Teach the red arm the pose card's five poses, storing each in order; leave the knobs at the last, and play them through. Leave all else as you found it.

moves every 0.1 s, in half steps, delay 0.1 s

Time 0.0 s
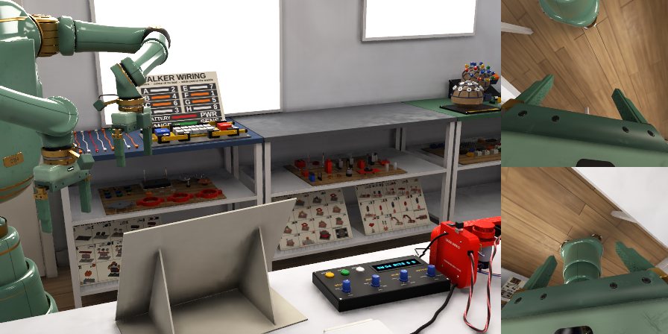C516 R403609529501600500460500408110e363525476 L425597603500600500539500592110e430527672

hold
B501501498
B503505493
L500500500 B506510486
R501500502 B509516479
B511520472
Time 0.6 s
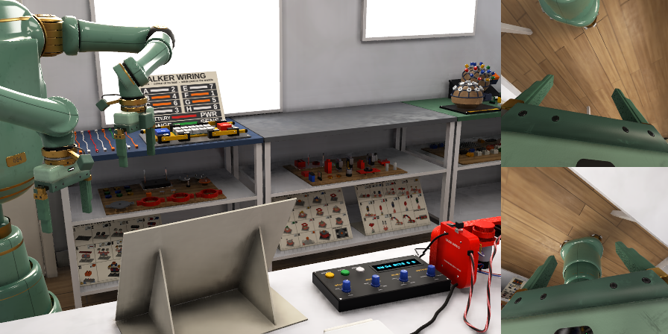C516 R404609528501600500457500410110e362525477 L429597601500600500542500591110e437527671

B514525465
B518529459
B520533453
B523537448
B525541443
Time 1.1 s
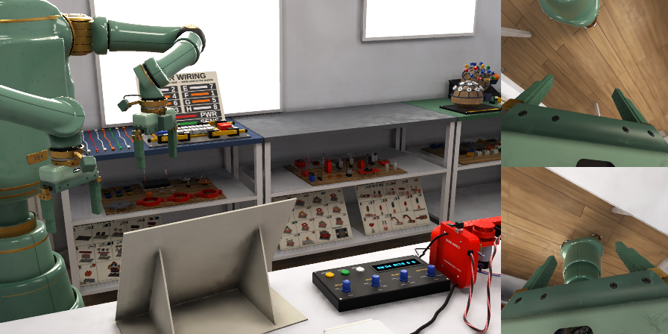C516 R408609527501600500443500418110e359525482 L444597595500600500556500583110e463527662

B527544439
B529546434
B530547432
B531549430
B532550429
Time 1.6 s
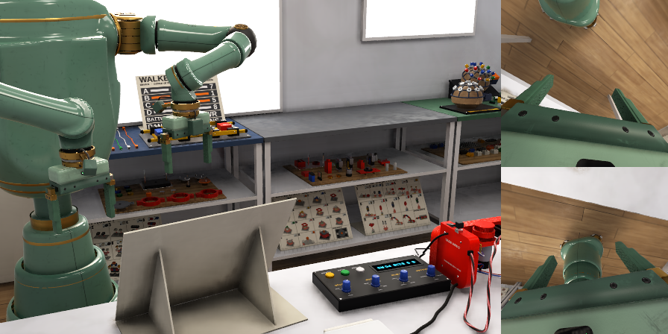C516 R414609523501600500425500434110e356525492 L466597580500600500574500567110e501527641

B532551429
B532550429
B532550429
B531549430
B530548432
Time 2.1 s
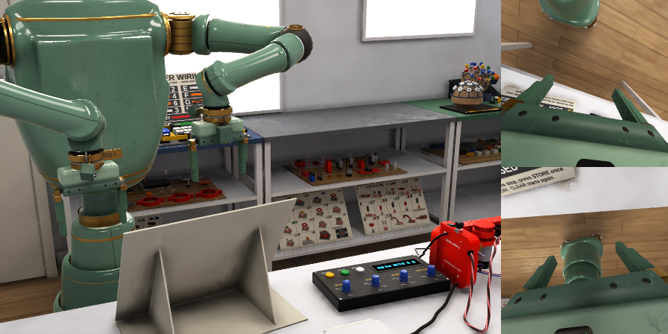C516 R420609517500600499410500456110e355525502 L485597559500600500589500545110e534527608

B528545436
B526542440
B524539445
B523537449
B520533454
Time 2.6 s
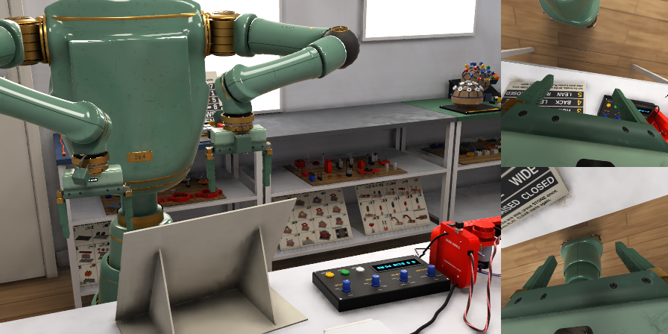C516 R423609511500600499403500477110e357525511 L495597538500600500597500525110e554527576

B517528460
B514524466
B511519473
B509515480
B506510487
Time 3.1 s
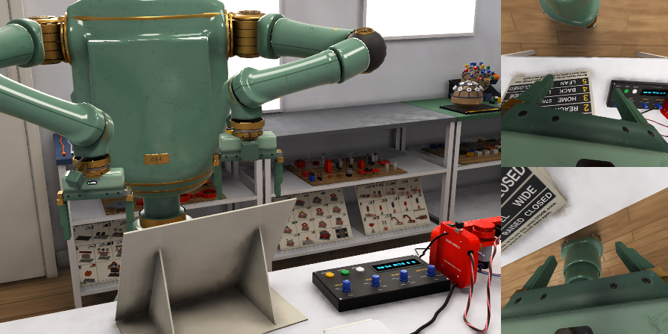C516 R424609508500600499401500488110e359525515 L499597526500600500599500513110e562527557

hold
hold
hold
hold
hold
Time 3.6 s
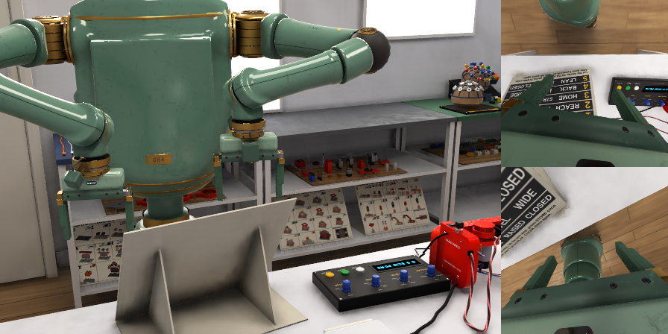C516 R424609508500600499401500489110e359525516 L499597525500600500599500512110e563527555

hold
hold
L511490523500476500490
L528484548500448500474
L555486558500426500500
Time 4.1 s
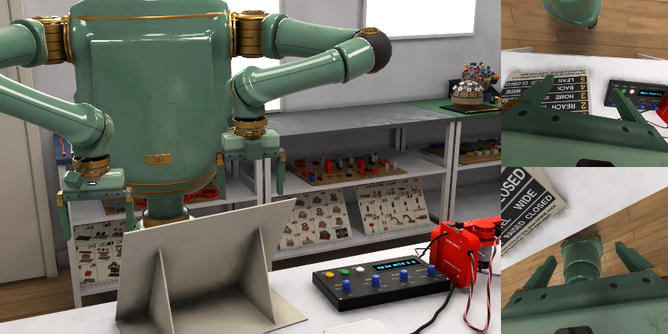C516 R424609507500600499401500489110e359525516 L502595530500600500595500530084e566527559

L578494554500412500485
L593508531500404500500
L598524509502402499484
L598534489502404499500
L596540478502404499484
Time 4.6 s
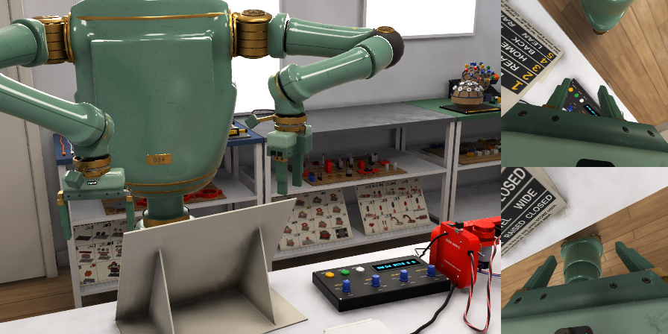C516 R424609508500600499401500489110e359525516 L526599536499600500539500592053e577527583

L594542470499402498500
L591544465499402498495
L589544462499404498500
L588544460500404500500
L588546460500404500500
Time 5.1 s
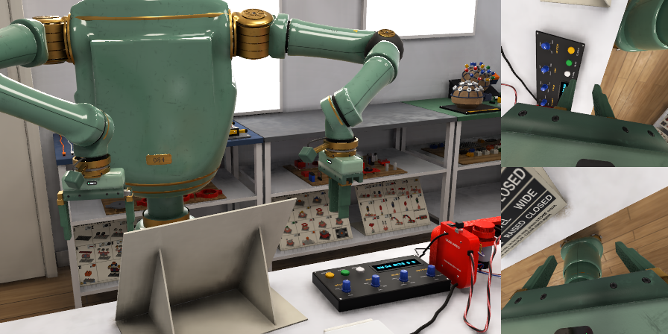C516 R424609508500600499401500489110e359525516 L551610527500600501452499588032e578530588

L587544463499404498500e494512482
L583540467499410498500
L573534471499420498500
L559526482499438498500
L542518489499456498500
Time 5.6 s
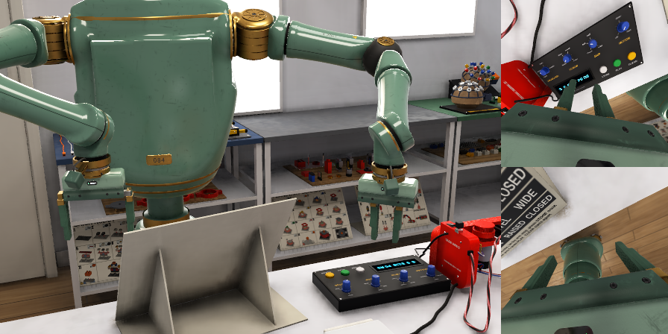C516 R425609508500600499401500489110e359525516 L572621520499600501404499529032e576534584

L522508494497478499500
hold
L500498500499500498500
hold
hold
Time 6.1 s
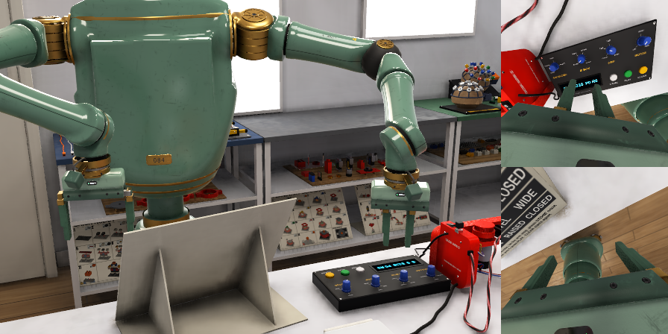C516 R424609508500600499401500489110e359525516 L575621519500600500402500519032e576535584

L527512491499456487500
L556522481497412472500
L570528477492396463500
L570530477485396462500
L550534487480392474500
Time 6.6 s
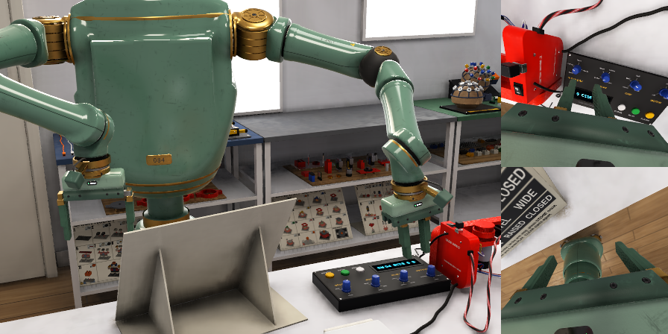C516 R424609508500600499401500489110e359525516 L588627515522597503415521452032e573540577

L525536495476400486500
L512530500483436494500
L505518501494476497476
hold
L500502500
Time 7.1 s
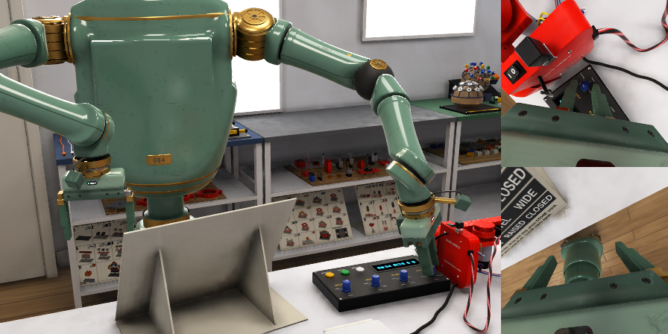C516 R425609508500600499401500489110e359525516 L592633515527596504449517416016e570545575

hold
L500500500500506500500
L500500500510538501500
L500500500520570502500
L500500500524586502500
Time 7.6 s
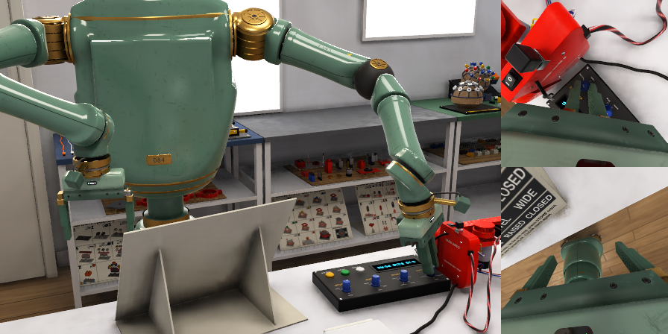C516 R425609508500600499401500489110e359525516 L592633515526597503429521433016e570544575

L500500500526590501500
L500500500526590501500
L500500500523584500500
L500502500516562500500
L500502500510536501500
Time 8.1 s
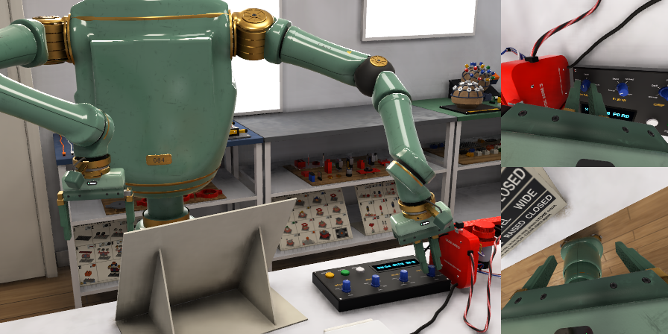C516 R424609508500600499401500489110e359525516 L592633515527596503404527504016e571542574

L500502500504516500500
hold
hold
L500502500500498500516
hold
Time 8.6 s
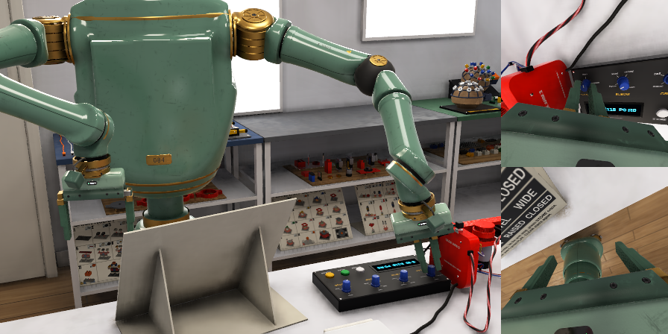C516 R424609508500600499401500489110e359525516 L592633515526596504404526512020e570542573

hold
L500498500499500498500
L498494501497492499500
L493472500487454498500
L485452497477414500500
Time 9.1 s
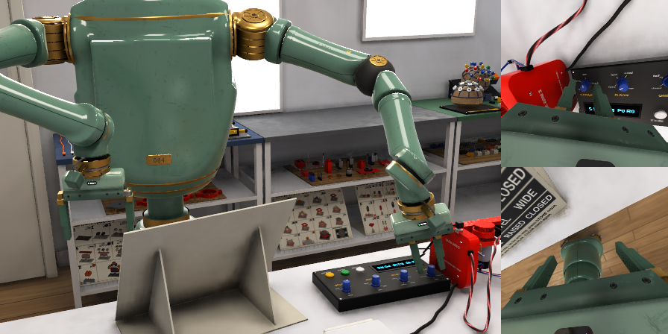C516 R425609508500600499401500489110e359525516 L592632515526596504404527497032e571542574

L465460493476396510500
L448486487476392523500e500498500
L438510481481394530500
L440522482486392531500
L459532489492390521500
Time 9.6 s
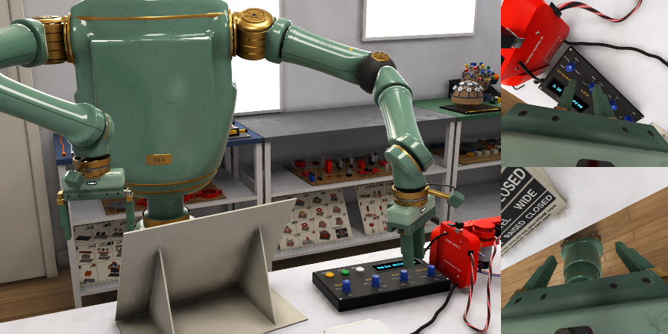C516 R424609508500600499401500489110e359525516 L579629511505600501448503414032e571543574

L484532496498396508500
L496524500498434501500
L498514501499474498476
L501506502
L501500502500502500500
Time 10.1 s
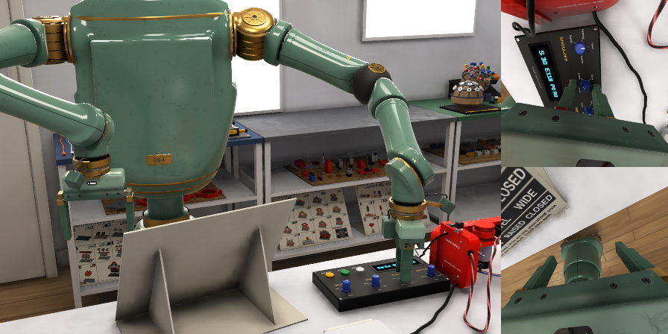C516 R424609508500600499401500489110e359525516 L577634510501600501497501400014e569547573

hold
L501500502500508500500
L501500502500538500500
L501500502500570500500
L500500500501586502500
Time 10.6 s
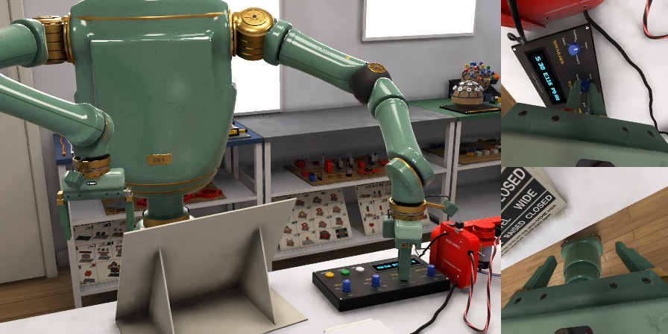C516 R424609508500600499401500489110e359525516 L577634510501600500469501405014e569547573

L500500500501590502500
L500500500500590500500
L500500500500590500500
L500500500500590500500
L500500500500586500500
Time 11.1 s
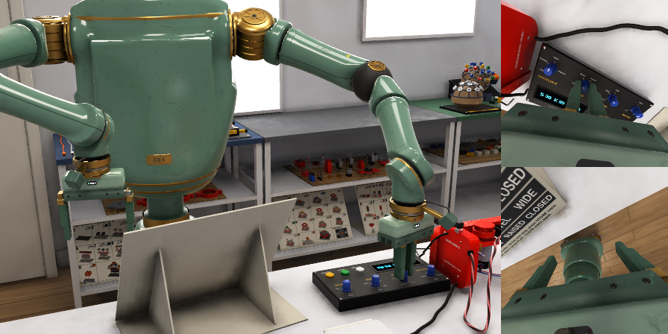C516 R425609508500600499401500489110e359525516 L577635510501600501409501459014e569545572

L500500500500562500500
L499500498500536500518
L499500498500516500500
hold
hold
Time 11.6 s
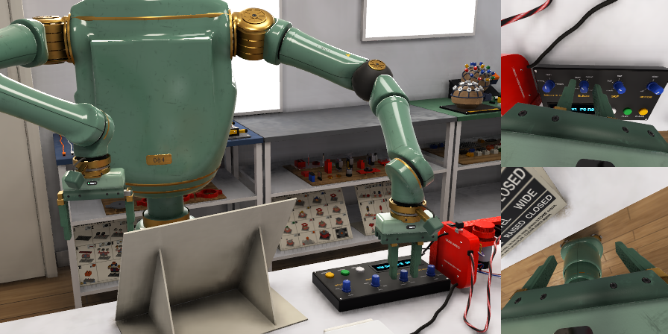C516 R424609508500600499401500489110e359525516 L577635510501600501401501490032e569545572

L499494503500492500500
L501476502500456500500
L497458499500416500500
L473462493500394500500
L445480486499392498500
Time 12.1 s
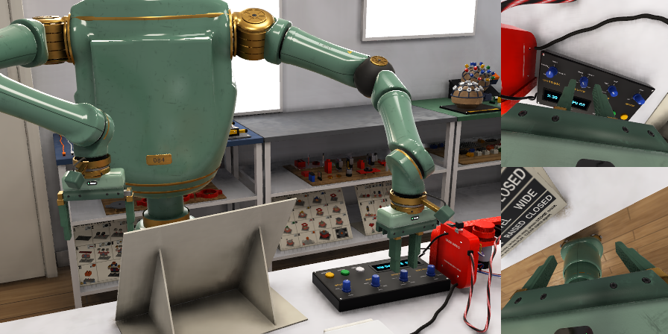C516 R425609508500600499401500489110e359525516 L575628509500600501419500442032e570542574

L431500481499392498500
L432514480500392500500
L453526488500390500500
L481532495500398500500
L496526500500436500500
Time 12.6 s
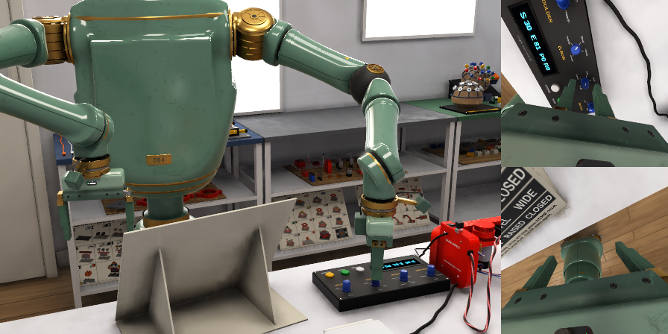C516 R424609508500600499401500489110e359525516 L562633505500600501503501400032e567549570

L500514500500478500476
L501504502
L499500503500500500500
L499500503
L499500503500508500500
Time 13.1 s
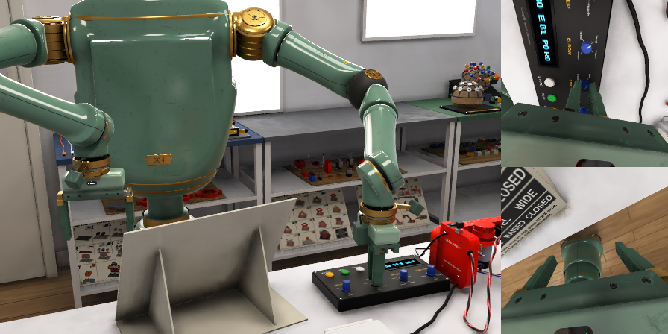C516 R425609508500600499401500489110e359525516 L562634505500600500513500401014e566550570

L499500503500548500494
L499500503500590500500
L499500503501608502500
L499500503501614502500
L499500503500614500500
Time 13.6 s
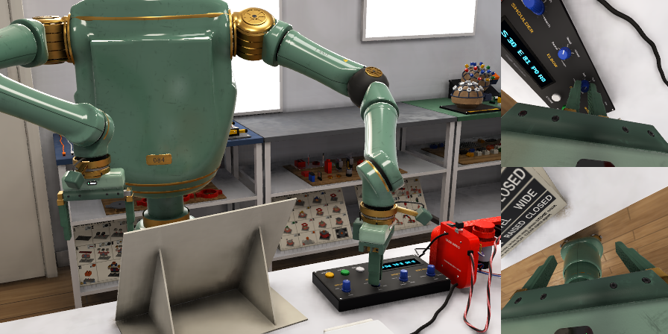C516 R424609508500600499401500489110e359525516 L562634505500600500442500419014e566548569

L500500500500614500500
L500500500500612500500
L498500501501614502500
L498500501501614502500
L498500501501614502500
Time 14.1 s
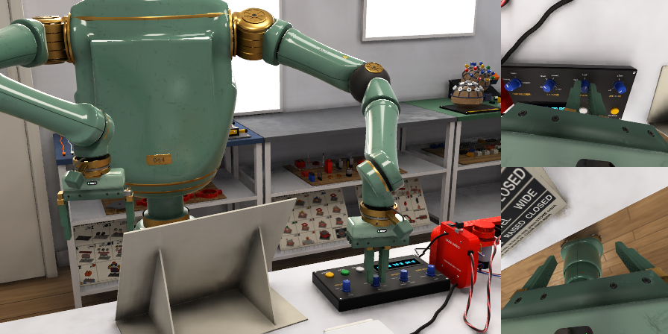C516 R425609508500600499401500489110e359525516 L562635505500600500401500510014e567545568

L498500501500614500500
L498500501501614502500
L498500501501614502500
L498500501501614502500
L498500501501614502500
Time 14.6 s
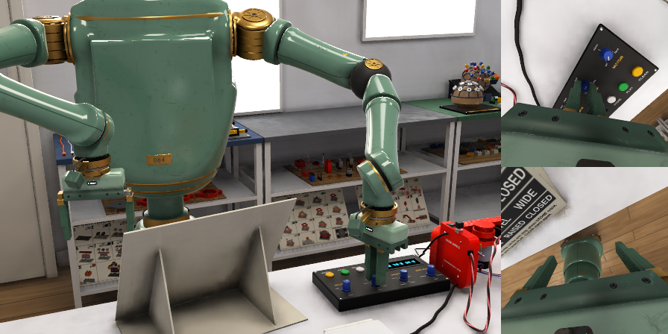C516 R425609508500600499401500489110e359525516 L562635505501600500460500592014e567543567

L498500501501608502500
L497500502501576502500
L497500502503540501518
L497500502503518501500
hold
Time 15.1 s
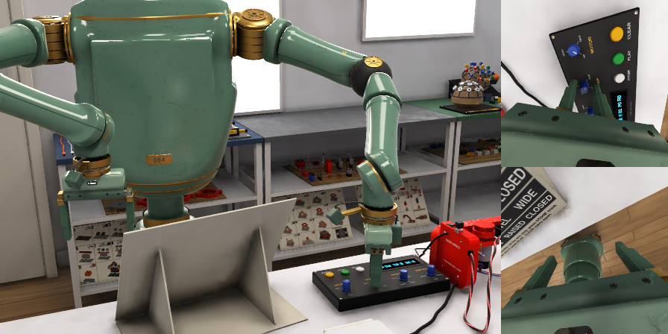C516 R424609508500600499401500489110e359525516 L561635505500600501518499598032e566542566

hold
L503494501500494500500
L502476499499464498500
L500458504496434498500
L494460525481422495500
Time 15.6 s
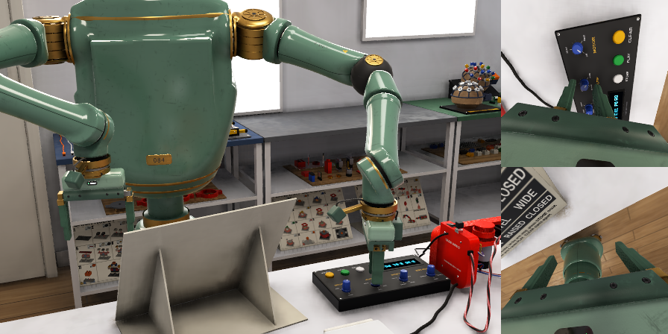C516 R424609507500600499401500489110e359525516 L561630505501600500494500600032e568540567

L489474548466422490468
L484502560454426490500
L481526558452430493500
L484532540464428505500
L491524517475426517500
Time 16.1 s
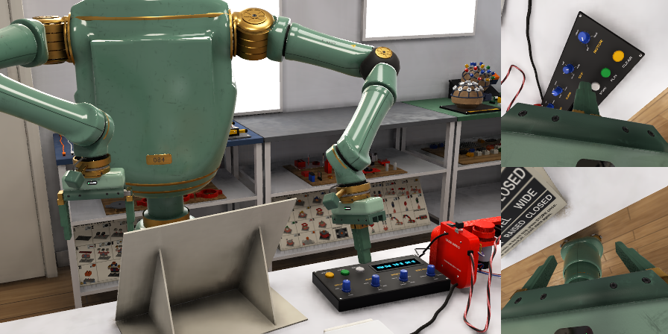C516 R424609508500600499401500489110e359525516 L558631518517594471434532568000e576539586

L499514505486448515500
L499504503495478508500
hold
hold
L500512500
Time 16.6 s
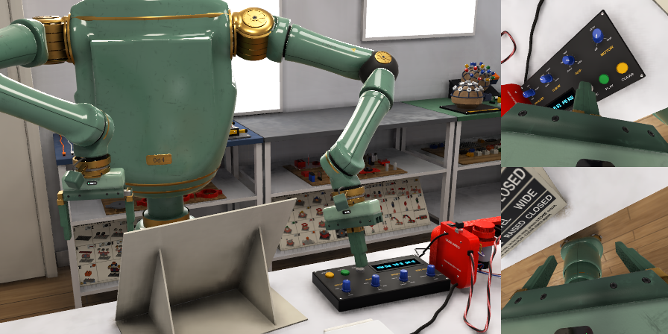C516 R424609508500600499401500489110e359525516 L558633519517594470418531549000e576541588

L500520500
L501496502
L505464501502496499532
L535454496507480500500
L567460491514462504500
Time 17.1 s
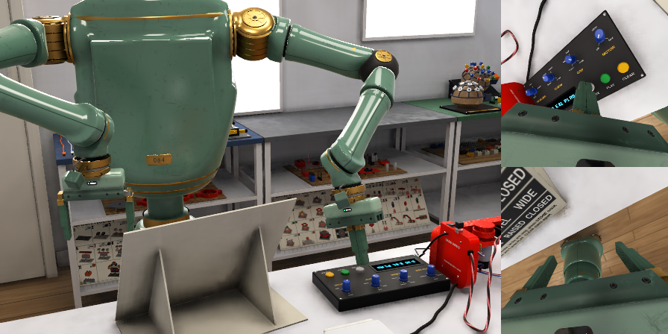C516 R424609508500600499401500489110e359525516 L560629518519594473416530544030e576539588

L603476486522452501500
L623492484526450496500
L614502484522452494500e481508444
L592510490518452494500
L560522495504452495500
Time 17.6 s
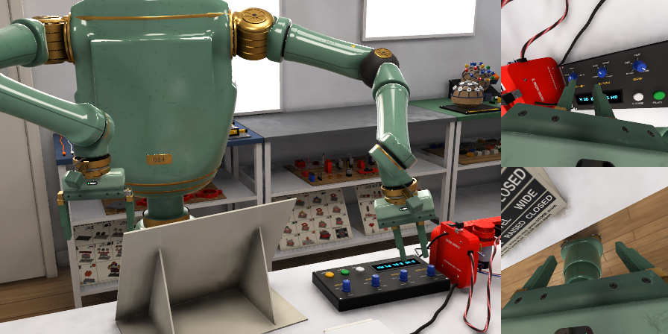C516 R425609508500600499401500489110e359525516 L588627515525597501404525508032e573540578

L531534501495456496500
L513530502494472497500
L507518500496490498476
hold
hold
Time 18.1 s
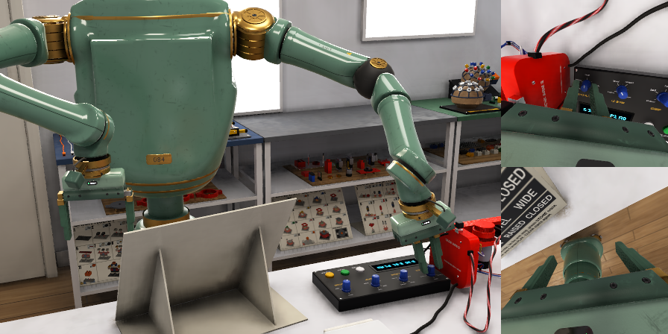C516 R424609508500600499401500489110e359525516 L592633515526596504404527487016e570544574

L500500500
L500500500502506499500
L500500500509536499500
L500500500519568500500
L500500500524584502500
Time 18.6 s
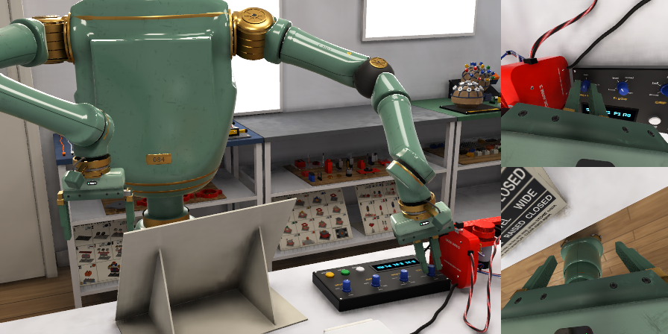C516 R424609508500600499401500489110e359525516 L592633515526596503404526513016e570543574

L500500500524588502500
L500500500524588502500
L500500500524586502500
L500500500523586503500
L500500500523582503500
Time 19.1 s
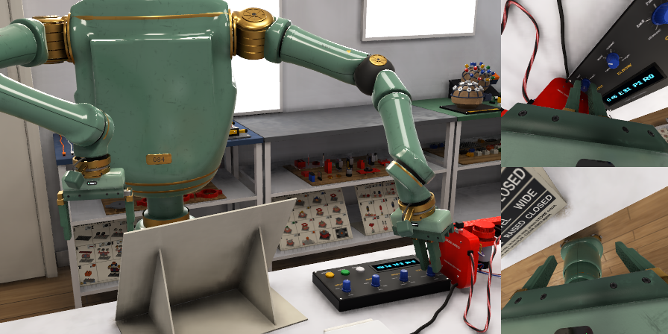C516 R424609508500600499401500489110e359525516 L592633515527596504445512582015e570541573

L500500500517562502500
L500500500510536501500
L500500500503516501500
hold
hold
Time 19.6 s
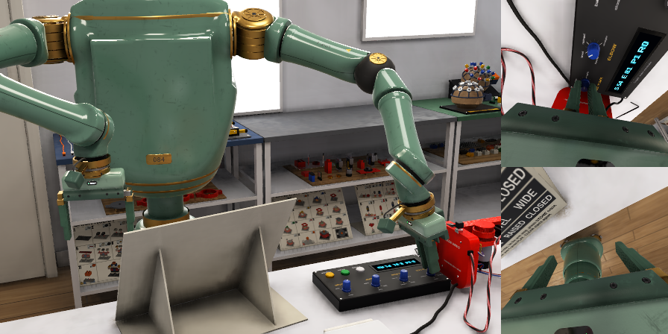C516 R424609508500600499401500489110e359525516 L592633515527596504473504596014e570541572

L500500500503508501500
L500500500504516500500
L500500500504518500500
L500500500505518501518
L500498500503512501500
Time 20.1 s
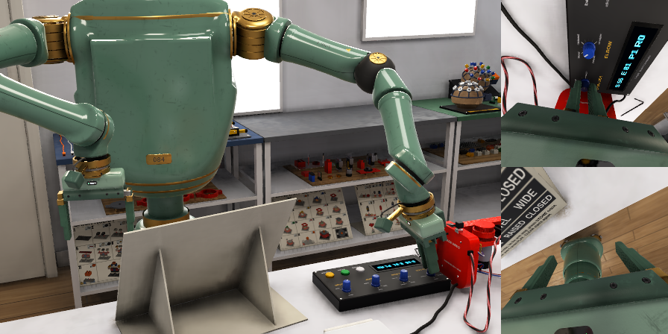C516 R424609508500600499401500489110e359525516 L592633515527596504485500599028e570541572

hold
hold
L498496501500496500500
L493474500493476500500
L485454497487454501500
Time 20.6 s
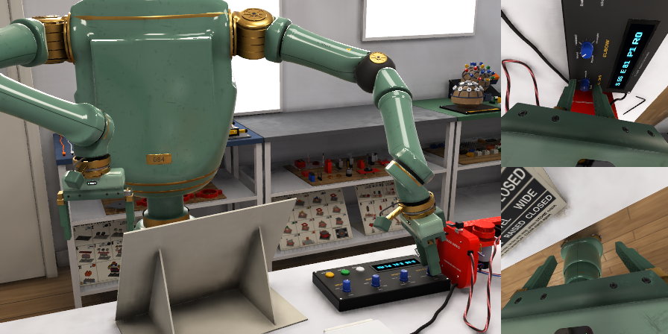C516 R425609508500600499401500489110e359525516 L592631515527596504481502598032e571539573

L465462493487442513500
L448486487486442524500
L438510481489444532500
L440522482491442533500
L461530488494440522500
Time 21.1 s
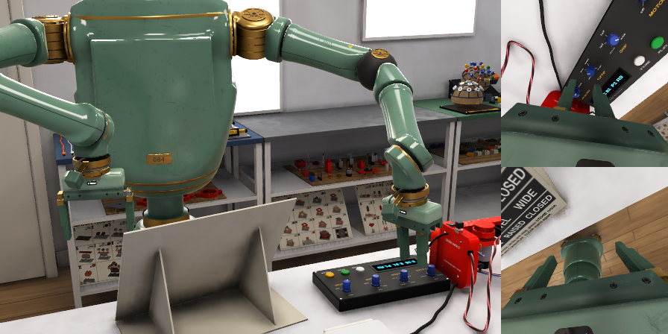C516 R424609508500600499401500489110e359525516 L579629511505600502433502574032e571540573

L484534496496444509500
L496526500498466501500
L499514503500488500476
L501504502
hold
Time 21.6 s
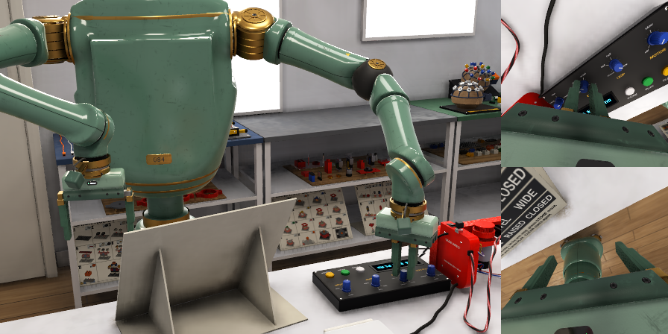C516 R425609508500600499401500489110e359525516 L577634510501600501415500553015e569544572

hold
L500500500500508500500
L500500500500542500494
L500500500500580500500
L500500500498600501500
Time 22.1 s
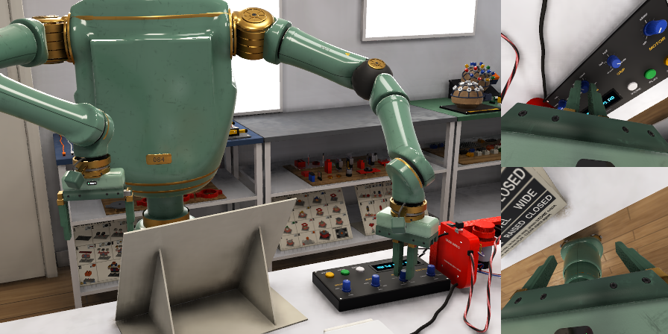C516 R424609508500600499401500489110e359525516 L577634510501600501435500576015e569544571

L498500501501602502500
L498500501501602502500
L498500501501596502500
L498500501501570502500
L498500501501538502517
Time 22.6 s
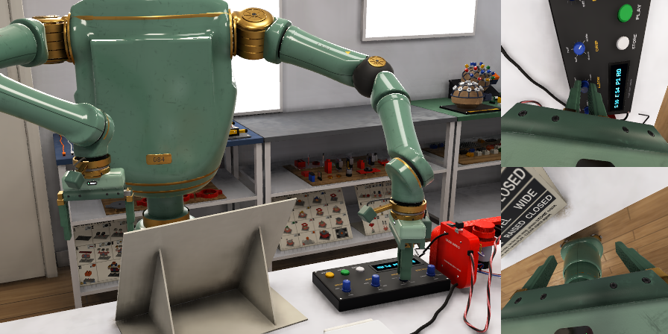C516 R425609508500600499401500489110e359525516 L577634510501600500514500599015e569542571

L498500501501516502500
hold
hold
hold
hold
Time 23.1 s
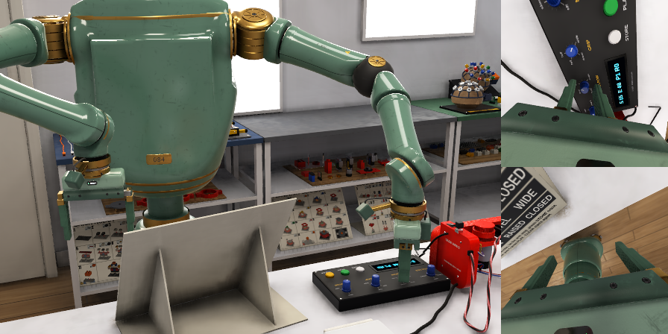C516 R424609508500600499401500489110e359525516 L577635510500600501521499598032e569543571

L501496502
L501476502
L497458499
L473462490
L447480485
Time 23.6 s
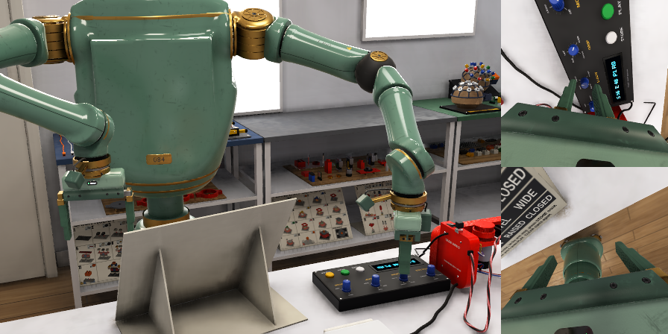C516 R425609508500600499401500489110e359525516 L575629510500600501521499598032e571539572

L432498480
L433514481
L455526487
L481532495
L496524500
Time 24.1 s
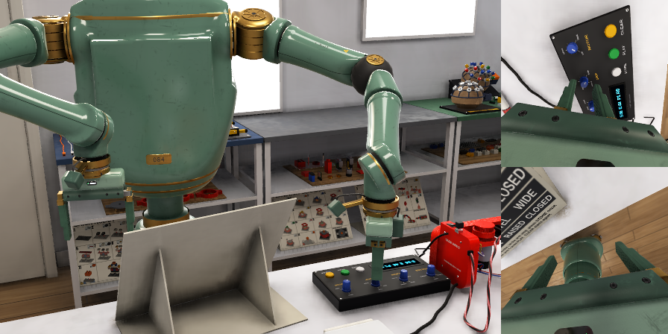C516 R424609508500600499401500489110e359525516 L562633505500600501521499598032e567543567

L498514501500500500476
hold
hold
hold
L501500502499494498500
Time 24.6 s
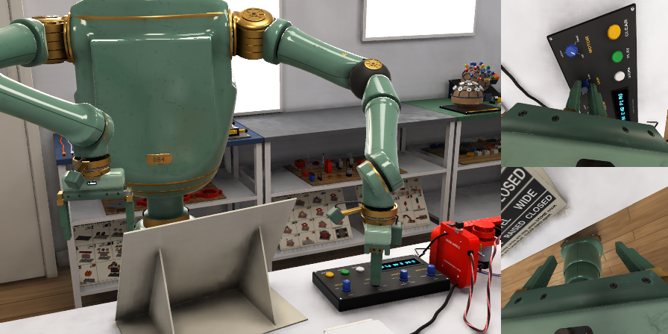C516 R424609508500600499401500489110e359525516 L562635505500600501521499598014e566544566

L501500502499458498500
L501500502500420500500
L501500502500402500500
L501500502499400498500
L501500502499400498500
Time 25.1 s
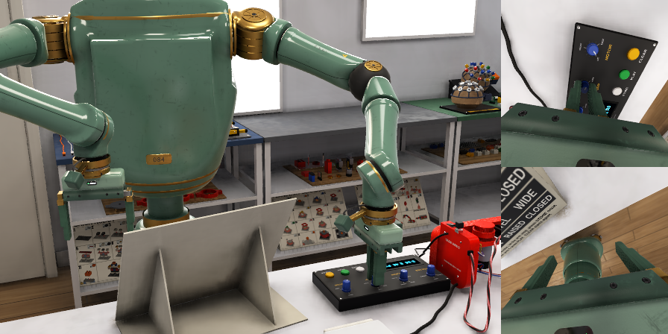C516 R424609508500600499401500489110e359525516 L562635505501600500456500590014e566545568

L499500503500400500500
L499500503500398500500
L499500503499398498500
L499500503499398498500
L499500503500398500500
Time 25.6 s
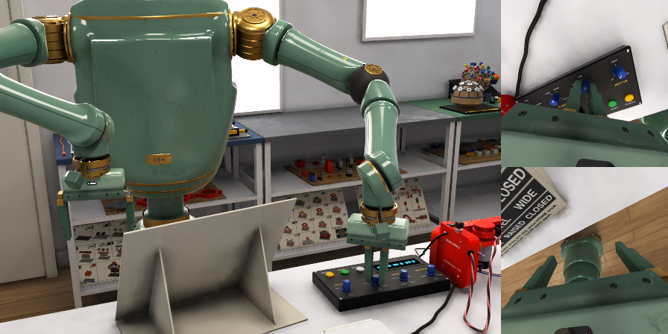C516 R424609508500600499401500489110e359525516 L562635505501600500401501517014e566547569

L499500503500400500500
L499500503500404500500
L499500503502430499500
L499500503502460499518
hold
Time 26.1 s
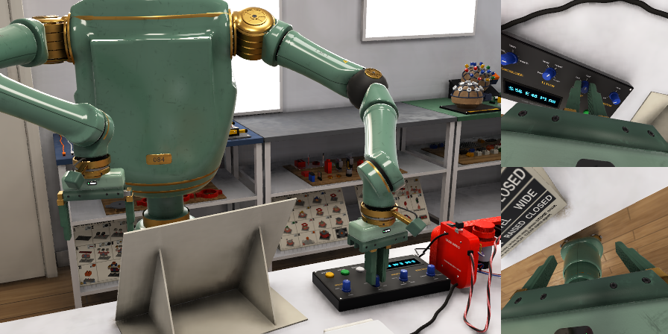C516 R424609508500600499401500489110e359525516 L562635505500600501414501449028e566549570

L498500501499496498500
hold
L500494500500506500500
L500476500500528500500
L499458503499552498500
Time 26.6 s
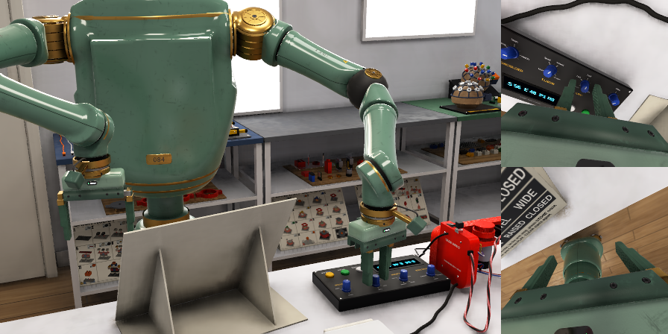C516 R425609508500600499401500489110e359525516 L562633505501600501411501454032e566548570

L495458524487562487500
L489474548476562475468
L486504564471560466500
L484528560474560464500
L486532539487562470500e509498527
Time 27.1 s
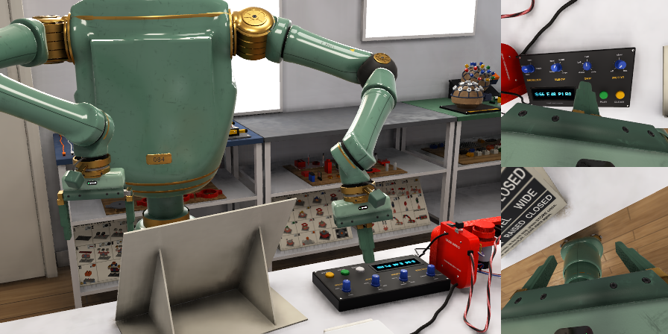C516 R424609508500600499401500489110e359525516 L559630517520595478403522507000e575542585

L493522516502558480500e503494501
L498510504506536490500e500498496
L498502501502512496500
hold
hold
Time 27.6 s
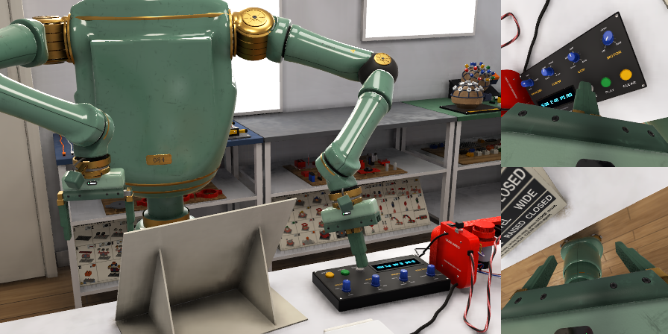C516 R424609508500600499401500489110e359525516 L558633519523594473411531534000e575542585

L500512500
L501520502
L501496502
L505466501502500499532
L533454497511500498500
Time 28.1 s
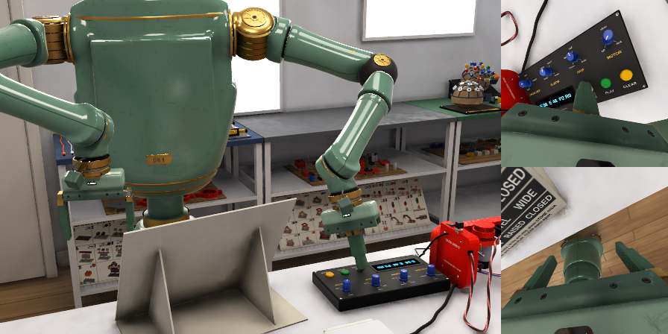C516 R424609508500600499401500489110e359525516 L559632519523594473411531534012e575541586

L567460491519502496500
L602476484529502494500
L623492484535502496500
L614502484532502495500
L593510489527502495500
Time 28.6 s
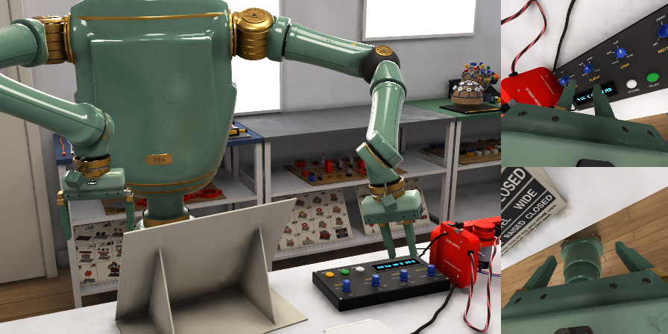C516 R425609508500600499401500489110e359525516 L584627516525597497413524542032e574538580

L558522496517504497500
L528534500506504499500
L513530502
L505518501501502497476
hold
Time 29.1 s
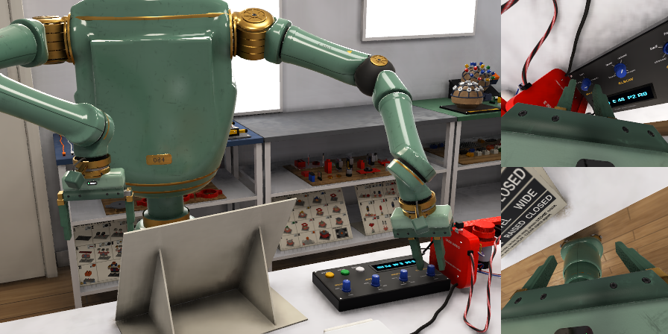C516 R425609508500600499401500489110e359525516 L592633515526596504414521546016e570543574

L500502500499500498500
hold
L500502500497492499500
L500502500487456498500
L500502500475416496500
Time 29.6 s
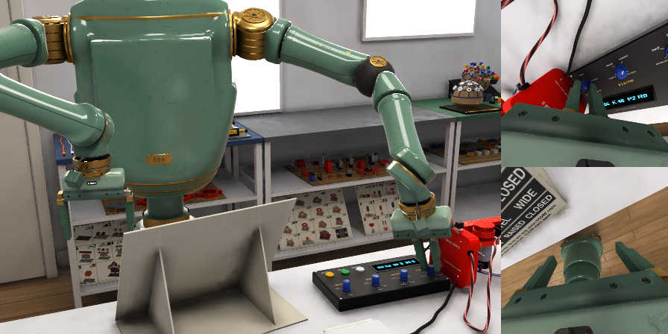C516 R424609508500600499401500489110e359525516 L592633515526596505409523534016e570543574

L500502500468394493500
L500502500468390493500
L500502500471388494500
L500502500469388495500
L500502500469390495500
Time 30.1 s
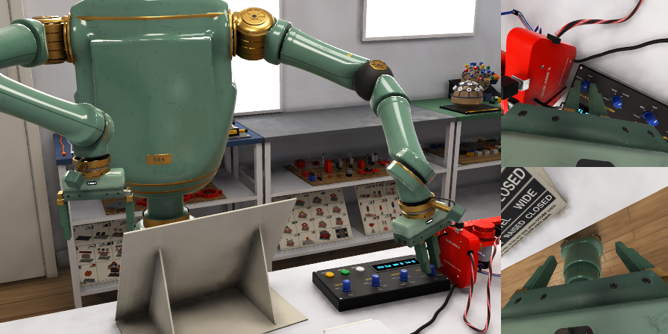C516 R424609508500600499401500489110e359525516 L592633515526596504426523437016e570546576

L501504502469390495500
L501504502472390496500
L501504502470388497500
L501504502469388495500
L501502502472396496500e499506498
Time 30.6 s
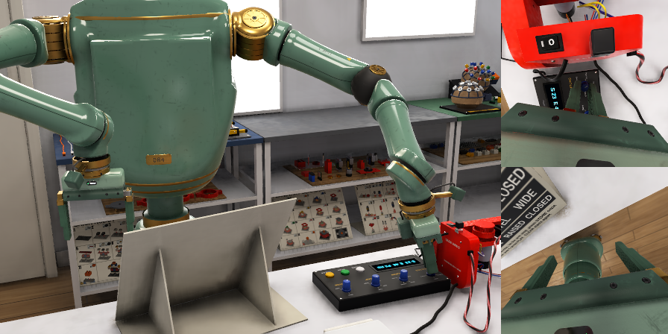C516 R424609508500600499401500489110e359525516 L592633515527596503517499401014e569549577

L501502502480424498500
L501502502487458498500
L501502502494482497500
hold
hold
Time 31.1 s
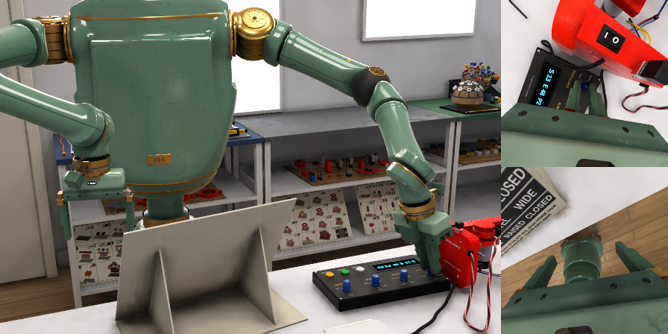C516 R424609508500600499401500489110e359525516 L592633515527596505552490415015e569549577

L501500502495490499500
L500500500493478500500
L500500500492474498500
L500500500492476498517
L501500502494484497500
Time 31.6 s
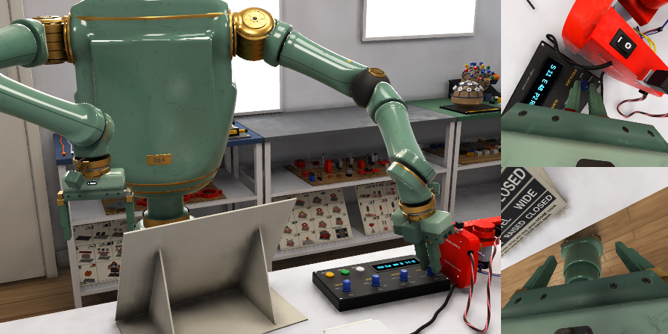C516 R425609508500600499401500489110e359525516 L592633515526596505565486426031e569550577

L500500500
hold
L497494499500506500500
L493472500508530502500
L485452497515556505500
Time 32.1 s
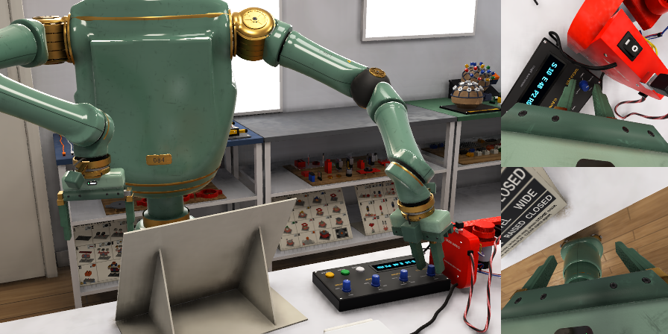C516 R425609508500600499401500489110e359525516 L592631515527596504560486422032e570549578

L465460493514568515500
L448484487512570528500
L440508482507568535500
L441522479505568536500
L461532488503570524500
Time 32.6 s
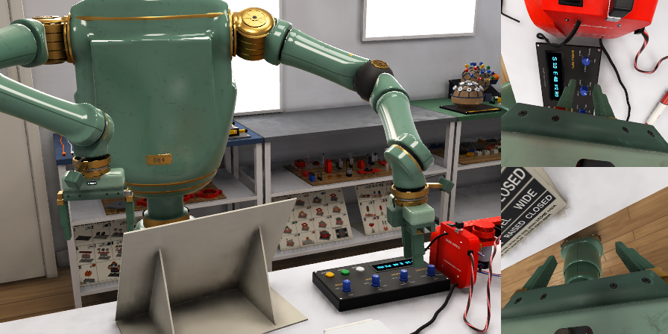C516 R425609508500600499401500489110e359525516 L579629511505600501503501400032e570547576

L484532496502568511500
L496526500499544503500
L498514501498516501476
hold
L500500500
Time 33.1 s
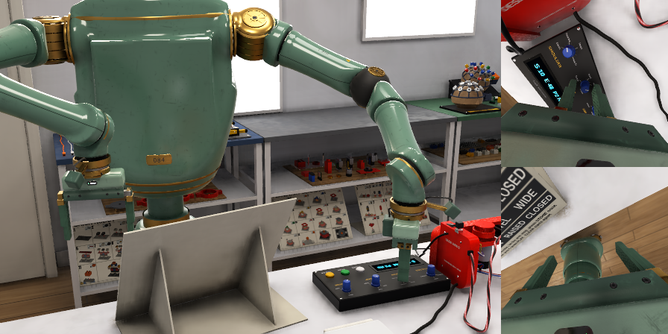C516 R425609508500600499401500489110e359525516 L577635510500600501470501405015e568549574

hold
L500498500500506500500
L500498500500546500500
L500498500500590500500
L500498500500610500500
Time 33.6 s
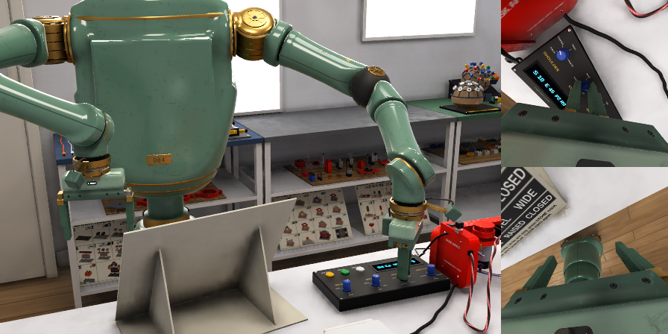C516 R425609508500600499401500489110e359525516 L577635510501600501441501420015e568548574

L500498500501614502500
L500498500501614502500
L500498500501614502500
L500498500501614502500
L500498500501608502500
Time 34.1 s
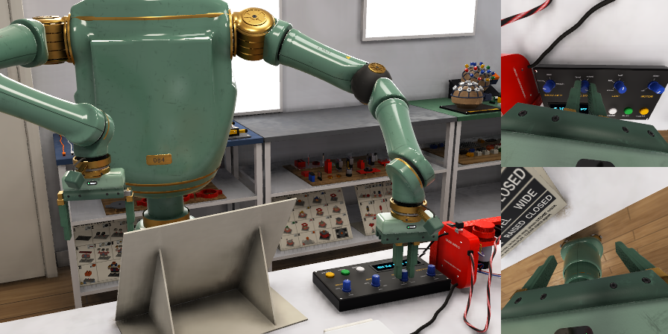C516 R425609508500600499401500489110e359525516 L577635510501600501401501512015e569546573

L498498501499578503500
L498498501498544501517
L498498501500516500500
hold
hold
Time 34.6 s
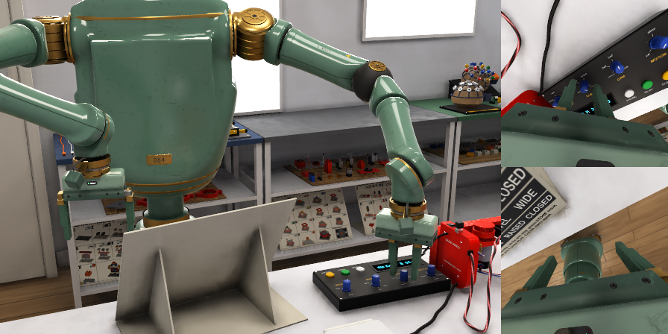C516 R424609508500600499401500489110e359525516 L577634510501600501413501549032e569546573

L500496500500504500500
L500476500500532500500
L495458499501560502500
L473462493501574502500
L447482485501576502500
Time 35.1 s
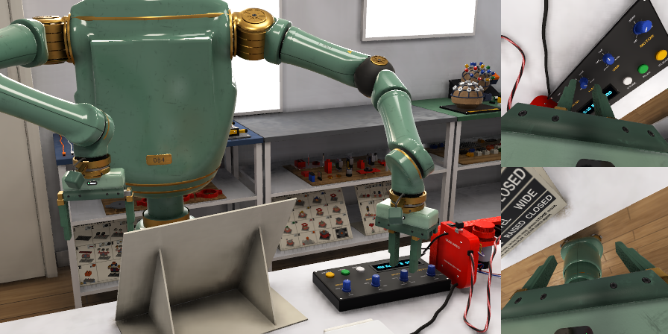C516 R425609508500600499401500489110e359525516 L575628510501600501436500577032e571542573

L432500480500576500500
L432514480500576500500
L456526489501576502500
L484530496501570502500
L496524500501544502500
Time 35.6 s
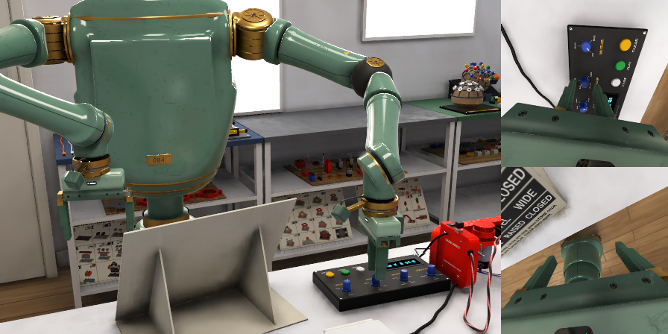C516 R424609508500600499401500489110e359525516 L562633505501600501500499600032e567544568

L498514501498516501476
hold
L501502502500500500500
hold
L501500502500492500500
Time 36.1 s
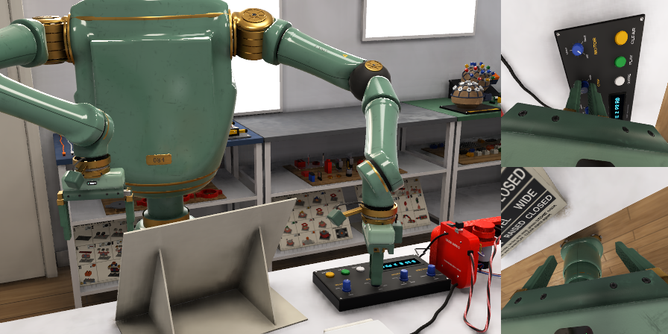C516 R424609508500600499401500489110e359525516 L562635505501600500507500600014e567545567

L500500500500456500500
L500500500500420500500
L501500502500402500500
L501500502499398498500
L501500502501396497500
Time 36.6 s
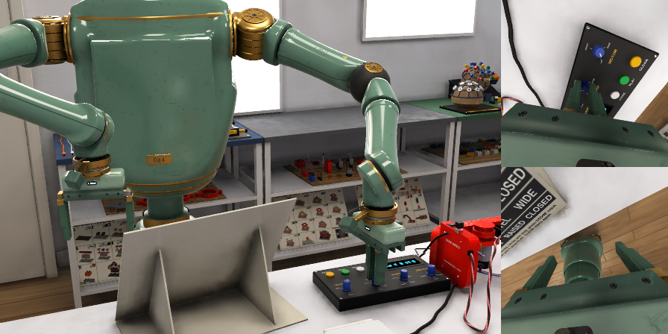C516 R424609508500600499401500489110e359525516 L562635505500600500443500582014e566546568

L499500503502396499500
L499500503500396500500
L499500503499396498500
L499500503499396498500
L499500503499398498500
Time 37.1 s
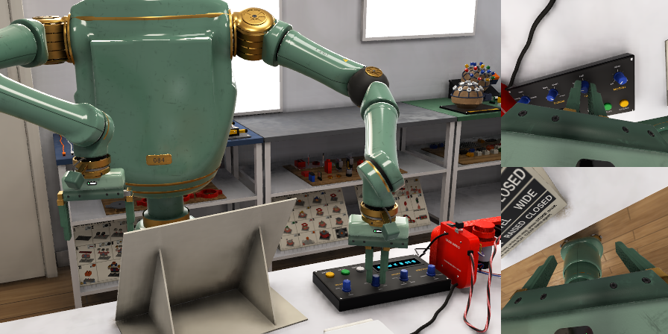C516 R425609507500600499401500489110e359525516 L562634505501600501400501500014e566549570

L499500503500398500500
L499500503500402500500
L499500503500430500500
L498500501502460499518
L497500502502482499500
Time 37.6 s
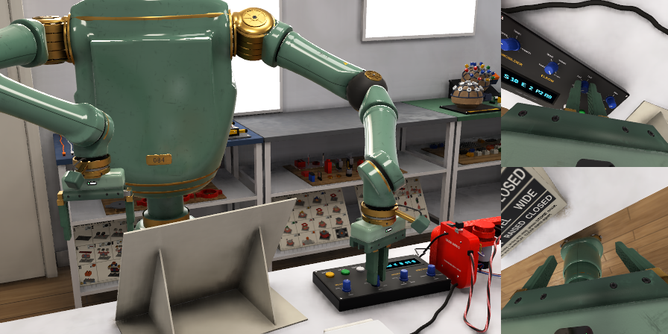C516 R424609508500600499401500489110e359525516 L562634505500600501425501434019e566551571

L498500501
hold
L500496500500506500500
L498476501500534500500
L500458504496562498500
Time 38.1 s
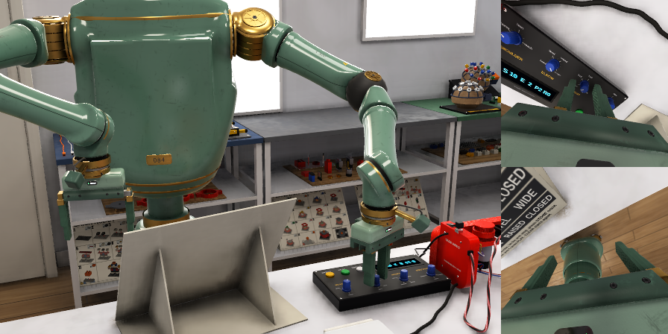C516 R425609508500600499401500489110e359525516 L562633505501600501420501440032e566550571

L495458524487574487500
L489476548478574474468
L485504562473572465500
L484528560475570461500
L486530539489572469500
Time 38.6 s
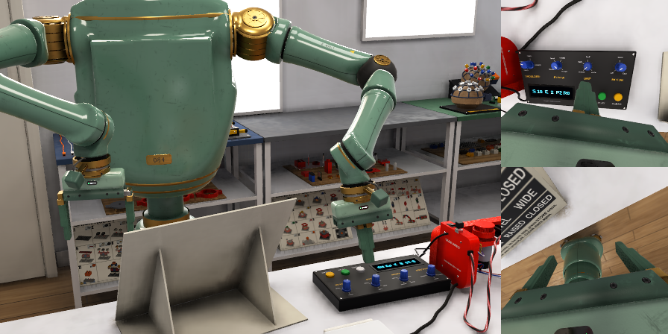C516 R424609508500600499401500489110e359525516 L559630517521595478402521502000e574543586

L493522516505568476500
L499510503508542486500
L500504500504516495500
hold
hold
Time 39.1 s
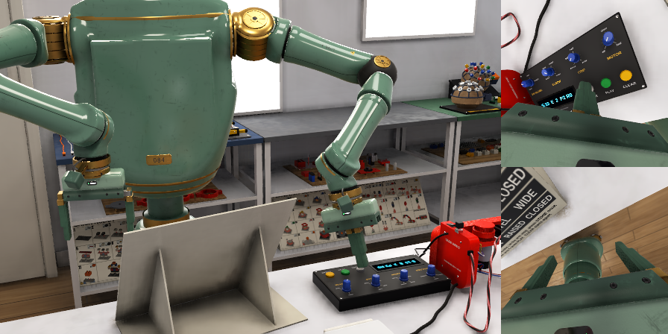C516 R424609508500600499401500489110e359525516 L558633519523594473411532534000e575543586

L499512503
L499518503
L500494500
L506466499501502502532
L533454497511514496500
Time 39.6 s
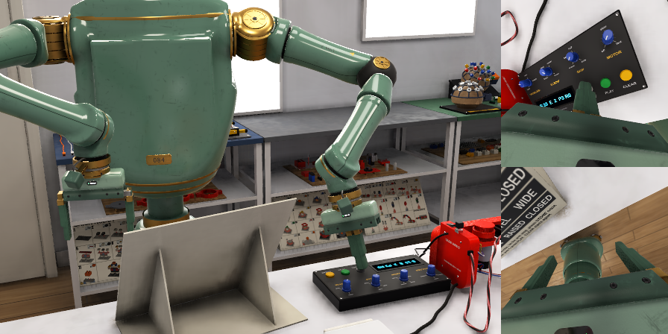C516 R424609508500600499401500489110e359525516 L559632519523594474411531534009e575543587

L566458494524528490500
L601476487538534489500
L623494484543536491500
L614504484542536492500
L592508487535536493500
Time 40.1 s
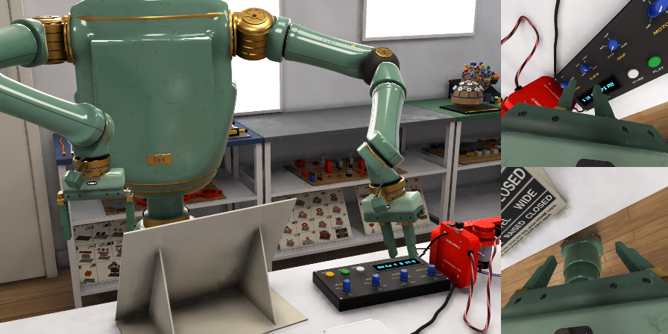C516 R425609508500600499401500489110e359525516 L584627516525597497428521566032e574539580

L560522495526538496500
L531534501515538498500
L513530502506526499500
L505518501502510499476
hold
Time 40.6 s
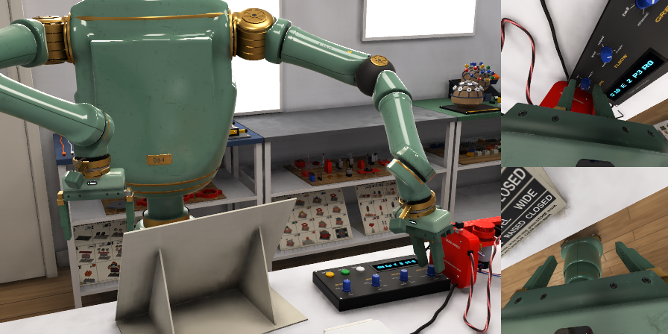C516 R425609508500600499401500489110e359525516 L593633515526596504448511584031e571543574

hold
hold
L500500500497494499500
L500500500492468498500
L500500500482438497500
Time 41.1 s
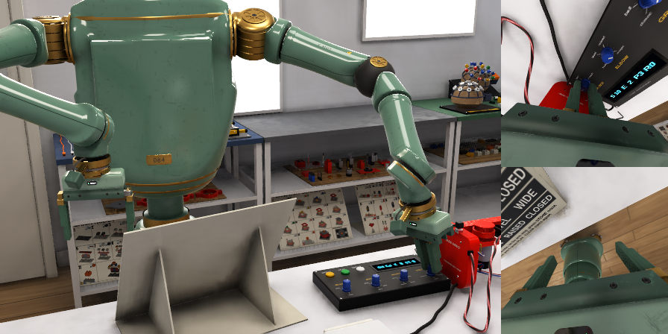C516 R424609508500600499401500489110e359525516 L593634515526596505440513579015e570543574

L500500500476424495500
L500500500476422495500
L500500500476422495500
L500500500479426496500
L500502500484446496500
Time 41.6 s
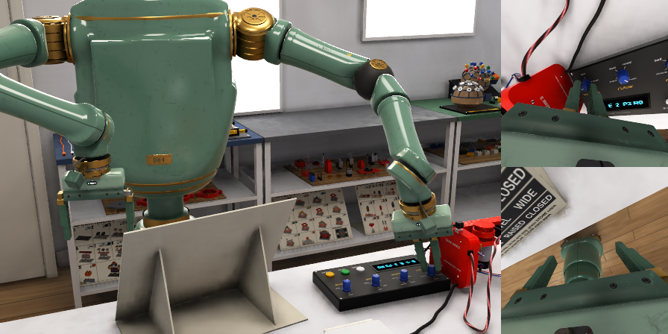C516 R424609508500600499401500489110e359525516 L593633516526597504405525518016e570545575

L500502500489466497500
L502502499494486497500
hold
hold
L500500500496490498500
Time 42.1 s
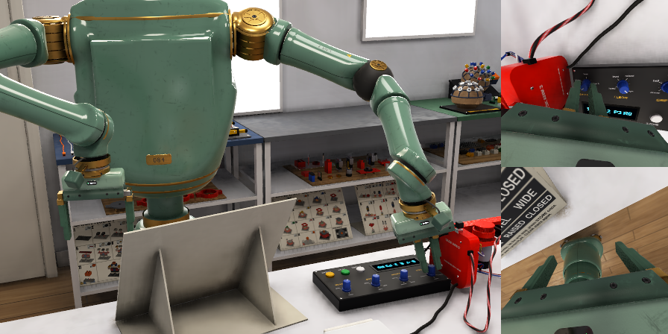C516 R424609508500600499401500489110e359525516 L593633516526597504403526501016e570545576

L501500502495480499516
L499500503496484498500
hold
hold
L500494500502504499500
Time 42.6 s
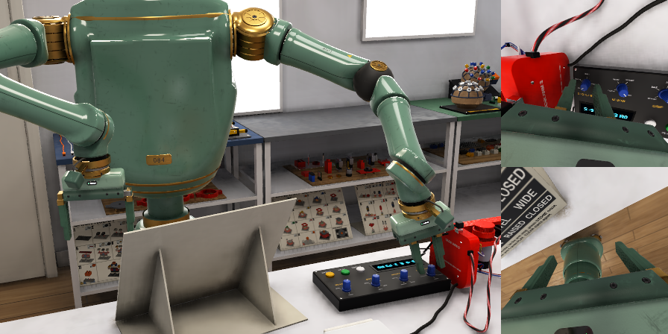C516 R424609508500600499401500489110e359525516 L592633516526596504404527490032e570546576

L495472499505520501500
L485452497509540504500
L464462491509548516500
L449484484507548528500
L439508480504548535500
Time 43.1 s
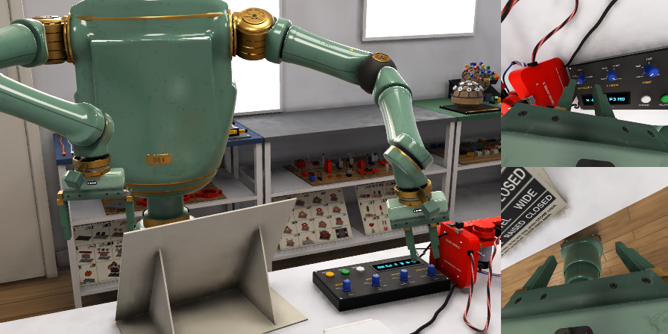C516 R424609508500600499401500489110e359525516 L586626514517599502404516524032e572542577

L441522479501548534500
L460530487502550522500
L484532496502548511500
L497526502500530504500
L498514501498512501476
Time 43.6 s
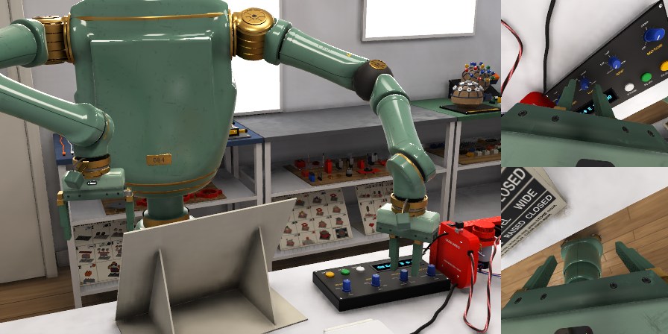C516 R424609508500600499401500489110e359525516 L577634510500600501420499560032e569546573

L500504500
hold
hold
L498500501500492500500
L498500501500452500500
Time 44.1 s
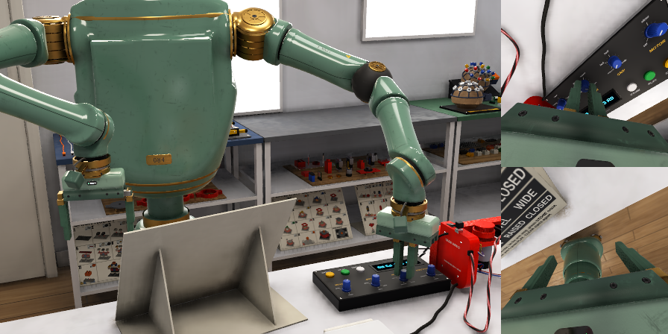C516 R425609508500600499401500489110e359525516 L577634510500600501419500559014e569546573

L498500501500410500500
L498500501500390500500
L500500500502386499500
L500500500501384497500
L501500502501386497500
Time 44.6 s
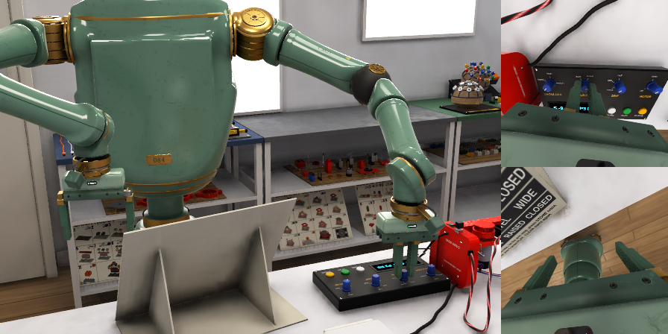C516 R424609508500600499401500489110e359525516 L577634510500600501405500468014e569548574

L501500502499384498500
L501500502501384497500e498502501
L501500502501386497500
L501500502501386497500
L501500502502384499500
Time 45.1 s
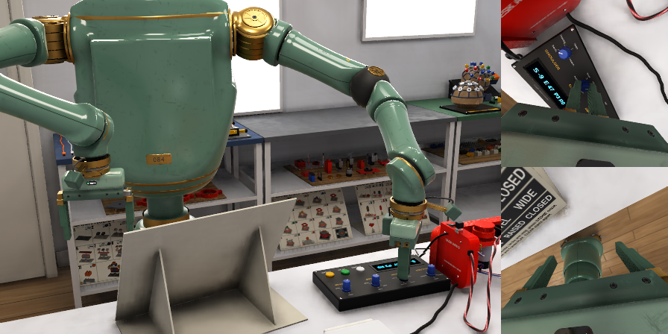C516 R424609508500600499401500489110e359525516 L577634510500600500481500402014e568549575

L501500502502384499500
L502502503502384499500
L502502503502390499500
L502502503502422499500
L500502504502458499518
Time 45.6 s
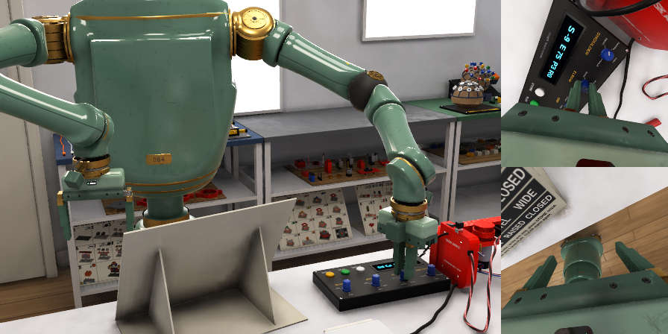C516 R424609508500600499401500489110e359525516 L577634510500600500569500428014e567552576

L500502504502484499500
hold
L500498500500500500500
L500494500
L500474500500496500500
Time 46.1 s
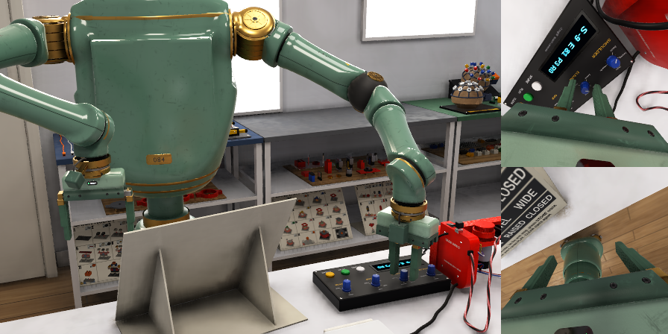C516 R425609508500600499401500489110e359525516 L577634511500600501575500434032e567552576

L495458499500490500500
L473462493500488500500
L447480485500490500500
L432500480500490500500
L432514480500488500500
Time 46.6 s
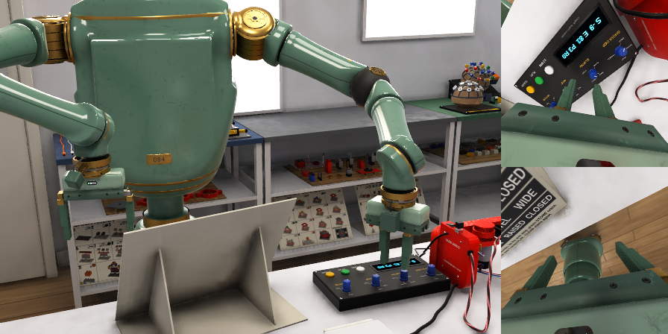C516 R424609508500600499401500489110e359525516 L568628508500600500581500441032e568550575

L455526487500488500500
L481530495500490500500
L496524500
L498514501500498500476
L498506501
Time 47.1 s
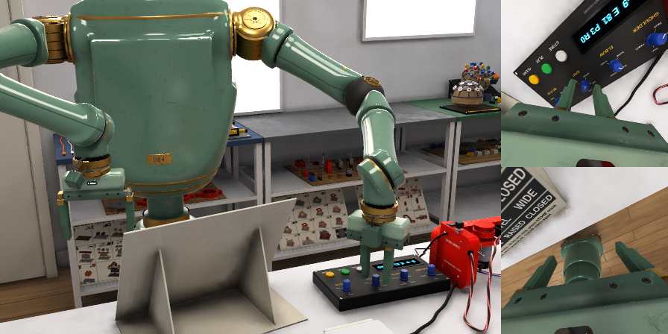C516 R425609508500600499401500489110e359525516 L562634506500600501585500447021e564554573

hold
hold
L499500503500508500500
L499500503501546502494
L498500501501588502500
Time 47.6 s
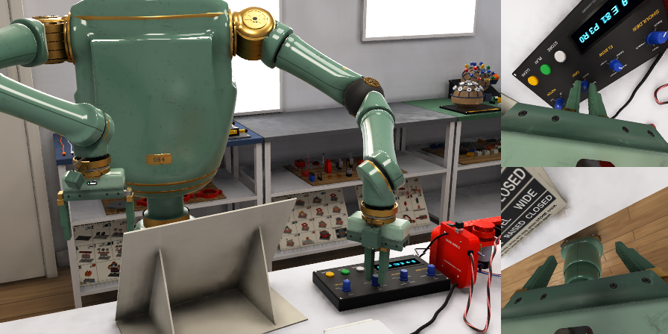C516 R424609508500600499401500489110e359525516 L562634505501600501577500436015e565554572

L498500501501608502500
L498500501501612502500
L499500503501612502500
L499500503501612502500
L499500503501612502500
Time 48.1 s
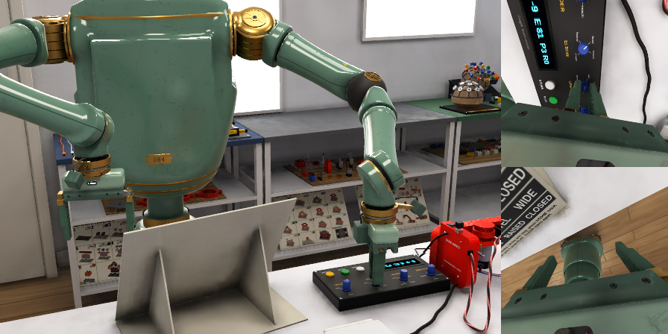C516 R424609508500600499401500489110e359525516 L562634505501600500485501401015e566551571

L499500503501612502500
L499500503501612502500
L499500503501612502500
L499500503501612502500
L499500503501612502500
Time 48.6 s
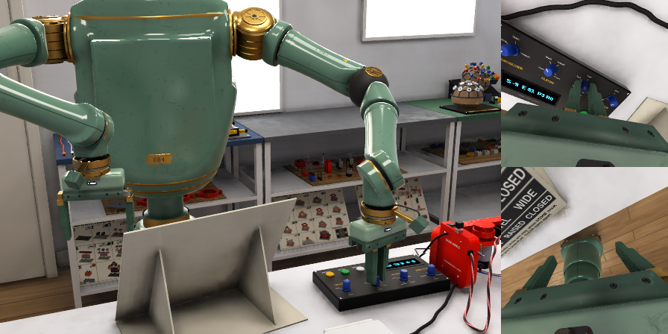C516 R424609508500600499401500489110e359525516 L562634505501600500407501462015e566548569

L499500503501614502500
L500500504501612502500
L500500504501612502500
L502500503501612502500
L502500503501612502500
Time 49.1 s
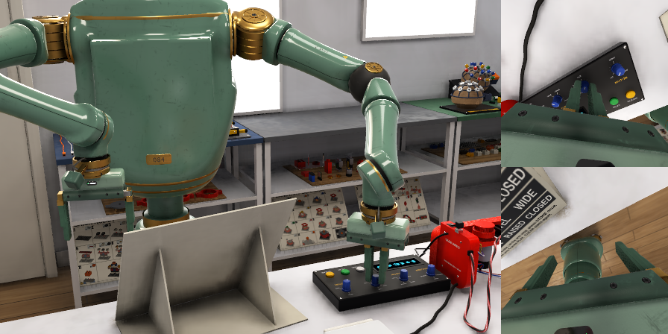C516 R424609508500600499401500489110e359525516 L562634505500600500421500561015e567545568

L502500503501612502500
L502500503501612502500
L502500503500612500500
L503500501500612500500
L503500501500606500500
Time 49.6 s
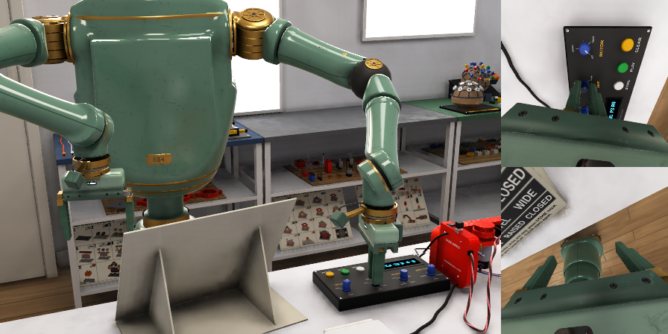C516 R424609508500600499401500489110e359525516 L562634505500600500512500599015e567543567

L503500501502578499500
L503500501502542499517
L503500501500516500500
L503500501500504500500
hold
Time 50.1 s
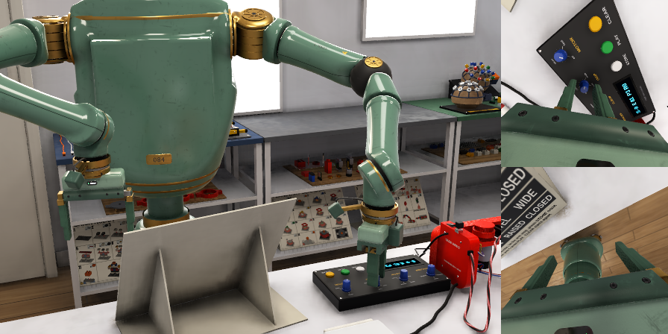C516 R425609508500600499401500489110e359525516 L562635506500600500549500587032e567542567

hold
hold
L500476500500456500500
L499456505497412499500
L493458523484402496500
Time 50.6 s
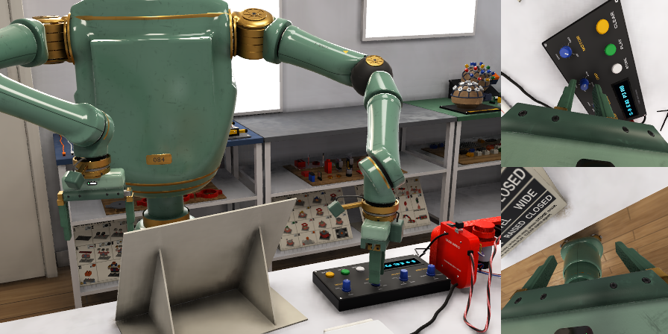C516 R425609507500600499401500489110e359525516 L562630506500600500520500598032e569540568

L488474542469406490468
L485498553460412491500e535498586
L483520554456418496500e523512579
L486530543459416505500e511518558
L491526524469408518500e502516531
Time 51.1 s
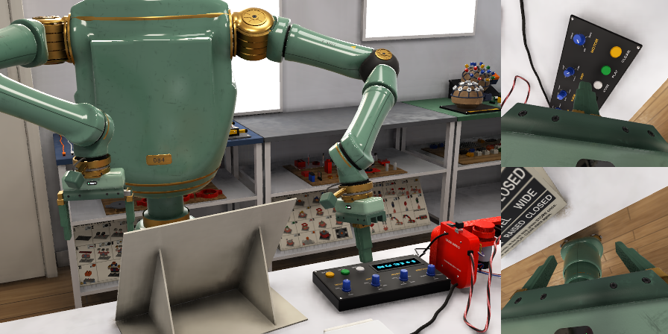C516 R424609508500600499401500489110e359525516 L558631518516595473444532577000e576541588

L496516509480420521500
L499508503491456512500
hold
hold
L498512501
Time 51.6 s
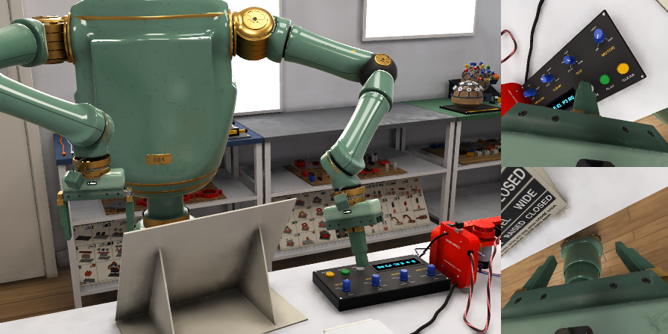C516 R424609508500600499401500489110e359525516 L558633519518594470418531548000e575543589

L498520501
L499496503
L507466500500496500532
L535456496503468505500
L567460491508440509500
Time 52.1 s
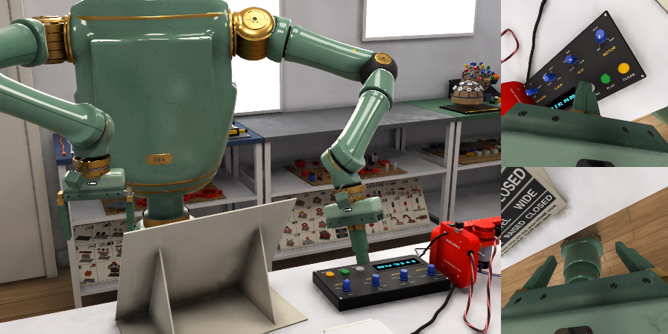C516 R424609508500600499401500489110e359525516 L561629519519594472414529541030e576541590

L601476487516426507500
L621492485520424502500
L615502486518424499500
L593510489509424495500
L559524493497424495500
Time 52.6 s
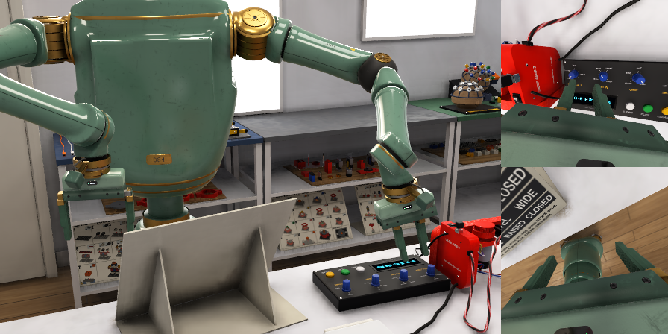C516 R425609508500600499401500489110e359525516 L588627515525597500406525479032e573543580

L530534499488428495500
L513530502491454496500
L505518501496484498476
L501508502499498498500
hold
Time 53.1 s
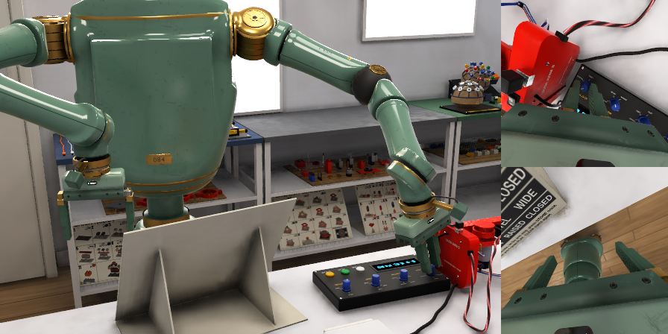C516 R424609508500600499401500489110e359525516 L593633515526596504419524446016e570548577

hold
L501502502502508499500
L501502502512546500500
L501502502524586502500
L501502502530604503500
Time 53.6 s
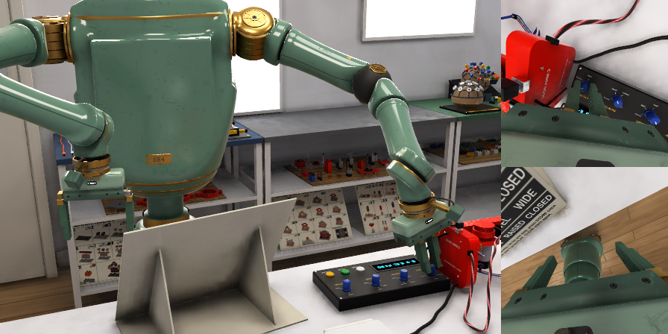C516 R424609508500600499401500489110e359525516 L593633515526596503407526476016e570547577

L501502502532608502500
L501502502529610502500
L501502502530610503500
L501502502530608503500
L501502502530608503500
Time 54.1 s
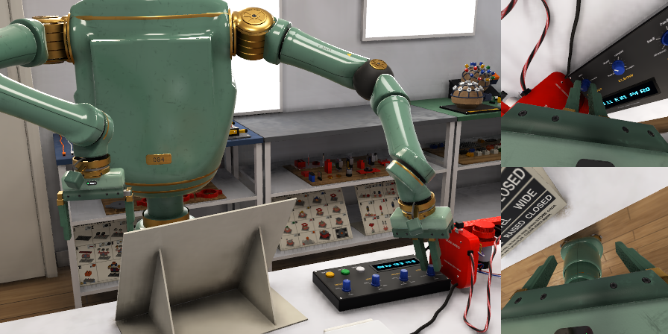C516 R424609508500600499401500489110e359525516 L592633515527596504431516571015e570544575

L501502502530610503500
L501500502530604503500
L501500502520574502500
L501500502512540500500
L501500502506516499500
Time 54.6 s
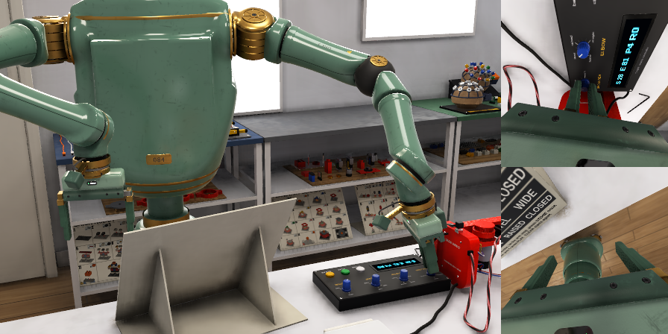C516 R424609508500600499401500489110e359525516 L592633515527596503499498600014e571542574

hold
hold
L501500502503500501518
hold
hold
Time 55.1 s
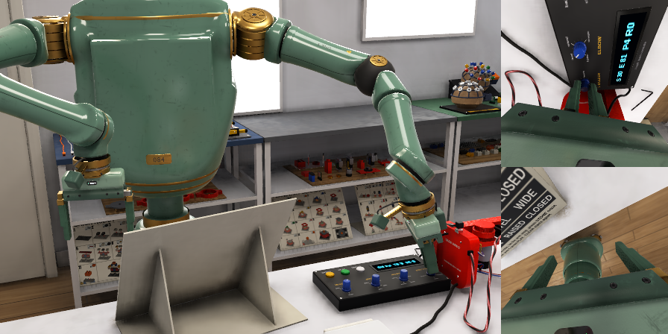C516 R424609508500600499401500489110e359525516 L593634516527596504501496600032e571543574

hold
L497494499497494499500
L493472500490470499500
L485452497484442500500
L465462493484430512500
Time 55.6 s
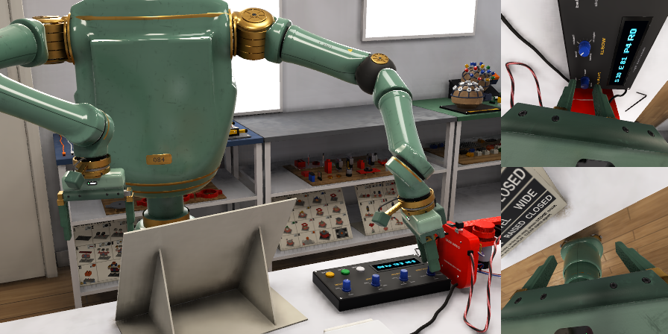C516 R425609508500600499401500489110e359525516 L591628515526596503480502598032e572540576

L447484485484426524500
L436510482486426531500
L439524480489428532500
L460532487493426523500
L482532497496430509500
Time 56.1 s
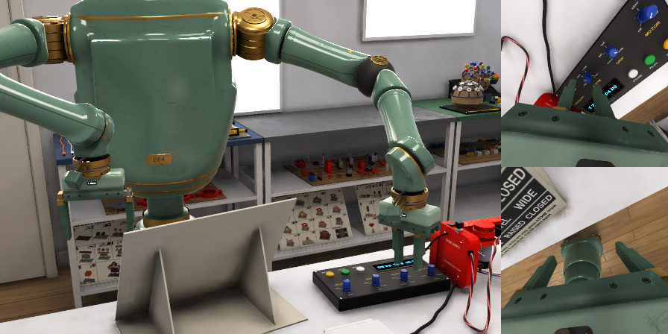C516 R424609508500600499401500489110e359525516 L577631510501600501422500562032e570544574

L497524502498456501500
L498514501500486500476
L501506502500498500500
hold
hold
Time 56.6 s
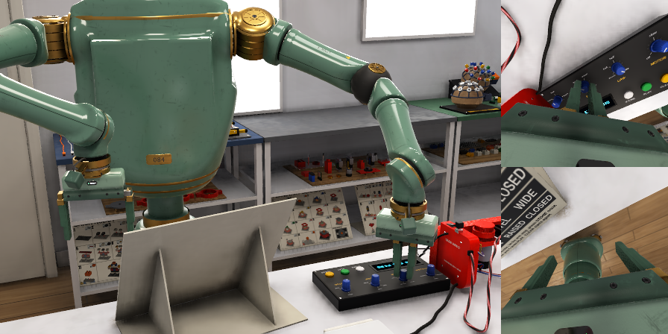C516 R424609508500600499401500489110e359525516 L577635510500600501411500545015e569547574

L501498502500508500500
L500498500500546500500
L500498500500586500500
L500498500500604500500
L501498502501608502500
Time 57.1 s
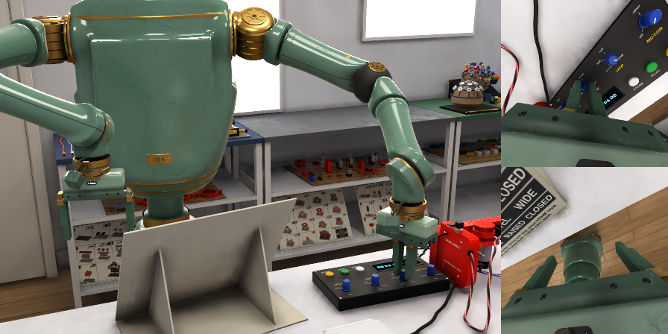C516 R425609508500600499401500489110e359525516 L577635510501600501446500584015e569546573

L501498502501608502500
L501498502501602502500
L501498502501574502500
L501498502500540500517
L500498500500516500500
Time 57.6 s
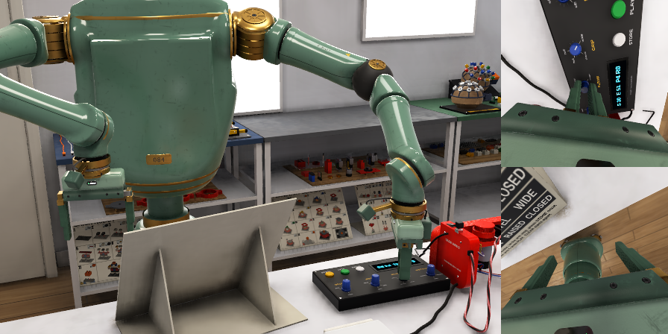C516 R424609508500600499401500489110e359525516 L577635510501600500518500598015e569544573

hold
hold
hold
hold
hold
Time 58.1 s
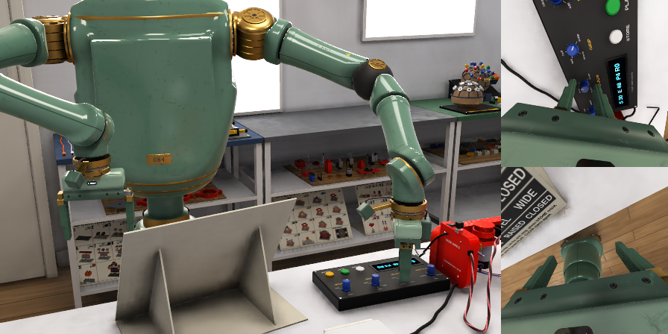C516 R425609508500600499401500489110e359525516 L577634510501600500520499598032e569544572

hold
L499496503500502500500
L499478503500510500500
L496458500500520500500
L472462491500524500500
L446480483500524500500
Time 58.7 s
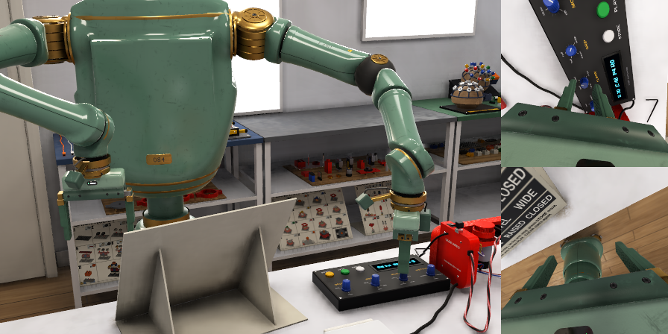C516 R425609508500600499401500489110e359525516 L575628510501600500531500595032e571541574

L430500479500524500500
L432514480500526500500
L455526487501526502500
L482530497501522502500
L497524502500514500500
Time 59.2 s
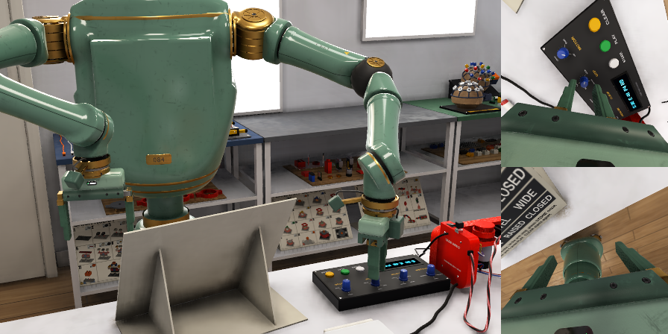C516 R424609508500600499401500489110e359525516 L562633506500600501551499586032e567544568

L501514502500504500476
L500506500500500500500
hold
hold
L498500501500492500500
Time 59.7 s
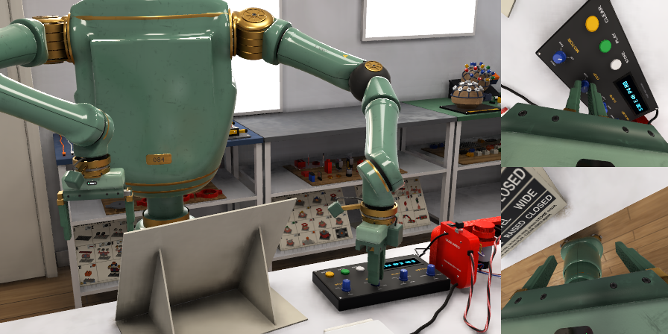C516 R424609508500600499401500489110e359525516 L562634506500600501553499585014e567545568

L498500501500454500500
L498500501499412498500
L498500501499392498500
L498500501500388500500
L498500501500386500500
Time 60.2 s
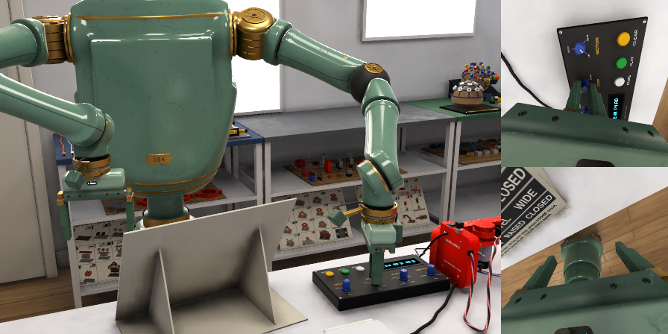C516 R425609508500600499401500489110e359525516 L562634506501600501482499598014e566547569

L498500501499386498500
L498500501499386498500
L498500501500388500500
L498500501500388500500
L498502501499388498500
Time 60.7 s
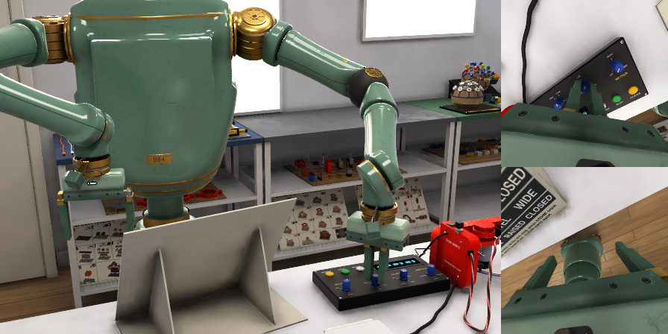C516 R425609508500600499401500489110e359525516 L562634506500600501406500533014e566549570

L498502501499388498500
L498502501499386498500
L498502501499386498500
L498502501499386498500
L498502501500388500500
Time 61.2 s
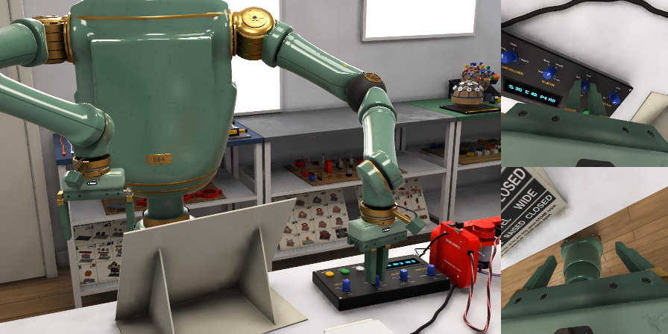C516 R424609508500600499401500489110e359525516 L562634506501600500424501435014e565553572

L498502501500388500500
L498502501500386500500
L498502501500386500500
L499502503500386500500
L499502503502386499500
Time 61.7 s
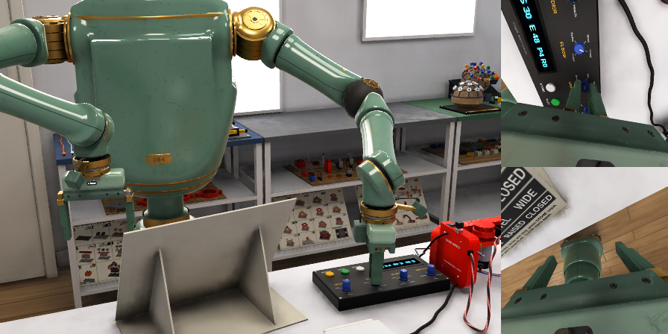C516 R424609508500600499401500489110e359525516 L562634506500600500518500402014e564556573

L499502503502388499500
L499502503502392499500
L499502503500422500500
L499502503500458500518
L499502503500484500500
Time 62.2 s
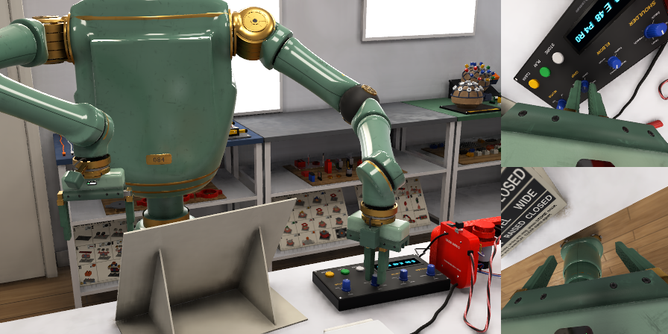C516 R424609508500600499401500489110e359525516 L562634506500600501582500443025e562559574

hold
hold
L500494500500502500500
L500476500500512500500
L500458504498524497500
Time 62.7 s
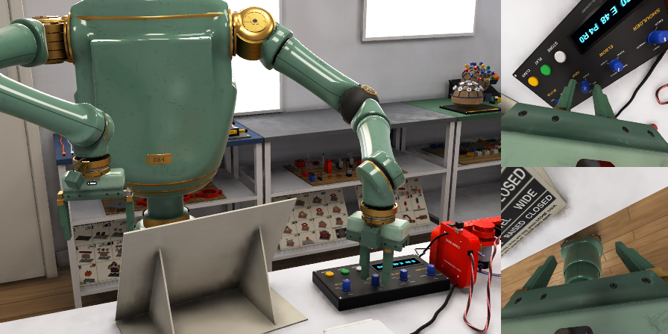C516 R425609508500600499401500489110e359525516 L562633506500600500581500442032e563559575

L497458527493528483500
L494472550486526469468
L492496553485522467500
L491516547488516472500
L491524540489514474500e513484518
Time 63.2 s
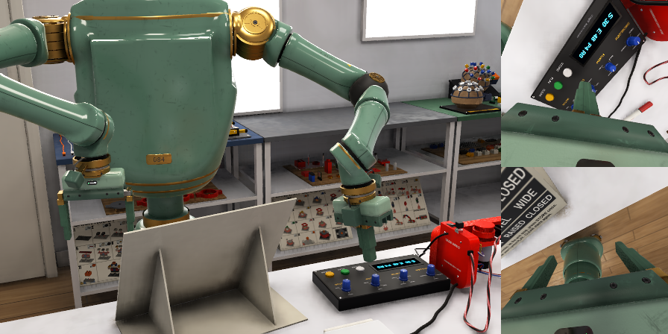C516 R424609508500600499401500489110e359525516 L560628516523597489564477427000e570554587

L493522532494518478500e515470498
L498518517501524486500e509474488
L500514507506520494500
L499506503503510498500
L499502503
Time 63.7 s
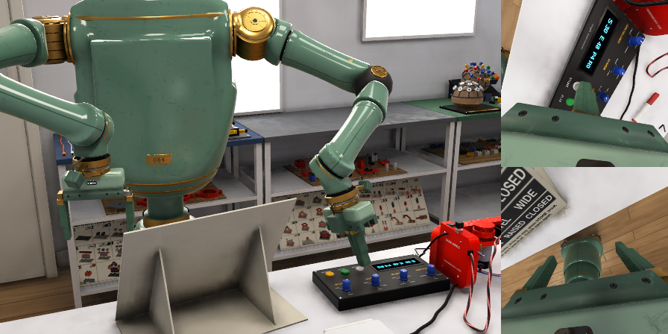C516 R424609508500600499401500489110e359525516 L559633520532594484549470418000e572549586

hold
hold
L500512500
L500520500
L500496500
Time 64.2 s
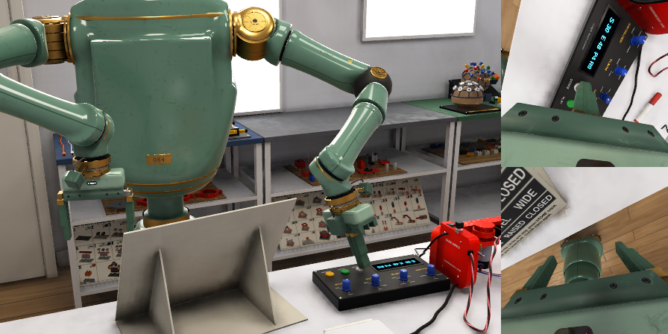C516 R424609508500600499401500489110e359525516 L559635520532594484549470418000e571550585

L497470499499508503500
L482474492502544511500e517468513
L463490485501584518500
L452500482493606520500
L452502482487610517500
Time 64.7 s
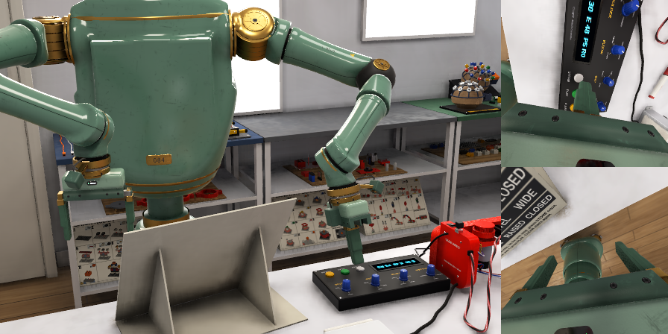C516 R424609508500600499401500489110e359525516 L553631518510596473505472404000e575544589

L468506489487612498500
L486512496491606480500
L497510499493566481500
L499502498498524492500
hold
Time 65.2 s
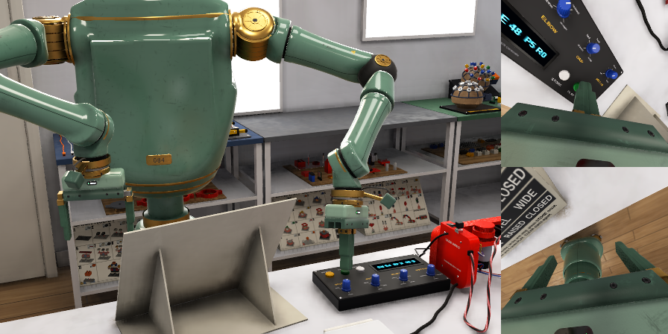C516 R424609508500600499401500489110e359525516 L549633516495594466440470426000e575543590

hold
L498512501
L498518501
L499494503
L502464503500500500510
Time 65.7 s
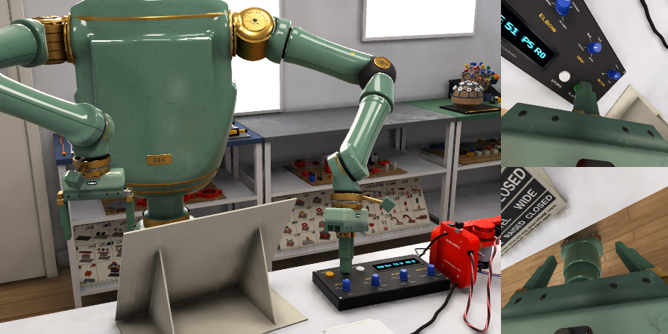C516 R424609508500600499401500489110e359525516 L549634516495594466440470426000e575544590

L508442514504500500509
L513432530506500499518
L520430546511500498500
L526432559515500498518
L530434571520500498500
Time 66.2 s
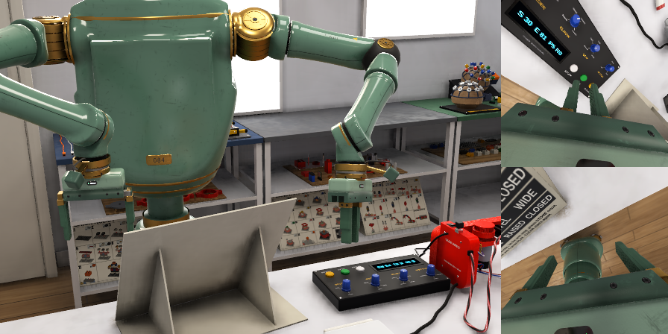C516 R424609508500600499401500489110e359525516 L553617525497596473440476424037e579531599

L535438579521500497517
L537442583521502497500
L536446581520500498515
L533452580520500498500
L533458576520500498511
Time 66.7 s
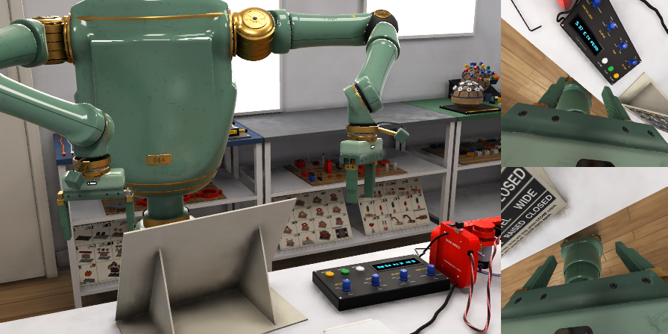C516 R425609508500600499401500489110e359525516 L561602546499599490439491421069e580516613

L531462568520500498500e491466540
L524470556515500498500e491476536
L513482534509500499500
hold
hold
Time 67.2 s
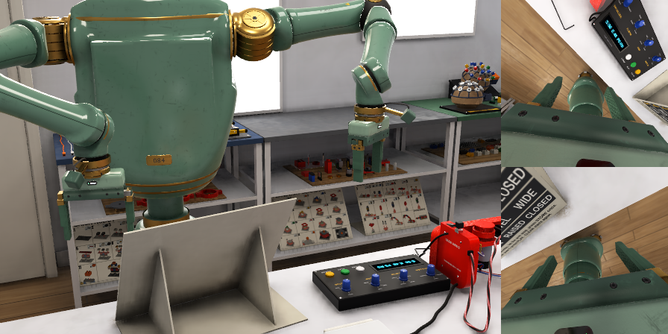C516 R424609508500600499401500489110e359525516 L566596558500600500439500421080e578510621

hold
hold
hold
hold
hold
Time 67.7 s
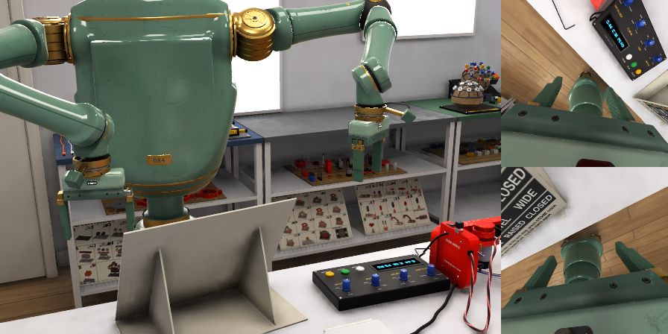C516 R424609508500600499401500489110e359525515 L566596558500600500439501420080e578510621

hold
hold
hold
hold
hold
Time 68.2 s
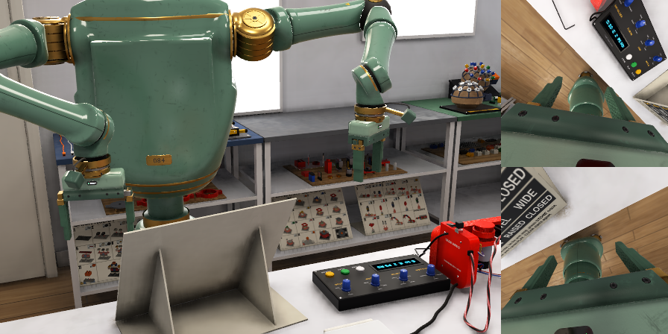C516 R424609508500600499401500489110e359525515 L566596558500600500439500420080e578510621

hold
hold
hold
hold
hold
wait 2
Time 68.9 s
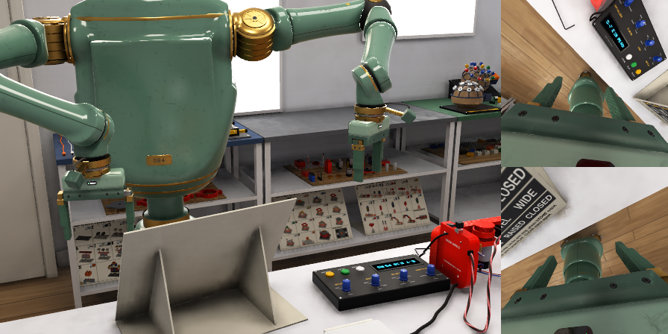C516 R424609508500600499401500489110e359525515 L566596558500600500439500420080e578510621

hold
hold
hold
hold
hold
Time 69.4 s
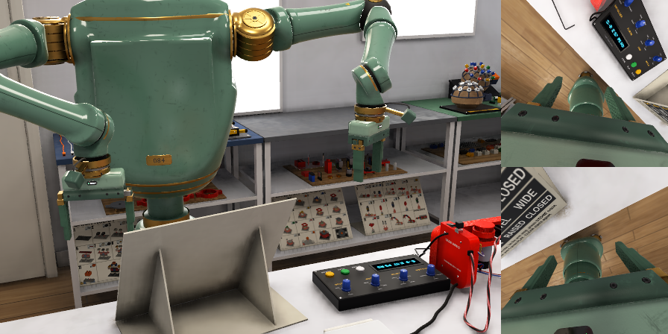C516 R424609508500600499401500489110e359525515 L566596558500600500439500420080e578510621

hold
hold
hold
hold
hold
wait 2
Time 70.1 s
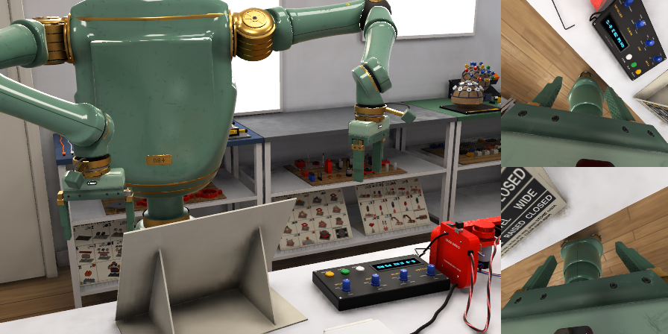C516 R424609508500600499401500489110e359525515 L566596558500600500439500420080e578510621

hold
hold
hold
hold
hold
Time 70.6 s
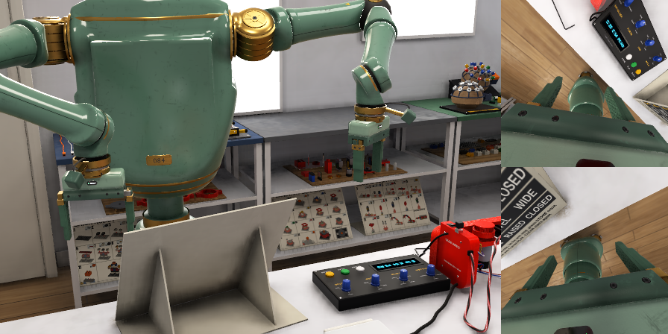C516 R424609508500600499401500489110e359525515 L566596558500600500439500420080e578510621

hold
hold
hold
hold
hold
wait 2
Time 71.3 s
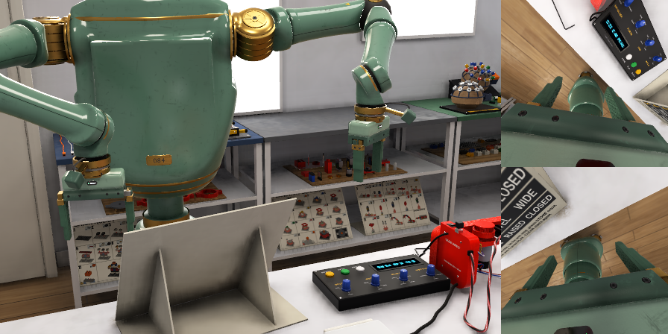C516 R424609508500600499401500489110e359525515 L566596558500600500439500420080e578510621

hold
hold
hold
hold
hold
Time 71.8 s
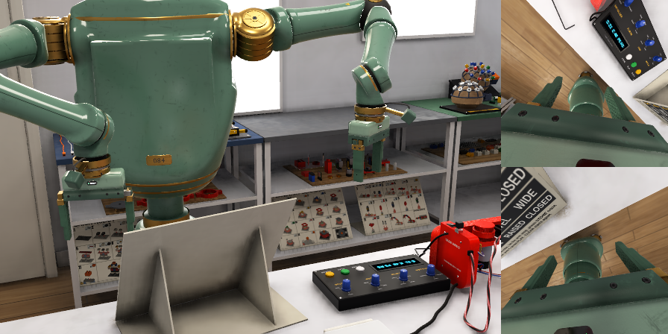C516 R424609508500600499401500489110e359525515 L566596558500600500439500420080e578510621

hold
hold
hold
hold
hold
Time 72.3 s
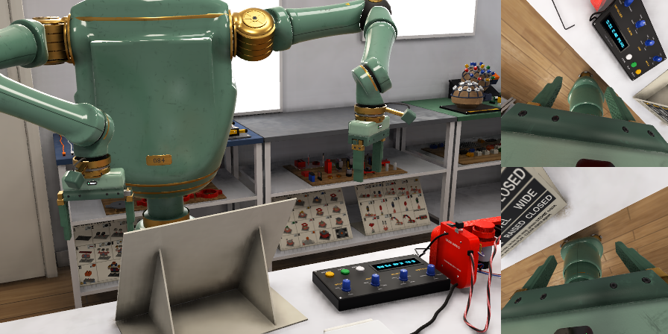C516 R424609508500600499401500489110e359525515 L566596558500600500439500420080e578510621

done
